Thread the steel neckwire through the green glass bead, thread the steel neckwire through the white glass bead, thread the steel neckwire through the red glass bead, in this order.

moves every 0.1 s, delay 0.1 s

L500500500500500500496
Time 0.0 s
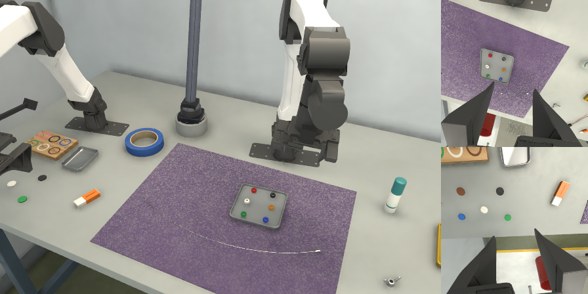C537 R382638413502600500597498475075 L545627409498600500597502477075

L493502493499496500500
L483505482498490499492
L466510472498481499500
L448515462497473499493
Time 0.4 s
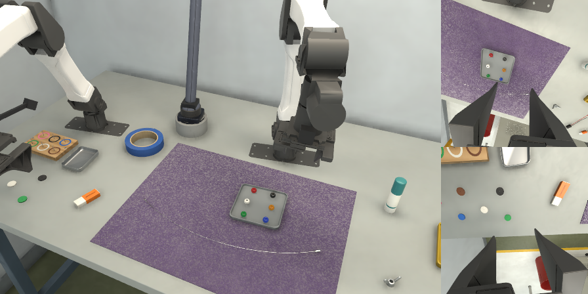C537 R382638413502600500597498475075 L543628409498600501598502479063

L436518456496465498500
L429519457495460498494
L427520460495457498500
L426522464495456499493
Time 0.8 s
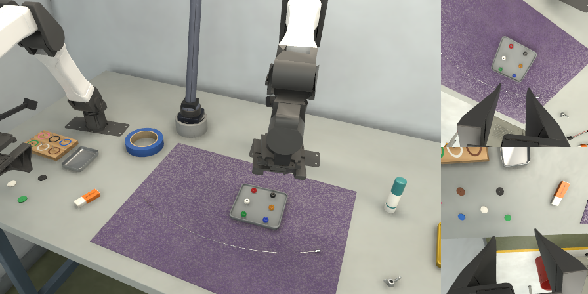C537 R382638413502600500597498475075 L526633401499600502600501501050

L425523469495456499500
L424524474495456499494
L423524478495457499500
L422525481495457499494
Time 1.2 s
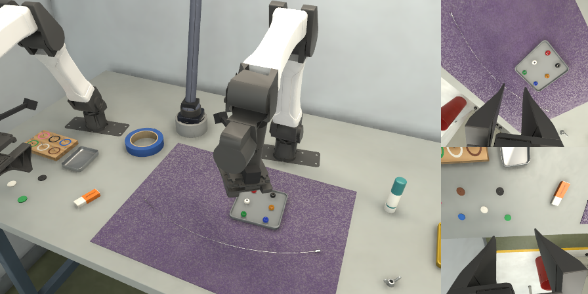C537 R382638413502600500597498475075 L505640396500600502594500533037

L421527484495458500500
L420530486495458500497
L428536489496461499500
L442542493498466497500
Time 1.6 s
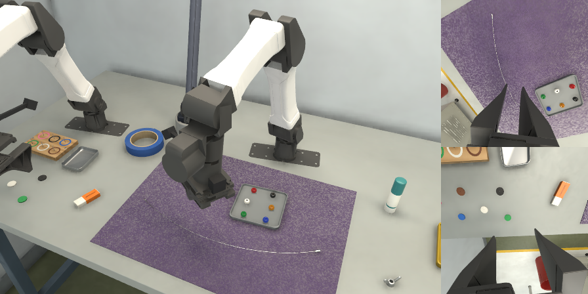C537 R382638413502600500597498475075 L484647396500600502579499561028

L461543494498473497500
L478538493
L488528491
L496520493497491499500
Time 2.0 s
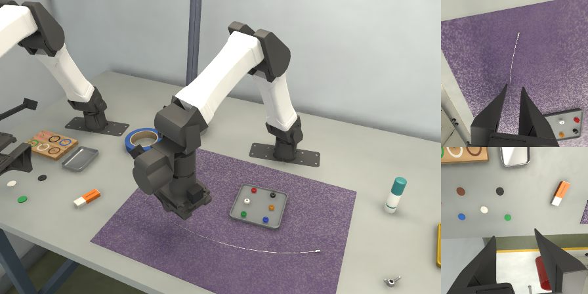C537 R382638413502600500597498475075 L472657396502600502564497576028

hold
hold
L501513496
L503518497500499497500
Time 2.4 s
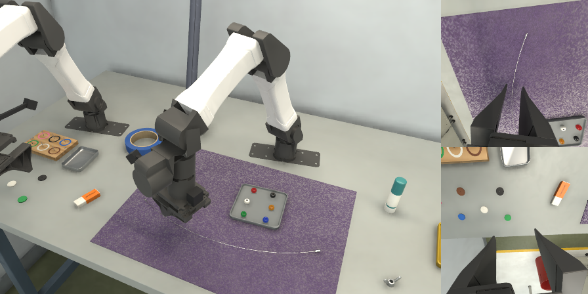C537 R382638413502600500597498475075 L471658395501600501561499579028

L506524498501500496500
L507531497
L508535496502500496500
L507534495
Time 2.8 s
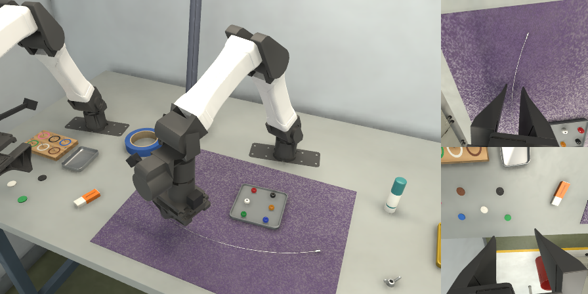C537 R382638413502600500597498475075 L471661395501600502560498580028

L505529494500501497500
hold
hold
L504519495499501498472
hold
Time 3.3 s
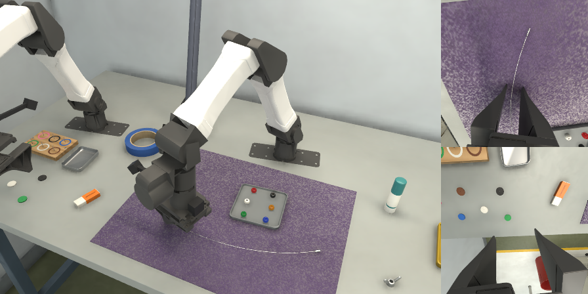C537 R382638413502600500597498475075 L472665395502600503560496580028

hold
hold
hold
hold
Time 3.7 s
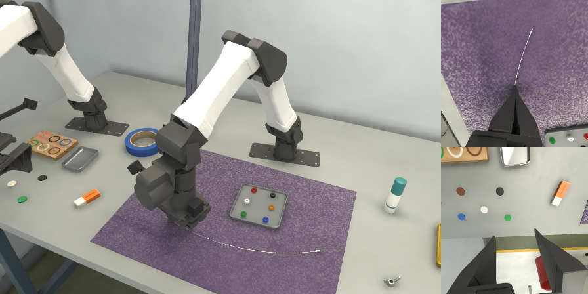C537 R382638413502600500597498475075 L472665394501600503561497580000

hold
hold
R512504489498499495497 L502493497498501499500
R526508478495498490500 L499469496498501501500
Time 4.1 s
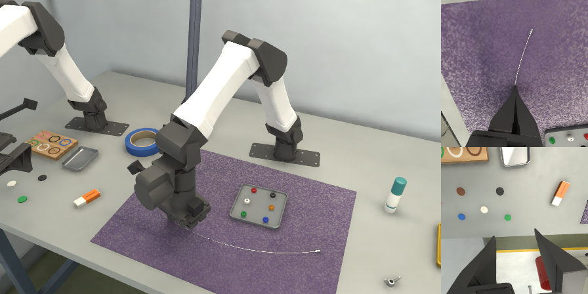C537 R382638413502600500597498475075 L472665394501600503561497580000

R545510467493497483495 L496453497498504504500
R563512458491495476490 L493443496499508509500
R578513455490494471500 L488448493498515515500
R585513458490494467494 L486462493499521520500
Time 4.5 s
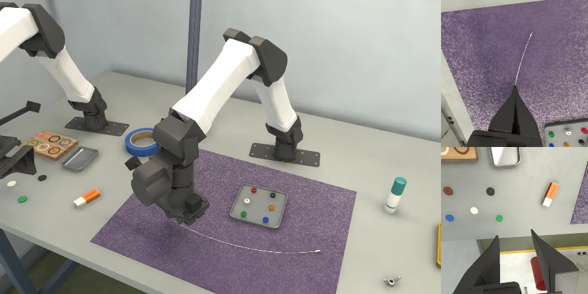C537 R389640409511599498597489478062 L470659393500600502562498579000

R587513466492495465500 L488481495501526522500
R588514472494494464495 L489495497502529522500
R588515479495494462500 L488501496500532524500
R588518486497492461494 L487506496498533525500
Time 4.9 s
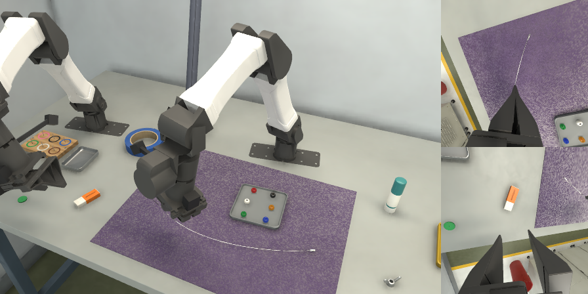C537 R411643400537593493591462486051 L469652391486599504573507568000

R588518493499491461500 L488509495496533525500
R587515495500490460494 L490510493494533525500
R585512499500489460500 L491509491491533526500
R580509502501489460497 L492506489489532526500
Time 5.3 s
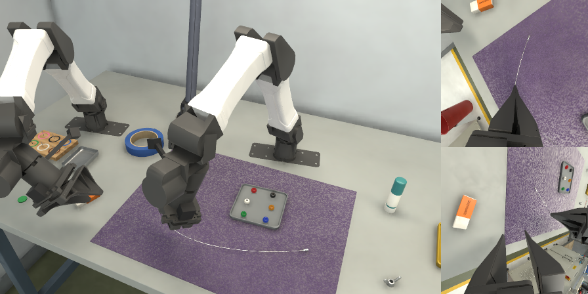C537 R434647398565576496576435495039 L466652389468595507585525546000

R568507506502490464500 L493504489489528523500
R553505507502492470500 L494504491490523520500
R535502505502495478500 L495506495493517514500
R520501502501497485500
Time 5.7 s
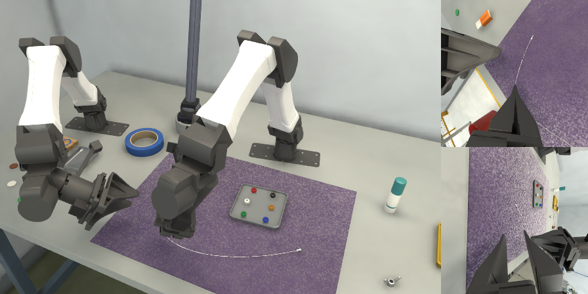C537 R453649399585553504553415501036 L465651386452587507586546522000

R511501500 L497509501499508506500
hold
hold
hold
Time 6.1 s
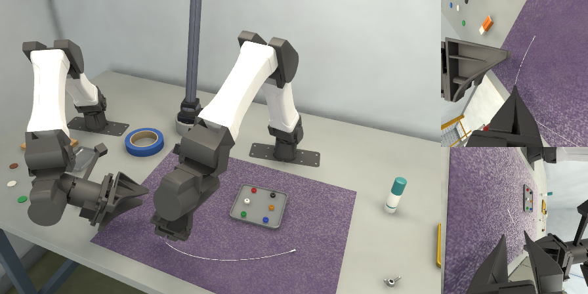C537 R458647399590544505544410504036 L464650385447584507584552513000

hold
hold
R506511502500499500496
R510513500497499502489
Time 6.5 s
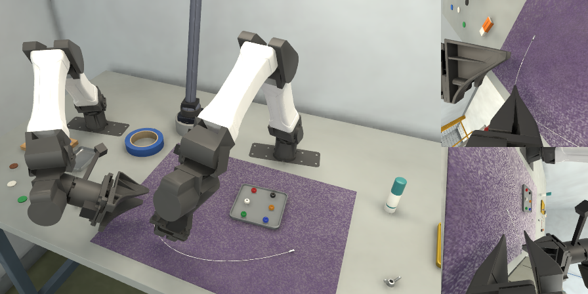C537 R458647399590543505543410504036 L464650385446584508584553512000

R517512497492498502500
R523511494488497502486
R524509492487498503500
R520507491487498502500
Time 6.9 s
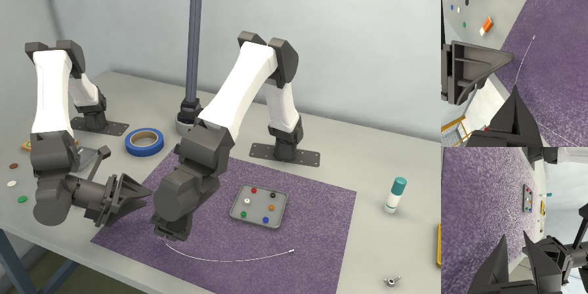C537 R461649399590543505543410509023 L464650385446584508584553512000

R513506492490500502500
hold
R503503495
hold
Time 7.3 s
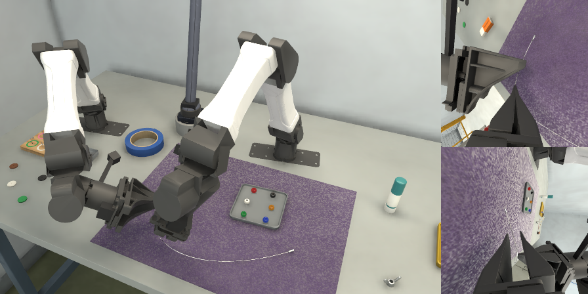C537 R465650397590544503543411518022 L464650385446584508584553512000

R502501498497501502500
R501501496493499500500
R500501494488497499500
R500501492485496498500
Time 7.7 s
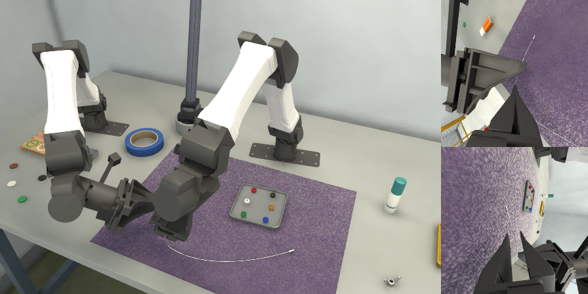C537 R465650397590544502543412519022 L464650385446584508584553512000

R500501492485496499500
R500500494488497499500
hold
hold
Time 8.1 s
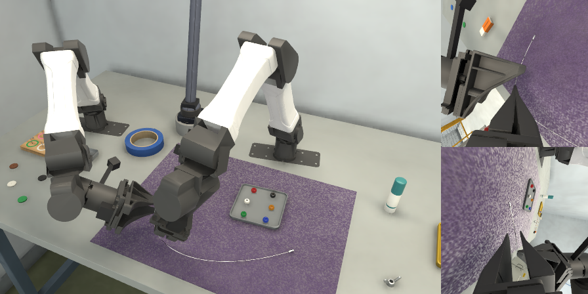C537 R465651395590544500542414529022 L464650385446584508584553512000

hold
R501499499496499500478
hold
hold
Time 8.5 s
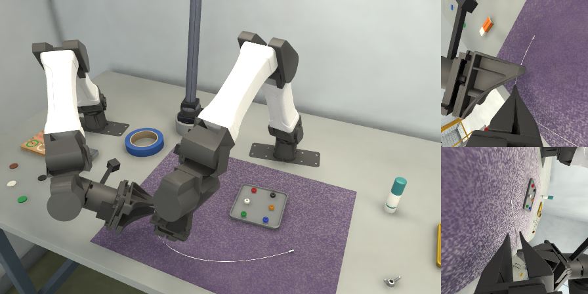C537 R465651395590543500541414531008 L464650385446584508584553512000

hold
hold
hold
L500510501502501501524
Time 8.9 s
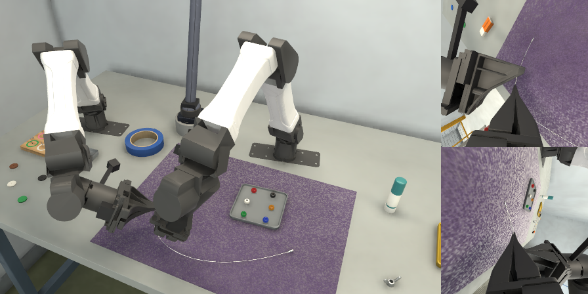C537 R465651395590543500541414531000 L464650385446584508584553512000

hold
hold
hold
L503497499501501501500
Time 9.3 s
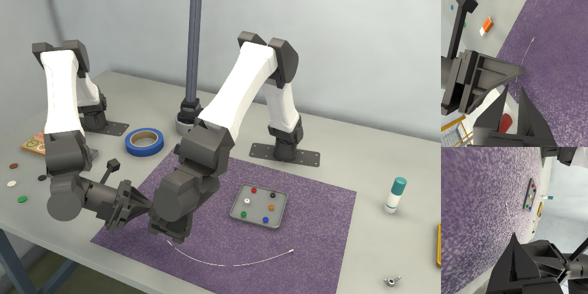C537 R465651395590543500541414531000 L464650385446584508584553512024

L508474497499501503500
L518458496497501501500
L531448498494502497500
L544452505491506491500
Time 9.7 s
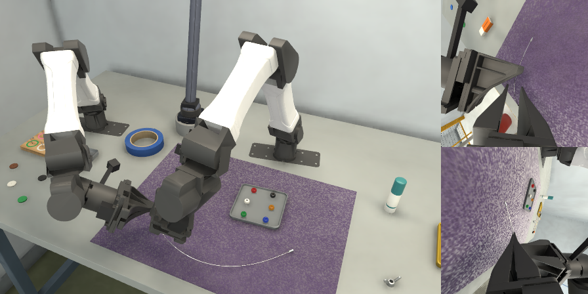C537 R465651395590543500541414531000 L466649384447584508584552513024

L558471518490510484500
R500500499500500500500 L571495527491514476500
R499501500507502501500 L581515532492518470500
R498503500514505503500 L589526535493520466500
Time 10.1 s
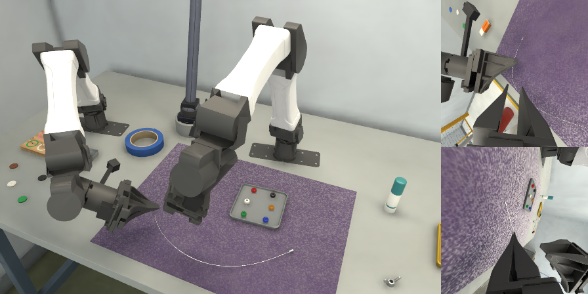C537 R465651395590543500541414531000 L476639385452588503588548504024

R496504501521507504500 L592525532493522465500
R496505502526509505500 L587519525491523468500
R496507503529510506500 L576516515489523472500
R495508504531511506500 L562521509490520477500
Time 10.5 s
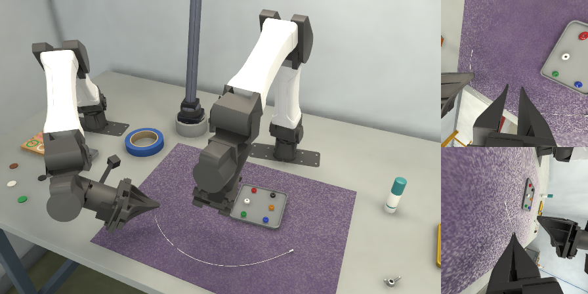C537 R465649394590544501543412521000 L497647395479598505597521488024

R495507503531512507500 L545530505495516482500
R495505502531512508500 L530534501497511487500
R495504500530512508500 L518531495497507492500
R495504500530512508500 L511525492
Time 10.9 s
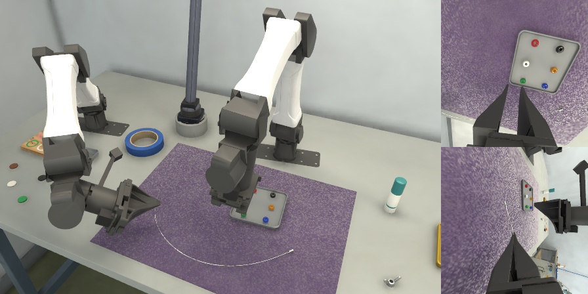C537 R465649396589546505546411497000 L512654400498600504596503473024

R495505501530512508500
R494505501531513509500 L506514493
R494506501531513509500
R494505500530512509500
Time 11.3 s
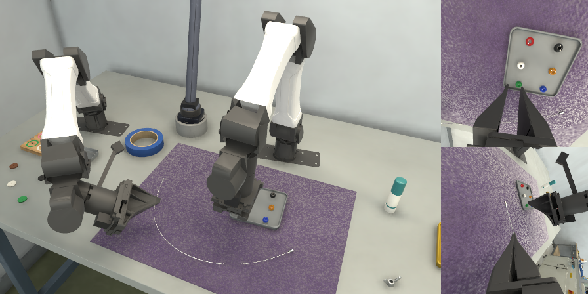C537 R465648397587548509549417473000 L513658399500600502595500470024

R494504499530512509500
R495503499530512510500
R495503499530512510500
R495503500530512510500
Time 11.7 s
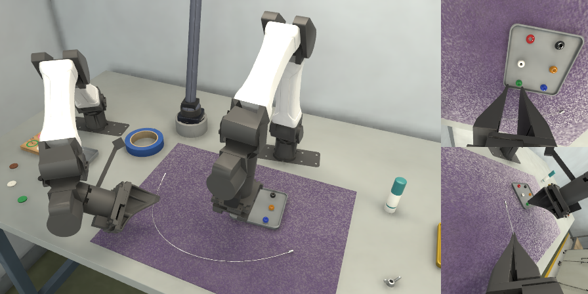C537 R465647397585550512549428451000 L513658398500600501595500470024

R495503499530512510500
R494504499530512510500
R494505498530512511500
R494506498530512511500
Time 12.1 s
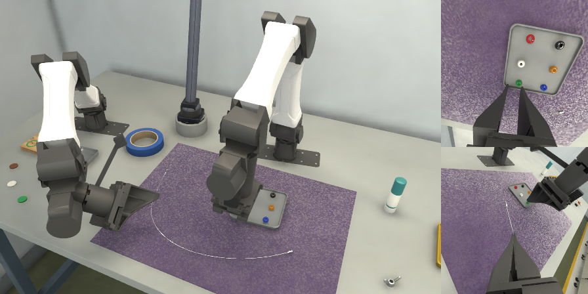C537 R465645397584552516548444432000 L513658398500600501595500470024

R494506498530512511500
R495507498528511511500
R494508498525510510500
R494509499520508508500
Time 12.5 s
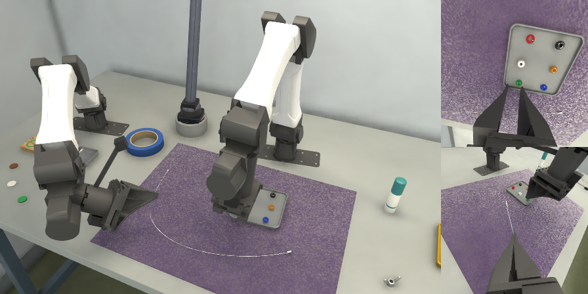C537 R464644397582554521544464418000 L513658398500600501595500470024

hold
hold
R495510498
R496510498506502504500
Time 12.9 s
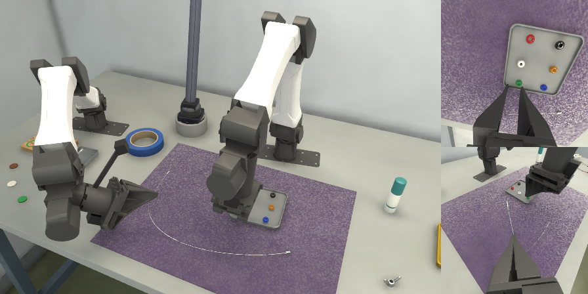C537 R464644397581554523541477412000 L513658398500600501595500470024

hold
hold
L509508497498501498500
L512509496497501499500
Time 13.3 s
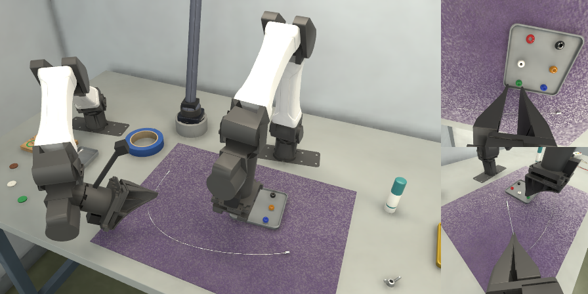C537 R464644397581554524541478411000 L513658398500600501595500470024

L513518497499501498500
L512524498501501497500
L508523498
hold
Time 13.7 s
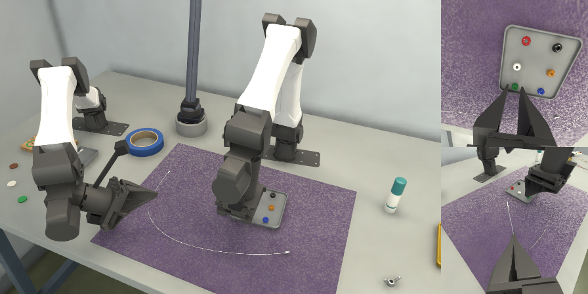C537 R464644397581554524541479411000 L515661399500600501596500471024

hold
L505510497500501498500
hold
hold
L505509497500501498497
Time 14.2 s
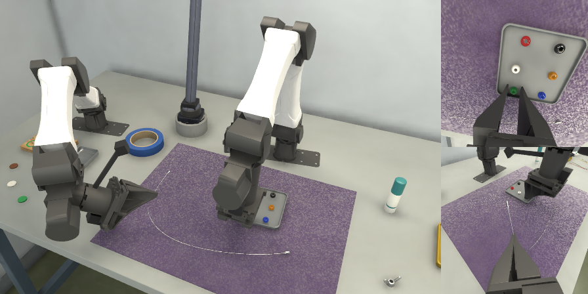C537 R464644397581554524541479411000 L515663399501600502596500470024

hold
L504509498500501498497
hold
L504509498500501498497
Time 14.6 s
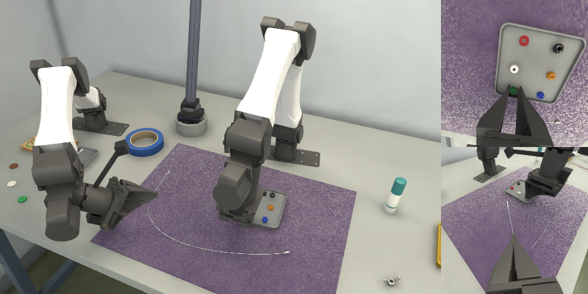C537 R464644397581554524541479411000 L515663399501600502596500470018

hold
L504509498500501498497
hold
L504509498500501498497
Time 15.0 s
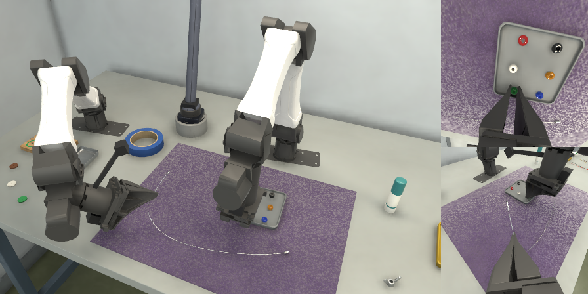C537 R464644397581554524541479411000 L515663399501600502596499470013

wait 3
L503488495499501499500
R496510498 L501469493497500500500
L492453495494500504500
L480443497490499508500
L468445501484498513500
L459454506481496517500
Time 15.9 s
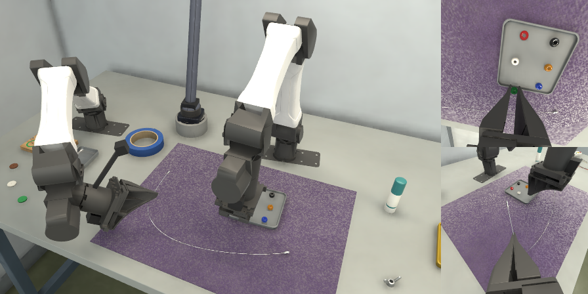C537 R464644397581554524541479411000 L514656397499600498595500470013

L452463508479495520500
L448469508479494524500
L446472509479494527500
L444471510480495530500
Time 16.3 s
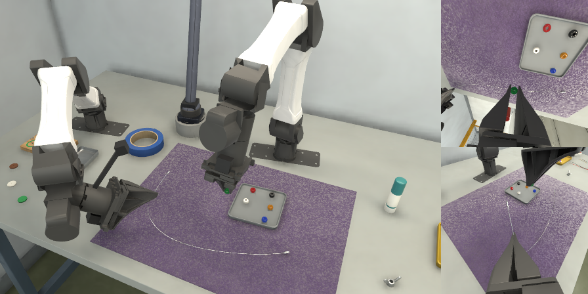C537 R464644397581554524541479411000 L503644399485596479595508469013

L442467512480495533500
L442464513482496535500
L445464513484497535500
L449468510487497533500
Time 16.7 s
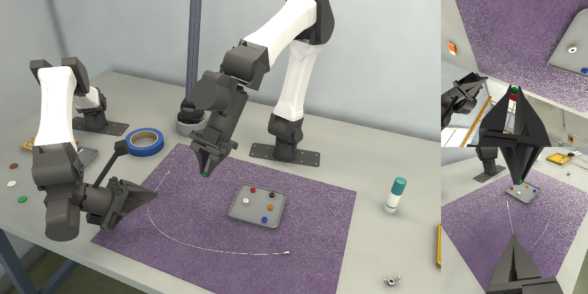C537 R464644397581554524541479411000 L488636405460582460590528467013

L457481505491497526500
L464494499495496518500
R496510498 L473502493
L481505490498496507500
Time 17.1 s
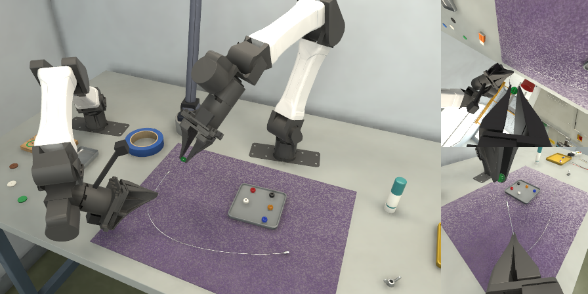C537 R464644397581554524541479411000 L478631408444570454583543464013

hold
L493507493
hold
hold
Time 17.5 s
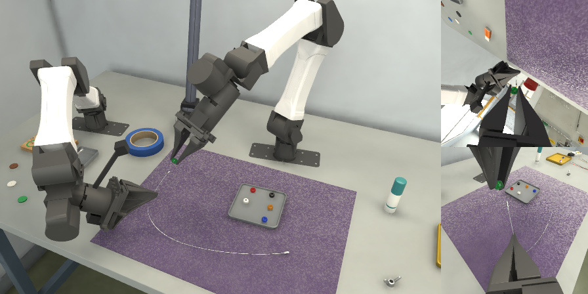C537 R464644397581554524541479411000 L474631406441566453581547465013

L497509493499497499500
L497512490499497498500
L497514488499496497500
L498513489
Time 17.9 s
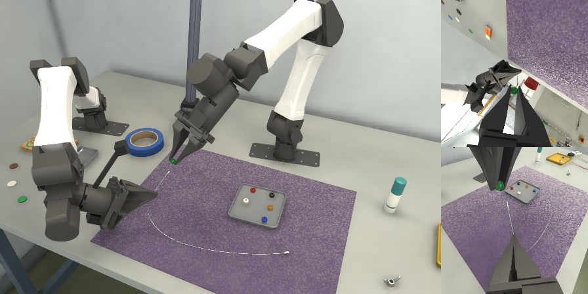C537 R464644397581554524541479411000 L473631405441565452581547465013

hold
L499505492498497499500
hold
hold
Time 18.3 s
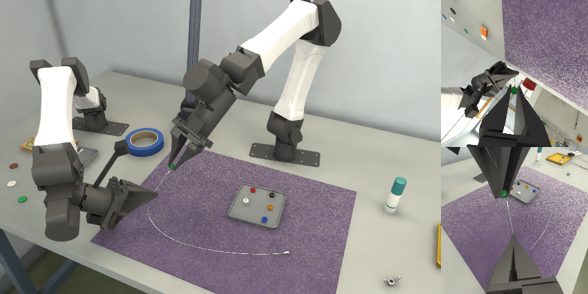C537 R464644397581554524541479411000 L473634404443566451582545466013

R498505500500499499500 L499503497501496501500
R500500501497497496500 L498501500503495503500
R500499502496497496500 L498501500504495503500
L498501500
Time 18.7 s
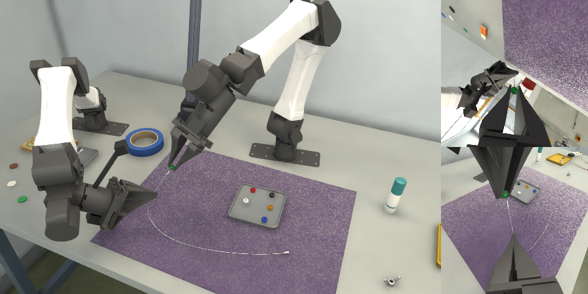C537 R464644397581554524541477412000 L473634404443566451582546467013

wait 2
R501499500
hold
R501500499502501498500 L499502500501498501500
R501501499504502499500
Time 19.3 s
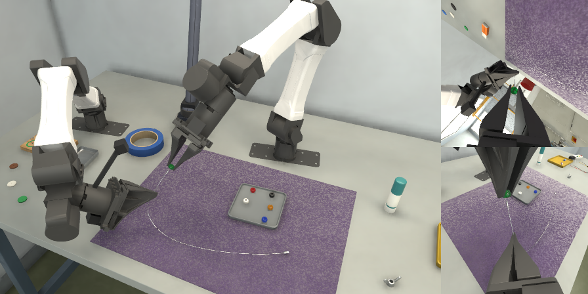C537 R464644398581554524542475413000 L472633404443566451582548470013

R501501498504502500500
L500502499501498501500
hold
hold
R500501499 L499502500501498501500
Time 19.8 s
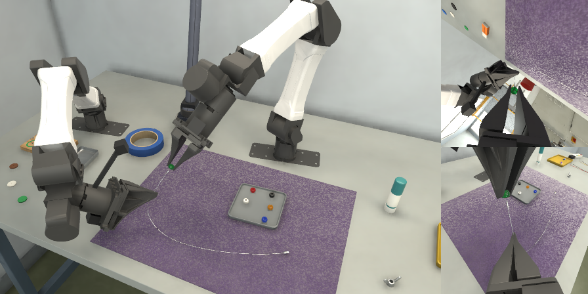C537 R464644397581554524542476412000 L472633404443566451582548470013

R503500500502501498500 L500502500500499500500
R508498502502499497500 L502502499498501498500
R511496504502498496500 L503503499497503497500
R511495504502498495500
R511495504 L501507498497503497500
L497514498498503497500
L493520496498502497500
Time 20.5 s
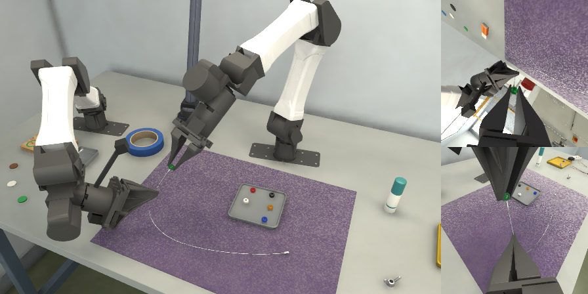C537 R466643398581553525542476413000 L473634404443566451582547468013

L491524493499501497500
L491525492
L493520492
L494513493
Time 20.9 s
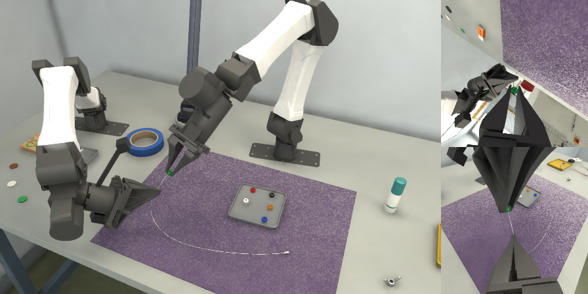C537 R466643399582552525543475413000 L471638403444568452583545468013

L496509494
hold
hold
hold
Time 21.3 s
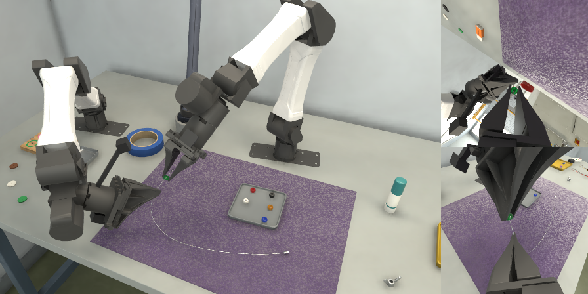C537 R466643399582552525543475413000 L469639402444567452583546468013

hold
hold
hold
L501509499499500498511
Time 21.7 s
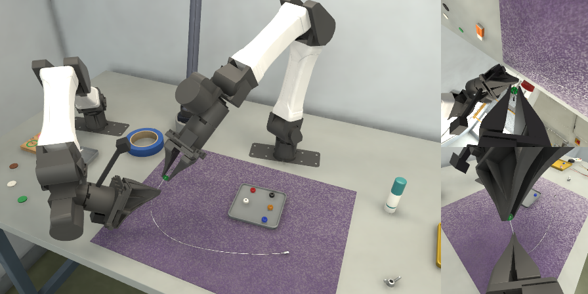C537 R466643399582552525543475413000 L469639401444567452583546468013

hold
hold
hold
L506501500
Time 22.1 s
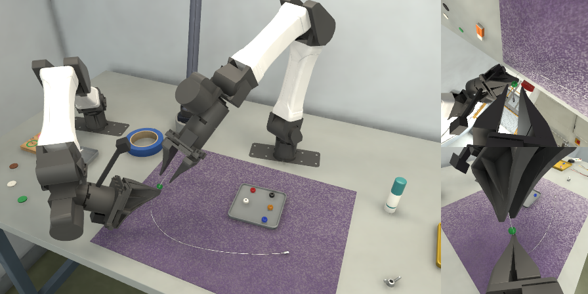C537 R466643399582552525543475413000 L469639401444567452583546467024

L515486503499499499500
L527479506501497496500
L540478508506496492500
L552488505512493485500
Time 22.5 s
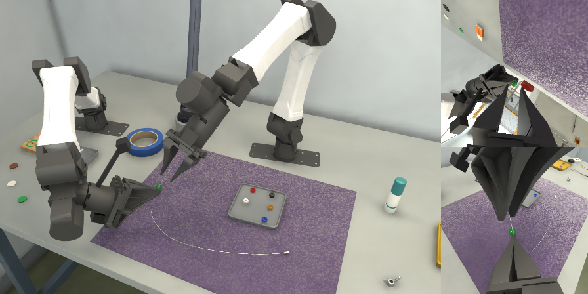C537 R466643399582552525543475413000 L471638402444567451583546468024

L559507501520491478500
L566524505527490473500
L570534512532490471500
L572537520536490472500
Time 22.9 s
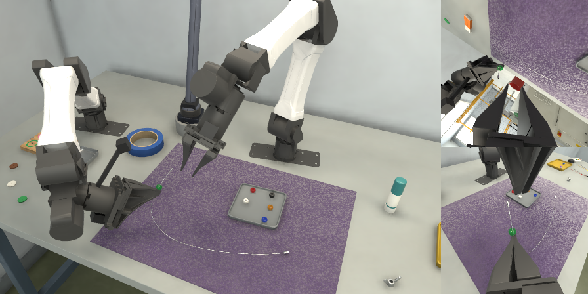C537 R466643399582552525543475413000 L484635399458577453591538482024

L573531527537491474500
L569526532536491478500
L564526537536492480500
L552529536531494485500
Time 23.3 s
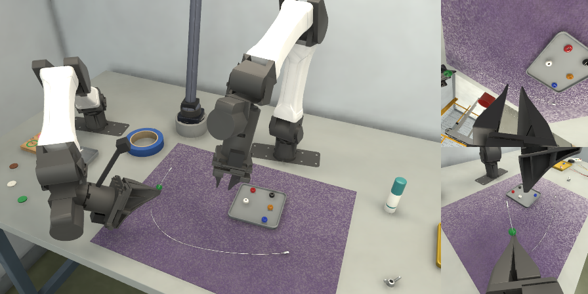C537 R466643399582552525543475413000 L504646401486596475599516504024

L534531527523497490500
L518530518514499495500
L508528514
L502522508
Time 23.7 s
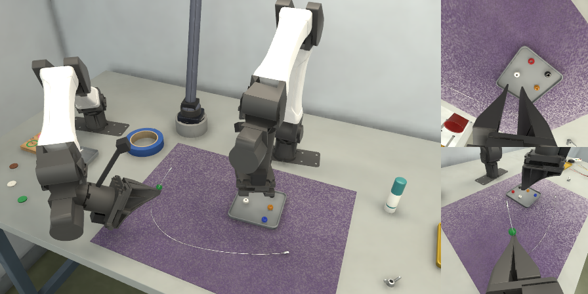C537 R466643399582552525543475413000 L517653407500600497599501514024

hold
hold
hold
hold
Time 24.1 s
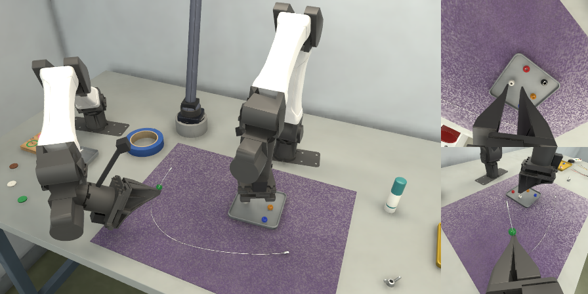C537 R466643399582552525543475413000 L518657409501600501599499514024

hold
L496513502502500501500
L494519503502499501500
L493525503
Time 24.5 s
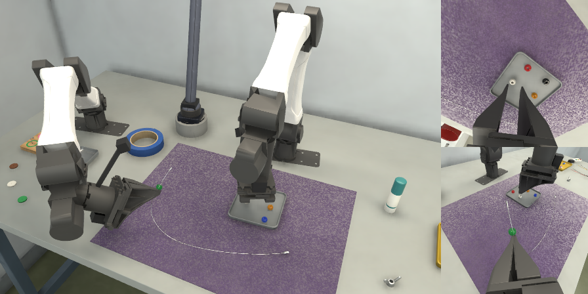C537 R466643399582552525543475413000 L517658408501600500599499513024

L492526502
L491521500
hold
hold
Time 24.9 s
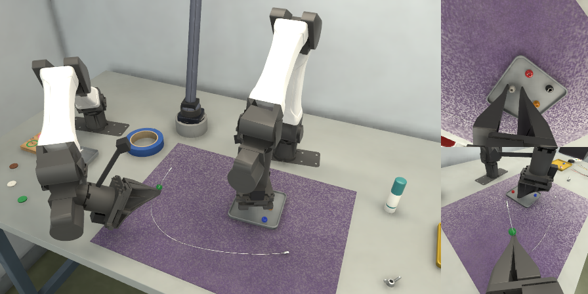C537 R466643399582552525543475413000 L517663409502600502599498513024

hold
L493501501499498502500
L492496502497497502500
L492495502
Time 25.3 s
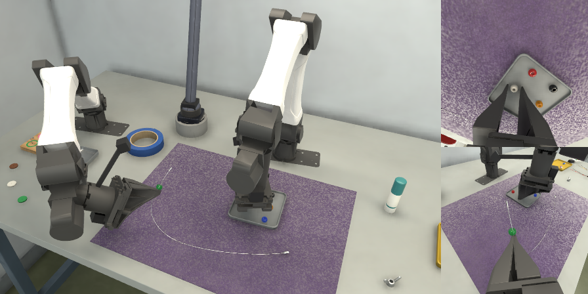C537 R466643399582552525543475413000 L516664408501600500599499514024

hold
hold
hold
L497497501498498502497
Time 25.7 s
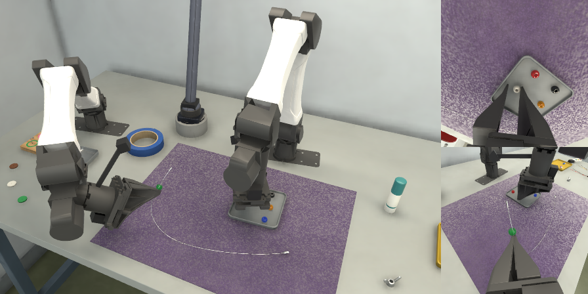C537 R466643399582552525543475413000 L515663408500600499599500515024

hold
L497497501498499502497
hold
L497498501499499501497
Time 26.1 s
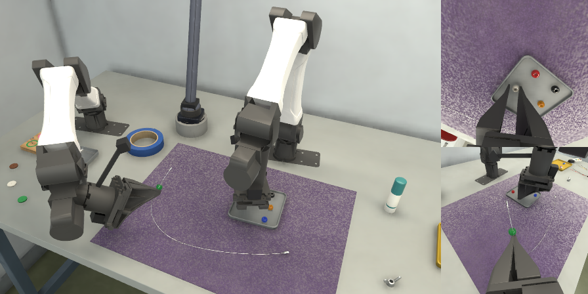C537 R466643399582552525543475413000 L515663408500600499599500515019

hold
L497498501499499501497
hold
L498498501499499501497
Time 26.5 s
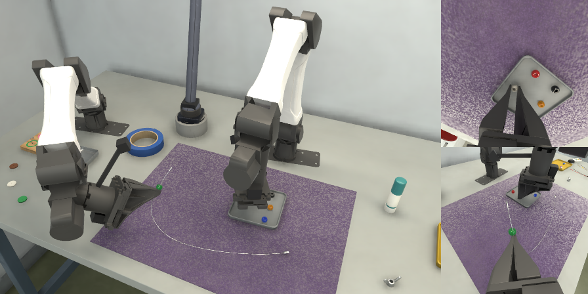C537 R466643399582552525543475413000 L515663408500600499599500515013

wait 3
L496484500
L494469499498499502500
L488455497495501504500
L479444492490503507500
L468446488483506511500
L461455488479508514500
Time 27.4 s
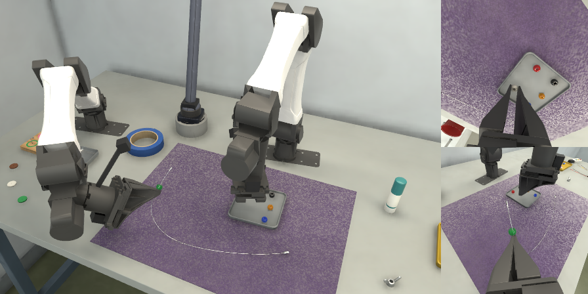C537 R466643399582552525543475413000 L513655407498600495599503513013

L459465492478509516500
L457471493476510517500
L453472492474510520500
L451472494474511521500
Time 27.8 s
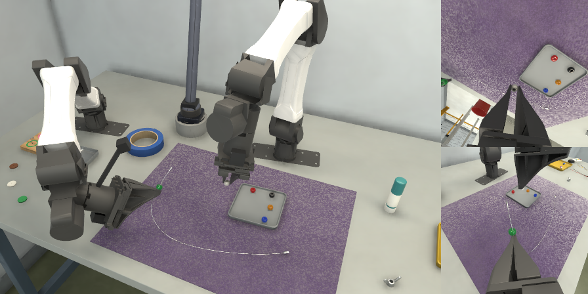C537 R466643399582552525543475413000 L501643405482595475598518499013

L450472496475511522500
L449469496475510524500
L451468497476509524500
L454470499478508523500
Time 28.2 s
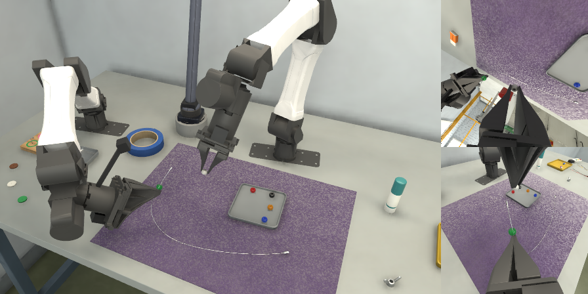C537 R466643399582552525543475413000 L488636406461583460592534481013

L460481496483505518500
L467494493488502512500
L477503489
L485507488
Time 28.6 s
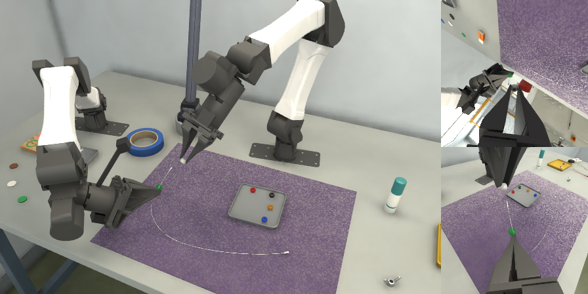C537 R466643399582552525543475413000 L478631408445569453584544467013

hold
hold
L497505495
hold
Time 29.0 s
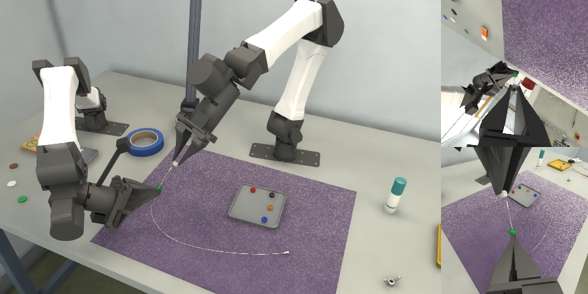C537 R466643399582552525543475413000 L475632406444567451583545467013

R504500501
R505501504499497497500 L499504499502497501500
R506502506497496497500 L498503500503496502500
R506502506497495497500 L498503500504495502500
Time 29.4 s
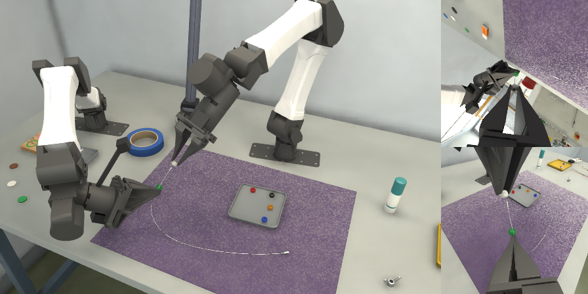C537 R466643399582552525543475413000 L475631405444566451583546467013

hold
hold
hold
hold
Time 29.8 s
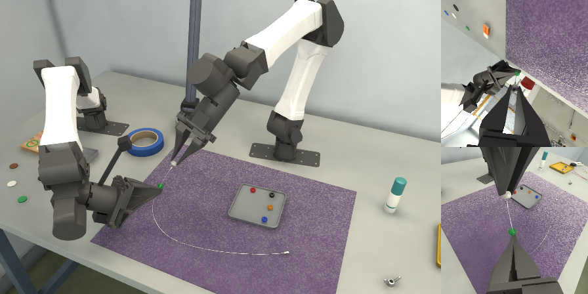C537 R467643400582552526545472415000 L474631406443566451582548469013

hold
R503501501504501500500 L502505499498502497500
R503501499506503500500 L504506498496505495500
R503501499507503501500 L504506498495505494500
L504506498496505495500
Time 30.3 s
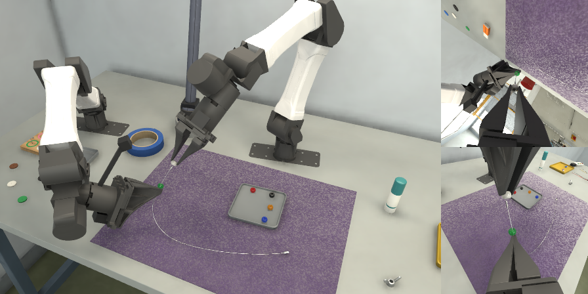C537 R467643399582552526545472415000 L475631405444566451582547468013

R502502500505502500500 L503505499
hold
hold
R502501501 L502505499498502497500
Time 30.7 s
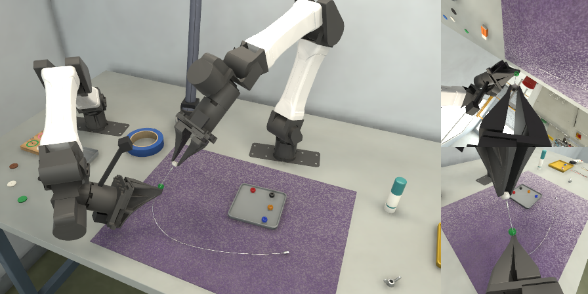C537 R467643399582552526544475414000 L475631405444566451583544465013

R502500500504501500500 L503505499498503496500
hold
hold
L502505499
hold
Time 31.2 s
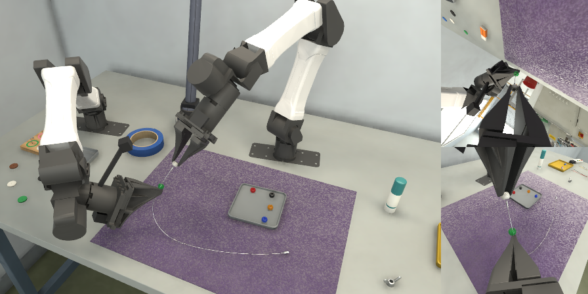C537 R467643399582552526543475413000 L475632405444566451583543463013

R503500501
R505499503502500498500 L502504499499502497500
R508498505502499497500 L502504499498502497500
R510497505502498496500
R511497506 L502506499498502496500
L500512498499502496500
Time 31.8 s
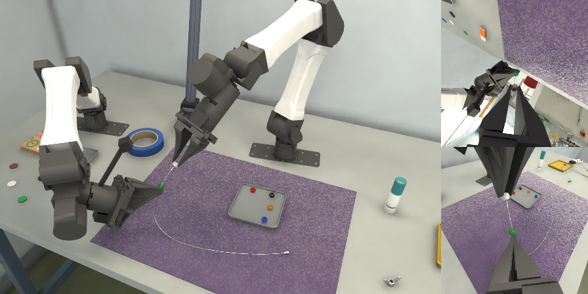C537 R468642399582551527543475413000 L475632405444566451582542462013

L497519496
L495523495500501496500
L494523494
L494520494
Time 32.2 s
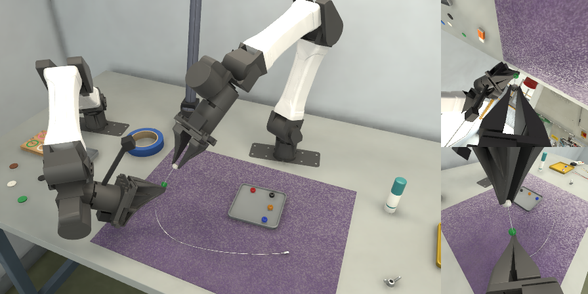C537 R469642400582551527544475414000 L475634405444567452583540461013

R504499502 L494515494
hold
hold
L498508497
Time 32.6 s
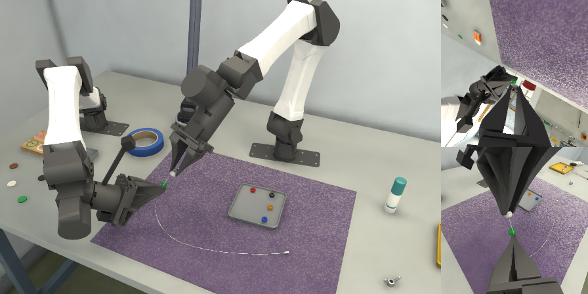C537 R469642400582550527544475414000 L473637404445568452583540461013

hold
hold
hold
L501508499499501498511
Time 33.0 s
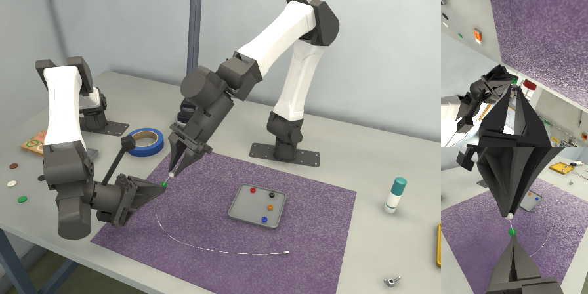C537 R469642400582550527544475414000 L473637403445568452583540461013

hold
hold
hold
L502506500
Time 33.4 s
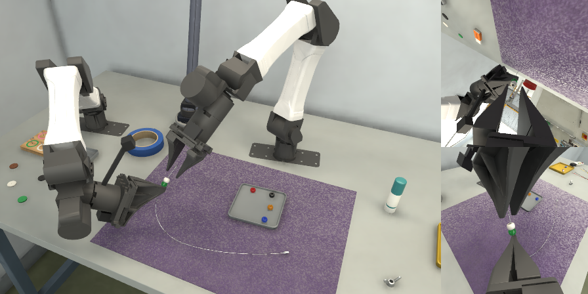C537 R469642400582550527544475414000 L473637403444568452583540461024

L509493503499500498500
L519480507
L533477511502500493500
L546480514506500487500
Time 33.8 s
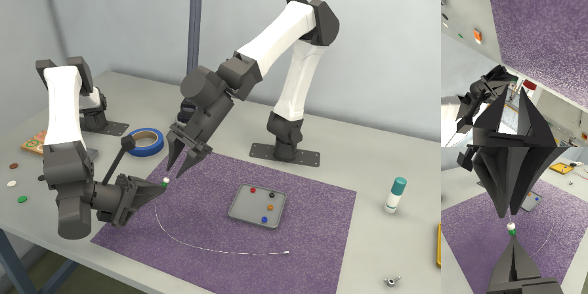C537 R469642400582550527544475414000 L475637404445568452583540462024

L556495511512500479500
L564517511519501472500
L571532517525502467500
L574540524529503466500
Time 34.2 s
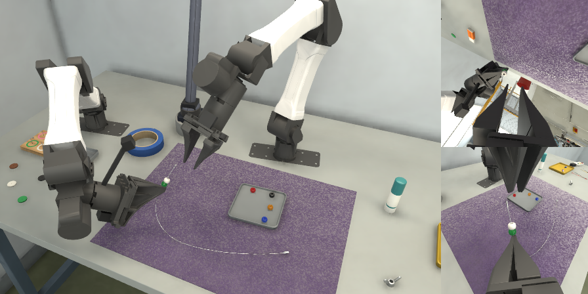C537 R469642400582550527544475414000 L486632403454575453588532466024

L574539534533505467500
L573533542534506471500
L568529545534506475500
L561528544532506479500
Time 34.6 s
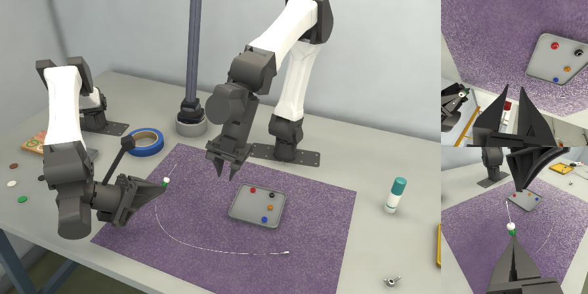C537 R469642400582550527544475414000 L506644408482595474596511474024

L546531536525506485500
L532534527
L518531518
L508524509
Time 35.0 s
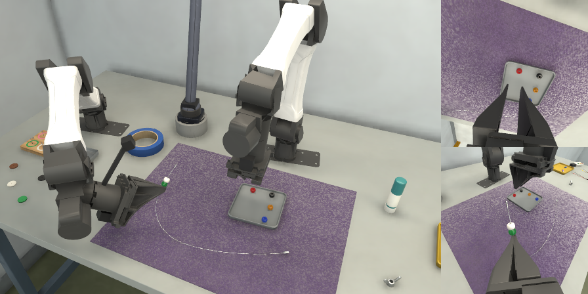C537 R469642400582550527544475414000 L520652416499600497596500473024

L501517502
L498512499500502502500
hold
hold
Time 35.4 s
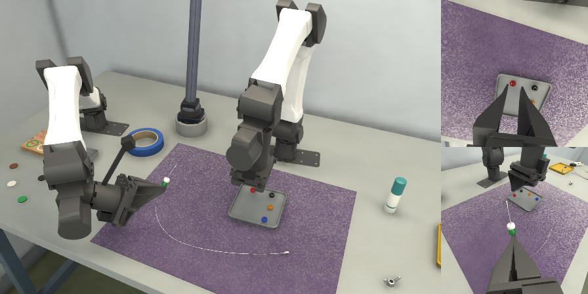C537 R469642400582550527544475414000 L523657419502600503596499471024

L496511501501500501500
L494516502501499501500
L492521503
L491522503
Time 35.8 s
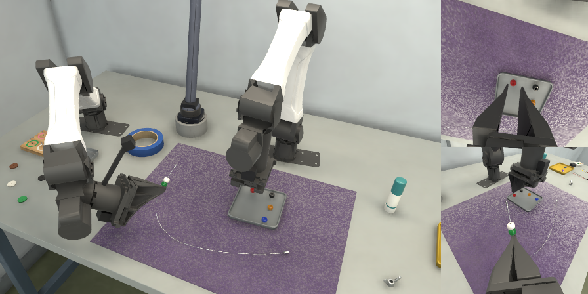C537 R469642400582550527544475414000 L522658418502600502596499471024

L491518502
L492513500
L494509499500498502500
hold
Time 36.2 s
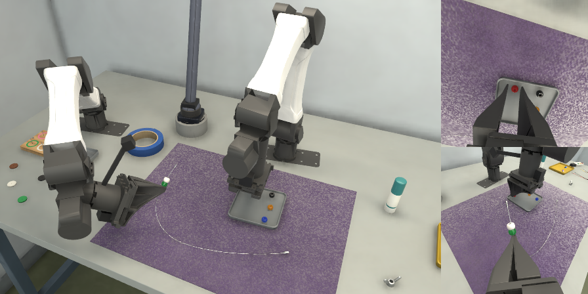C537 R469642400582550527544475414000 L521662419502600503596499471024

L496506502
hold
hold
hold
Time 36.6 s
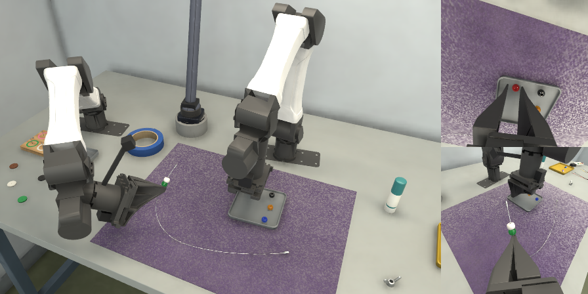C537 R469642400582550527544475414000 L521663418501600502596499471024

hold
hold
L497505503502499501497
hold
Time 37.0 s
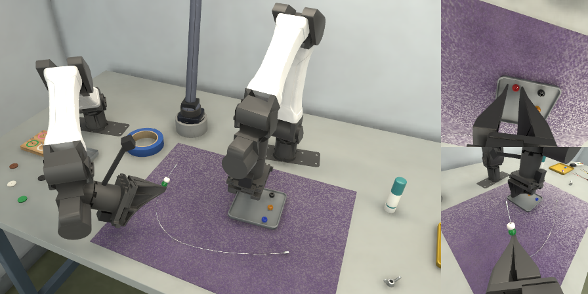C537 R469642400582550527544475414000 L521663418501600502596499471024

L497505503502499501497
hold
L497505503502499501497
hold
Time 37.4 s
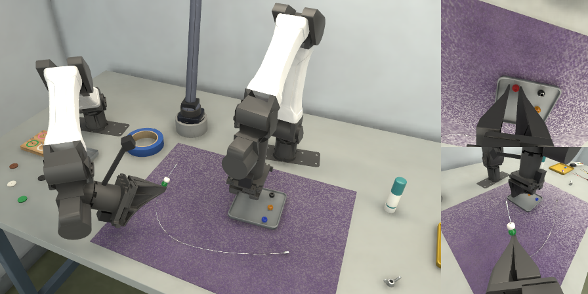C537 R469642400582550527544475414000 L521663418502600502596499471018

L497505503501499501497
hold
L497505503501499501497
hold
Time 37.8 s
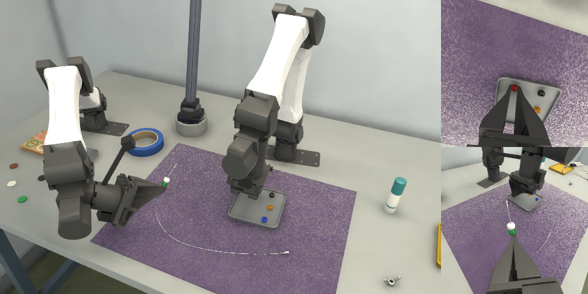C537 R469642400582550527544475414000 L521663418502600502596499471013

hold
hold
L495487501500499502500
L492469500498499503500
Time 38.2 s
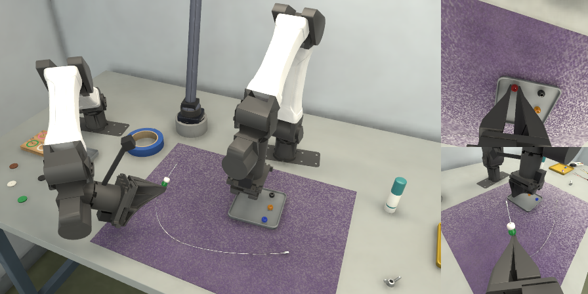C537 R469642400582550527544475414000 L521663418502600502596499471013

L484452495494498506500
L473439488487498510500
L460438479479496515500
L452445475474495519500
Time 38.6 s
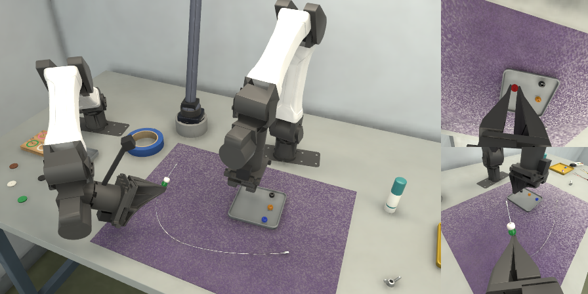C537 R469642400582550527544475414000 L518655416498600497596501471013

L449456479474493521500
L448464481474492523500
L444465480474492527500
L441464480475492531500
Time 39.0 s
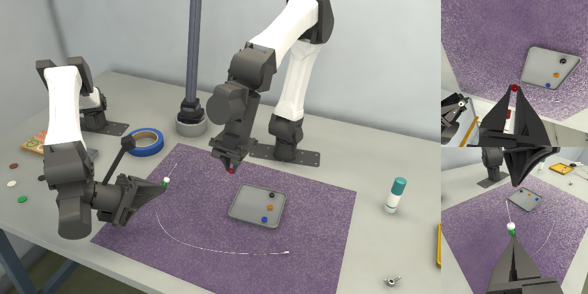C537 R469642400582550527544475414000 L505642412481595476595511470013

L441466484478492533500
L444470488481493532500
L450482488486494526500
L458493486490494520500
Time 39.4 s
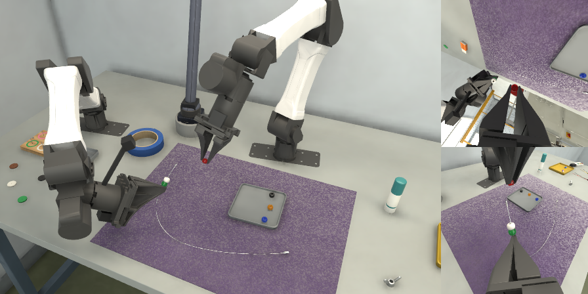C537 R469642400582550527544475414000 L490633410458580457590530469013

L469500485
L478504485
L486506488
hold
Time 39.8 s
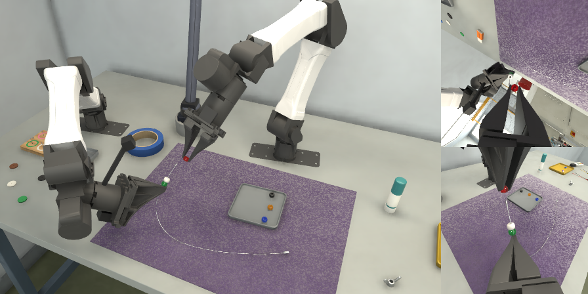C537 R469642400582550527544475414000 L480631407447569451585542468013

hold
hold
hold
hold
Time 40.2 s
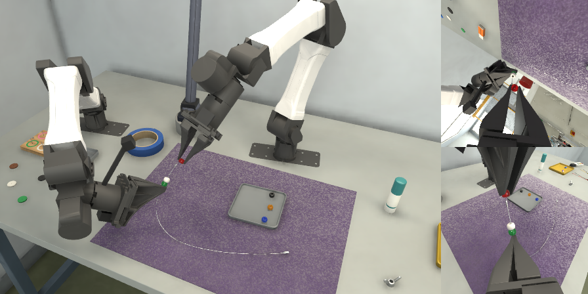C537 R469642400582550527544475414000 L478631406446568450584543468013

hold
hold
hold
hold
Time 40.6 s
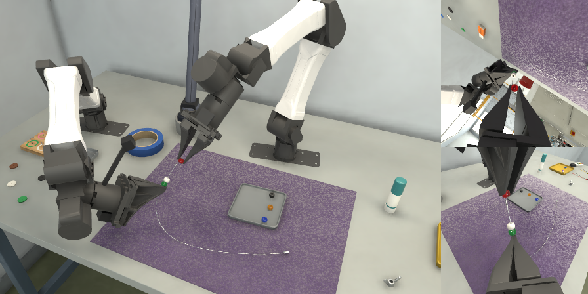C537 R469642400582550527544475414000 L478631406446568450584543468013

hold
hold
hold
hold
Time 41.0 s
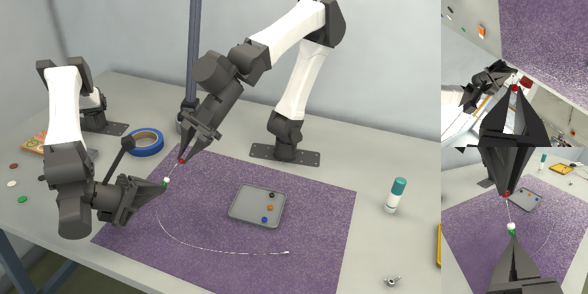C537 R469642400582550527544475414000 L478631406446568450584543468013

hold
hold
R502500502500499498500 L498504499504494503500
R502501502498498498500 L497502499507490506500
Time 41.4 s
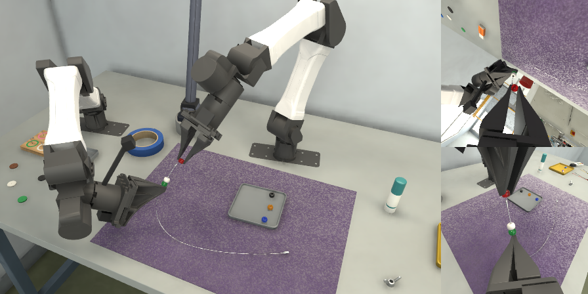C537 R469642400582550527544475414000 L478631406446568450584543468013

L497502499507490506500
L497502499506492505500
hold
hold
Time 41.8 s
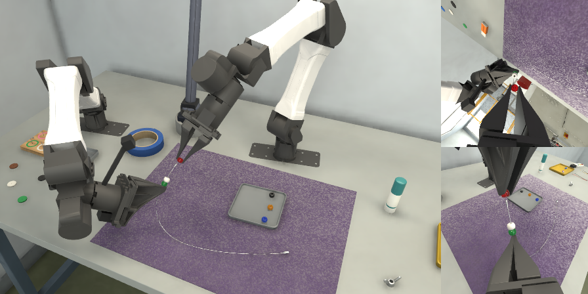C537 R469642400582550527545474414000 L478630406446568450584548476013

R504500502 L499503499503496502500
R506500503 L498503499503496502500
R506500504501498499500
hold
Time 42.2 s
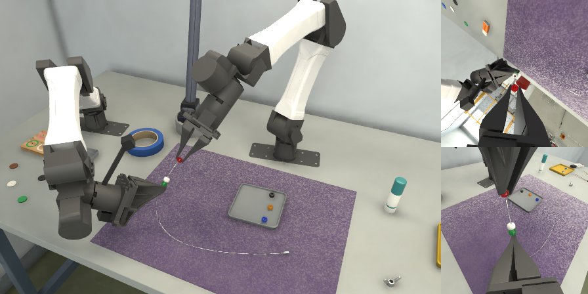C537 R469642400582550527545473415000 L477630406446568450584550478013

L499503499
hold
hold
hold
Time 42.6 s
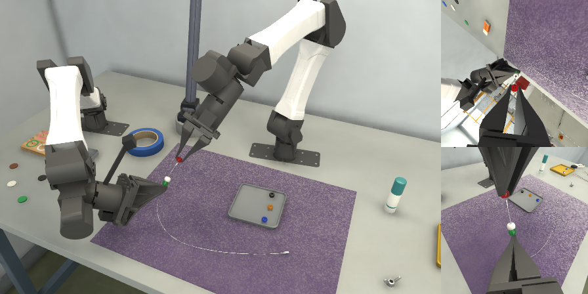C537 R470642401582550528545474415000 L477630406446568450584551479013

R506498503501499497500 L500504499499501499500
R508496504501499496500 L501505498497503497500
R509496505501498495500 L502505498497504496500
R510495505 L501506498
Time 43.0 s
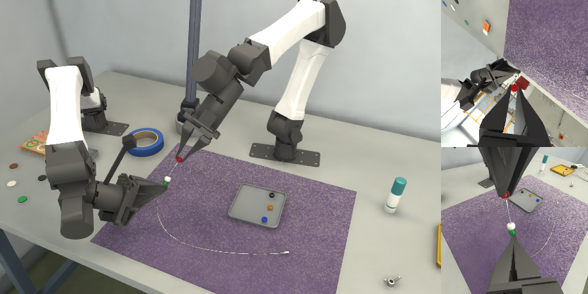C537 R470642401582550528545474415000 L477630406446568450584550478013

L500512496
L498518494499502497500
L495522492
L493523492
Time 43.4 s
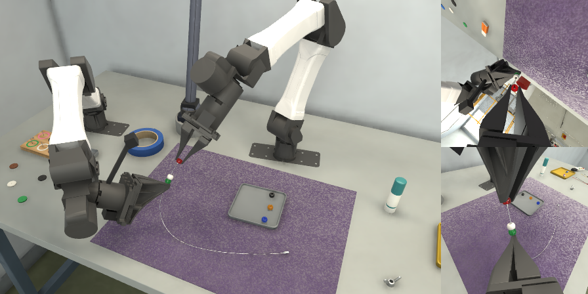C537 R471641402583548529545473415000 L477632406447568450584548476013

L493520492
L493514493
L494509494
hold
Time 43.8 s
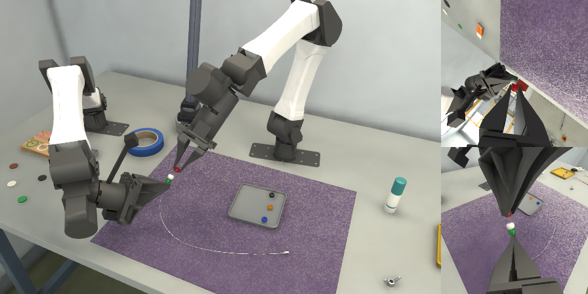C537 R471641402583548529545473415000 L475636405448569451585547476013

hold
L499507498499501499500
hold
hold
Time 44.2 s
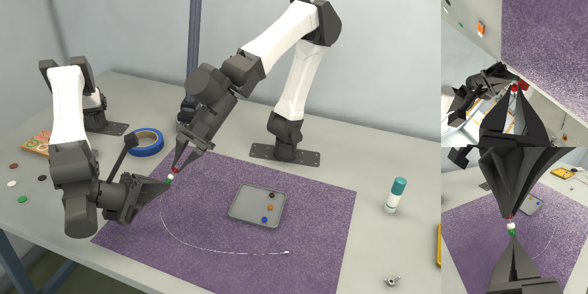C537 R471641402583548529545473415000 L474636404447568450584548476013

hold
hold
hold
hold
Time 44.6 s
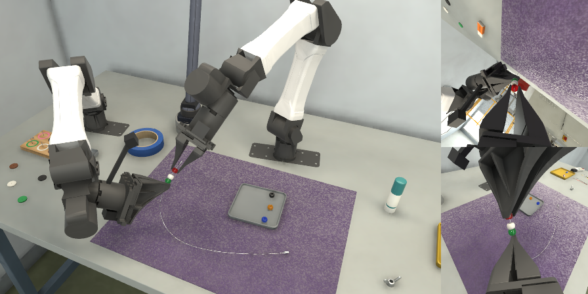C537 R471641402583548529545473415000 L474636404447568450584548476013

L501508498500501498509
hold
hold
L500507499
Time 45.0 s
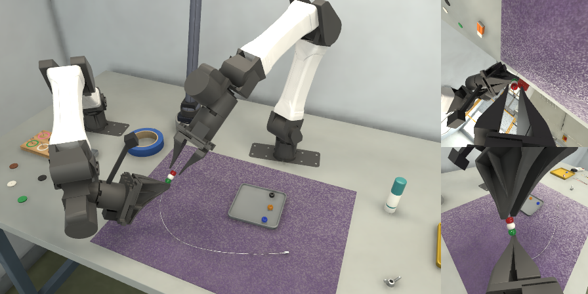C537 R471641402583548529545473415000 L475636404447569450585548476022

L500505499
R504499502 L503494503499501500500
L507480507498501501500
L512471513498502500500
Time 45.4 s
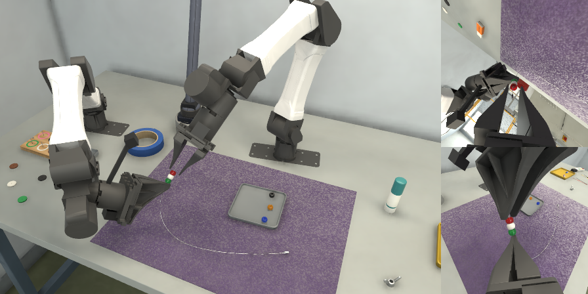C537 R471641402583548529545473415000 L475636404447569450584548476022

L517466518497504498500
R504507501502499502500 L513477517498509492500
R504517501502499507500 L507498515500516484500
R503526501502497513500 L505519512502521477500
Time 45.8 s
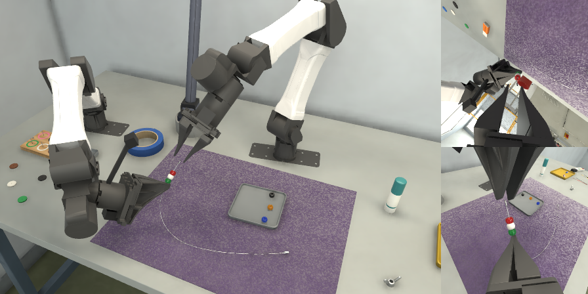C537 R471641402583548529545473415000 L477628408446568451584546471022

R503535501501496519500 L506531509503524472500
R501542500501495523500 L507533509502526472500
R498544501501494525500 L506527509501529473500
R495545502502494526500 L504522508501530476500
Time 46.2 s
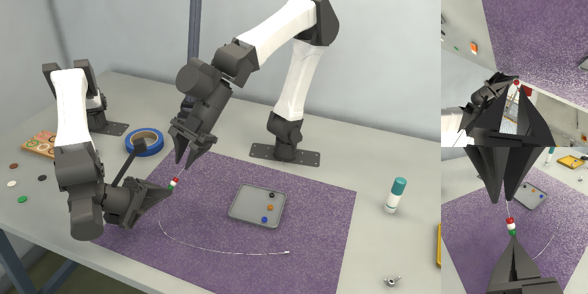C537 R472647401576558530551477417000 L478637408455580460586528458022

R493544503502495526500 L503520507501531477500
R492542504501495526500 L503521506502532478500
R491540505501495525500 L504522506503532478500
R492535505501495522500 L499522503502529482500
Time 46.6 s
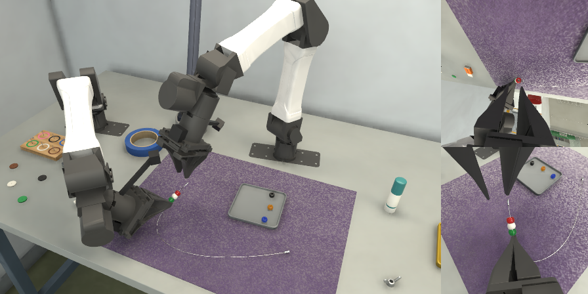C537 R471656400562572532558486420000 L479643409464588470578510438022

R493529504501496518500 L494521498501525487500
R494522505502498514500 L495522499501519491500
L494524500502516495500
L491520500
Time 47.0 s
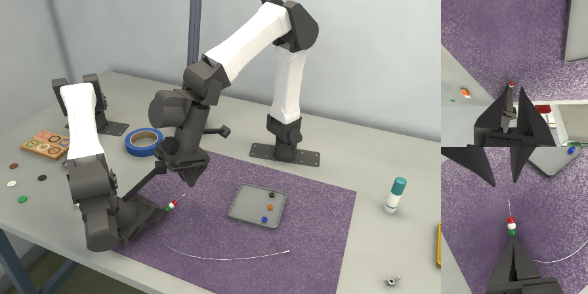C537 R469662400551579534562493422000 L482649409476594478568500427022

L489516500
hold
hold
L489517502502506501500
L490520502502504501500
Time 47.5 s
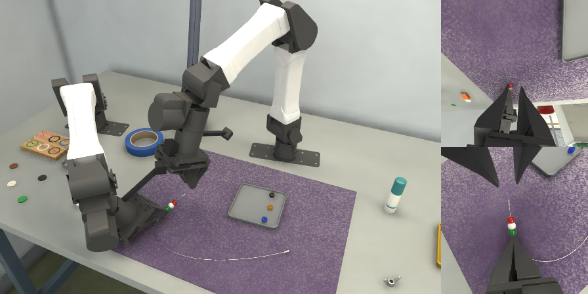C537 R468662401551579534562493422000 L482650409476595478565499424022

L488524500502503501500
L485528498502502501500
L482533496502501501500
L480536495
L480536495
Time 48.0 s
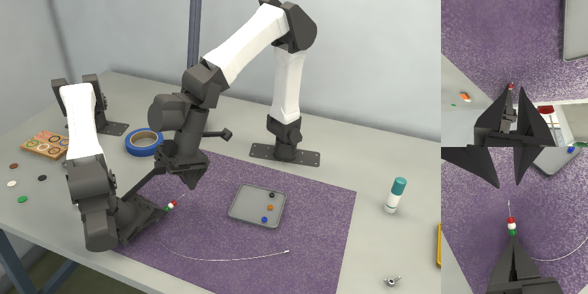C537 R468662400551579533561494421000 L482650408476594478566499425022

R507508506501498507500 L483535498502501500500
hold
L488531501
hold
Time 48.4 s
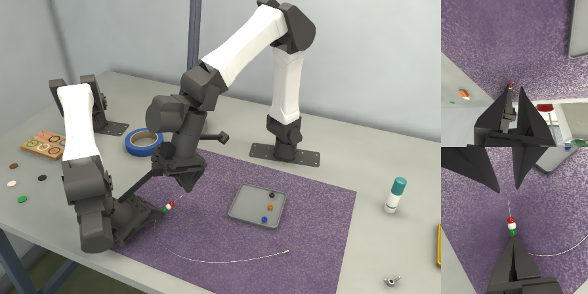C537 R467662400552579533560495420000 L480652407475594476567499426022

hold
hold
L494518501499502506500
L499507500496502513500
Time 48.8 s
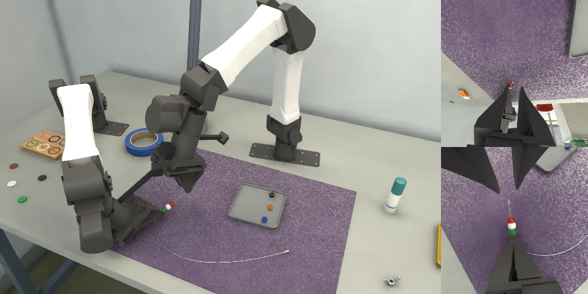C537 R467662400552579534560495420000 L480651407474594476567499426022

L500506501494502518500
L502505504494503519500
L500506505494504519500
L497505503493504520500
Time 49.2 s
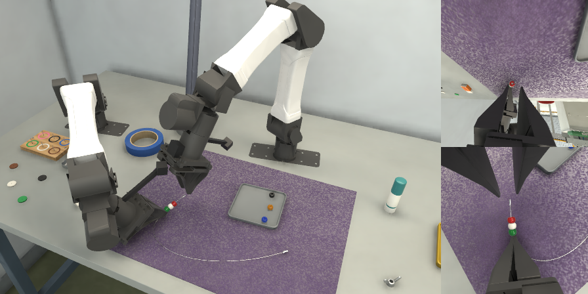C537 R469662401549580534562495421000 L481653407462588470567504426022

R502508503 L490502498493504520500
L484498493492503520500
L481500490494502518500
L482504489496501515500
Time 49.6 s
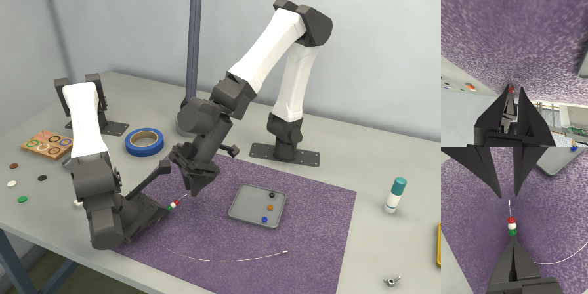C537 R469662401549581534562496422000 L482657408452582468566510426022

L486504492497501512500
hold
hold
L495503499
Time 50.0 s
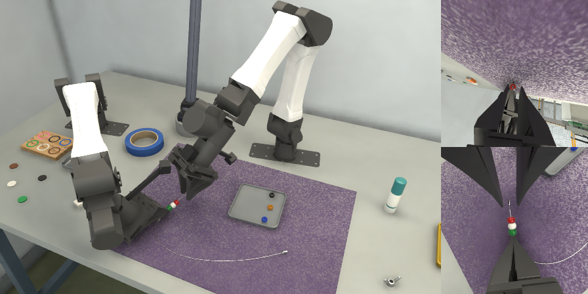C537 R469662401549581534562496422000 L479658406444576465565513425022

hold
L499505501502500502478
hold
hold
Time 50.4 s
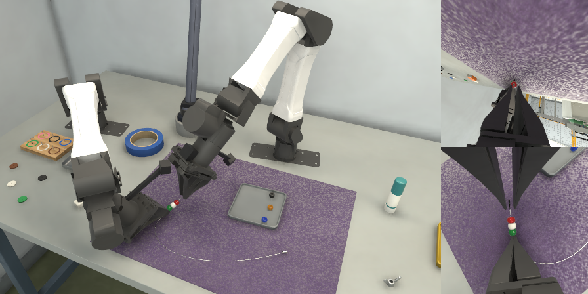C537 R469662401549581534562496422000 L478657405443574465564514425002

hold
hold
hold
R500508502501499503520
hold
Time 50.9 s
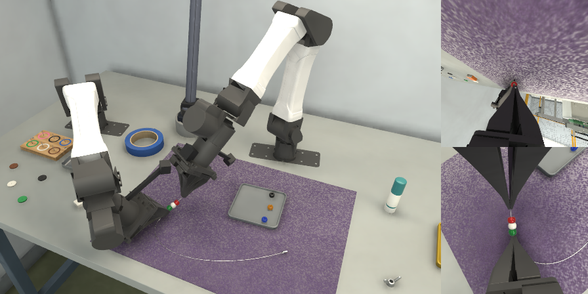C537 R469662401549581534562496422000 L478657405443574465564514425001

hold
R500508503
R498501502501500503500
R495487500499502501500
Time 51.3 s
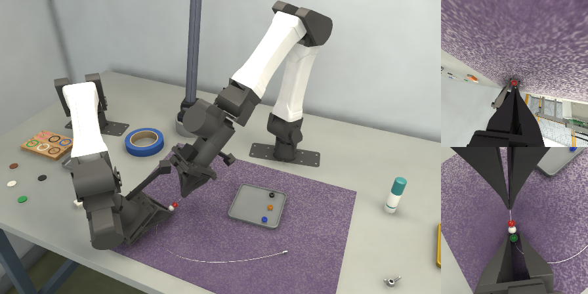C537 R469662401549581534562495422020 L478657405443574465564514425001

R491475498497504499500
R487463496496506498500
R480456492492506497500
R469453481485506497500
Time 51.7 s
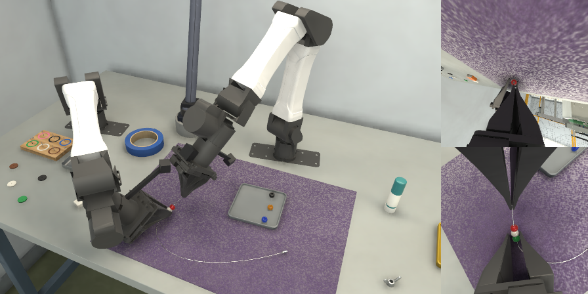C537 R468661402549580534561497421020 L478657405443574465564514425001

R454457475482505499500 L501502502502500498500
R440466474479505501500 L503496500502500493500
R428475476479504504500 L505489500503501487500
R421482480479503507500 L505483500504501481500
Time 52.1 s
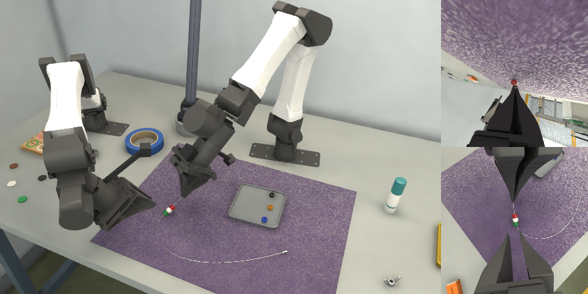C537 R459649397553582522555486418020 L478657406443574465564514425001

R418483484478502509500 L506478501506500477500
R417483489478502511500 L510480507508498474500
R418482495478501513500 L518483512511496472500
R419482499479501514500 L524485516513494471500
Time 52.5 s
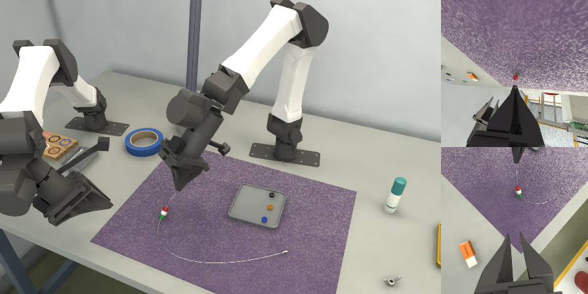C537 R433645392549587505550477417020 L475648404454583468565507424001

R426484501481501514500 L527483519514492473500
R437487503484500513500 L527479521515489476500
R453491503487499511500 L526478524514487479500
R471494502 L524480525513486481500
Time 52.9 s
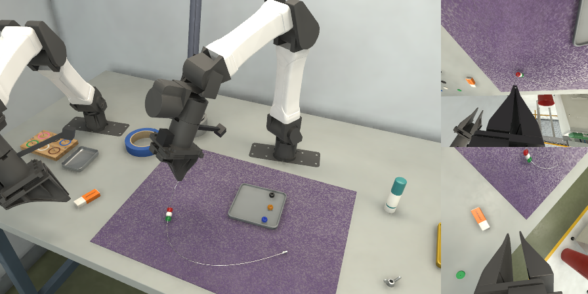C537 R413641393540591491549470418020 L478641407471593475569502428001

L522487526510485486500
L520496527506484491500
L518506527501483496500
L515512527496482500500
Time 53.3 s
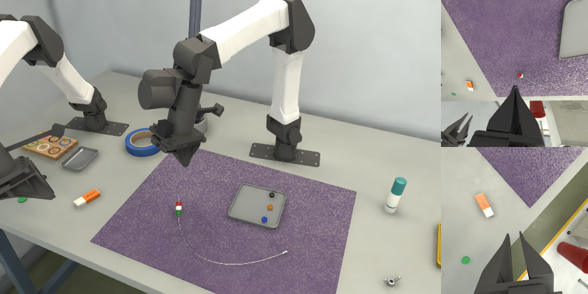C537 R409642394537592488551469420020 L481637412482596481576501435001

L515517528493481503500
L508519523489481507500
L501521517486481510500
L497523512484481511500
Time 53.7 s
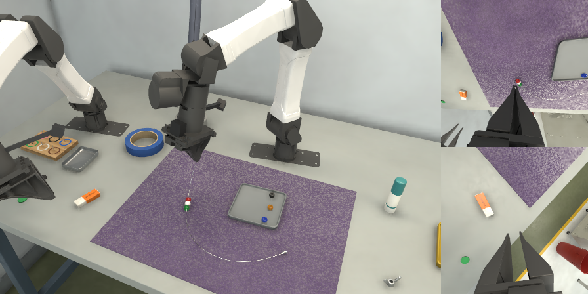C537 R408642393536592488552469420020 L488643423487596477584498446001

L494524508482482512500
L491523505481482513500
L489522503481483513500
L489521501481485513500
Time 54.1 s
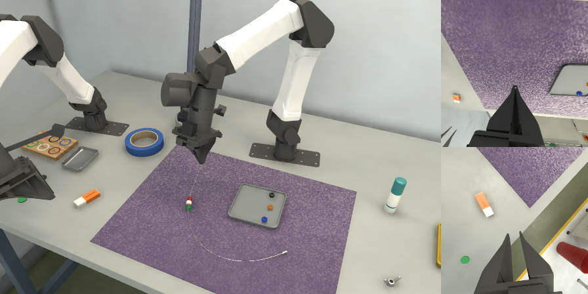C537 R408642393536592488552469420020 L489651429485593466589497454001

L489521499482486512500
L492522498483488510500
L493520496486489509500
L493515494488491508500
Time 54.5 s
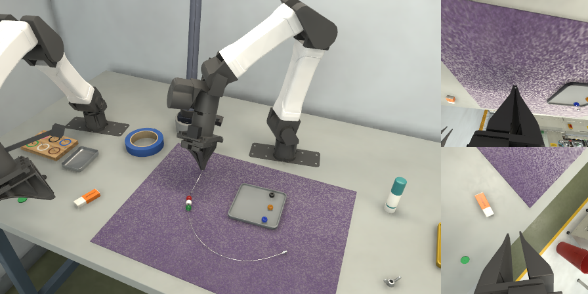C537 R408642393536592488552469420020 L488659432484587453592497462001

L494511493
hold
hold
L497504496
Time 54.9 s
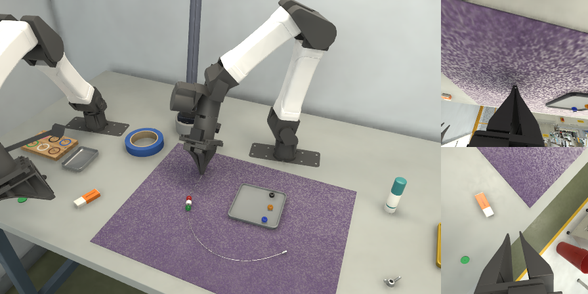C537 R408642393536592488552469420020 L487662432482582446594499467001

hold
hold
hold
hold
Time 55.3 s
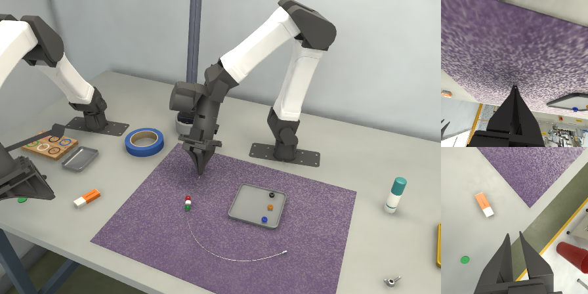C537 R408642393536592488552469420020 L486662431481581445595500468001

L501505498498498500527
hold
hold
hold
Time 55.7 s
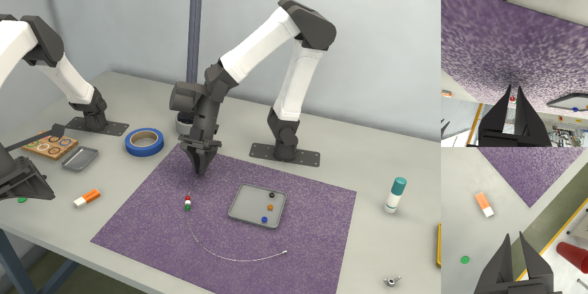C537 R408642393536592488552469420020 L486662431481581445595500468026

L502497499
L503483500499500500500
L506470501501501500500
L510457502504502499500
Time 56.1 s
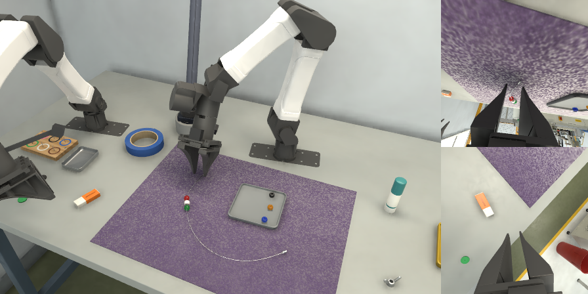C537 R408642394536592488552469420020 L486662431481581445595500468028

L514449501507503499500
L524450501511505497500
L537457500514506493500
L545462499517508490500
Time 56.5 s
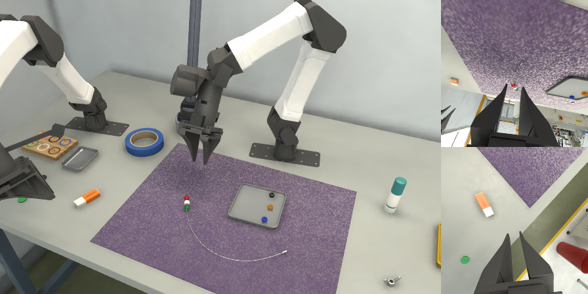C537 R408642394536592488552469420020 L487649430479582446595504469028

L543467500517509490500
L536472503516510491500
L527479507513510493500
L518486511510510495500
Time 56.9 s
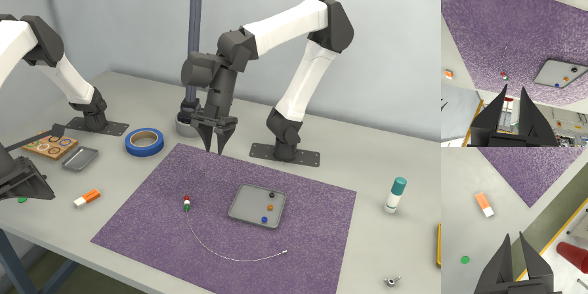C537 R408642394536592488552469420020 L498639425484588456595502469028

hold
hold
hold
hold
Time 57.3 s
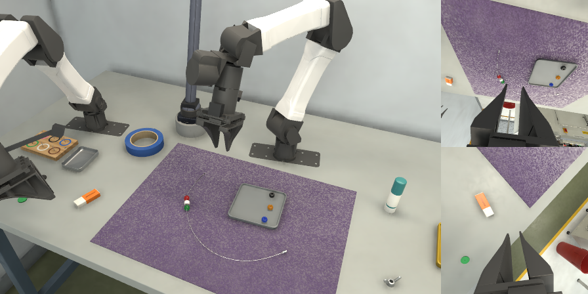C537 R408642394536592488552469420020 L502638427486592464593499464028

hold
hold
hold
hold
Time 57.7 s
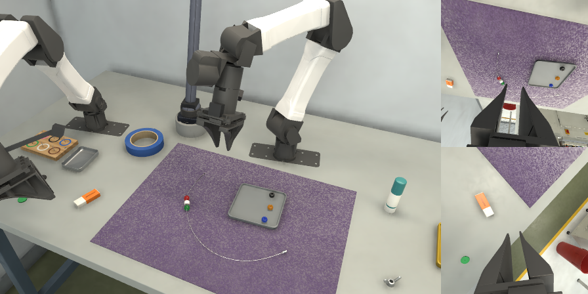C537 R408642394536592488552469420020 L503638428487593465593499462028

hold
hold
hold
hold
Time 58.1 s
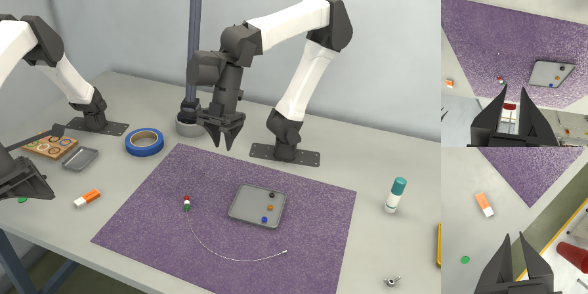C537 R408642394536592488552469420020 L503638428487593465593499462028

done
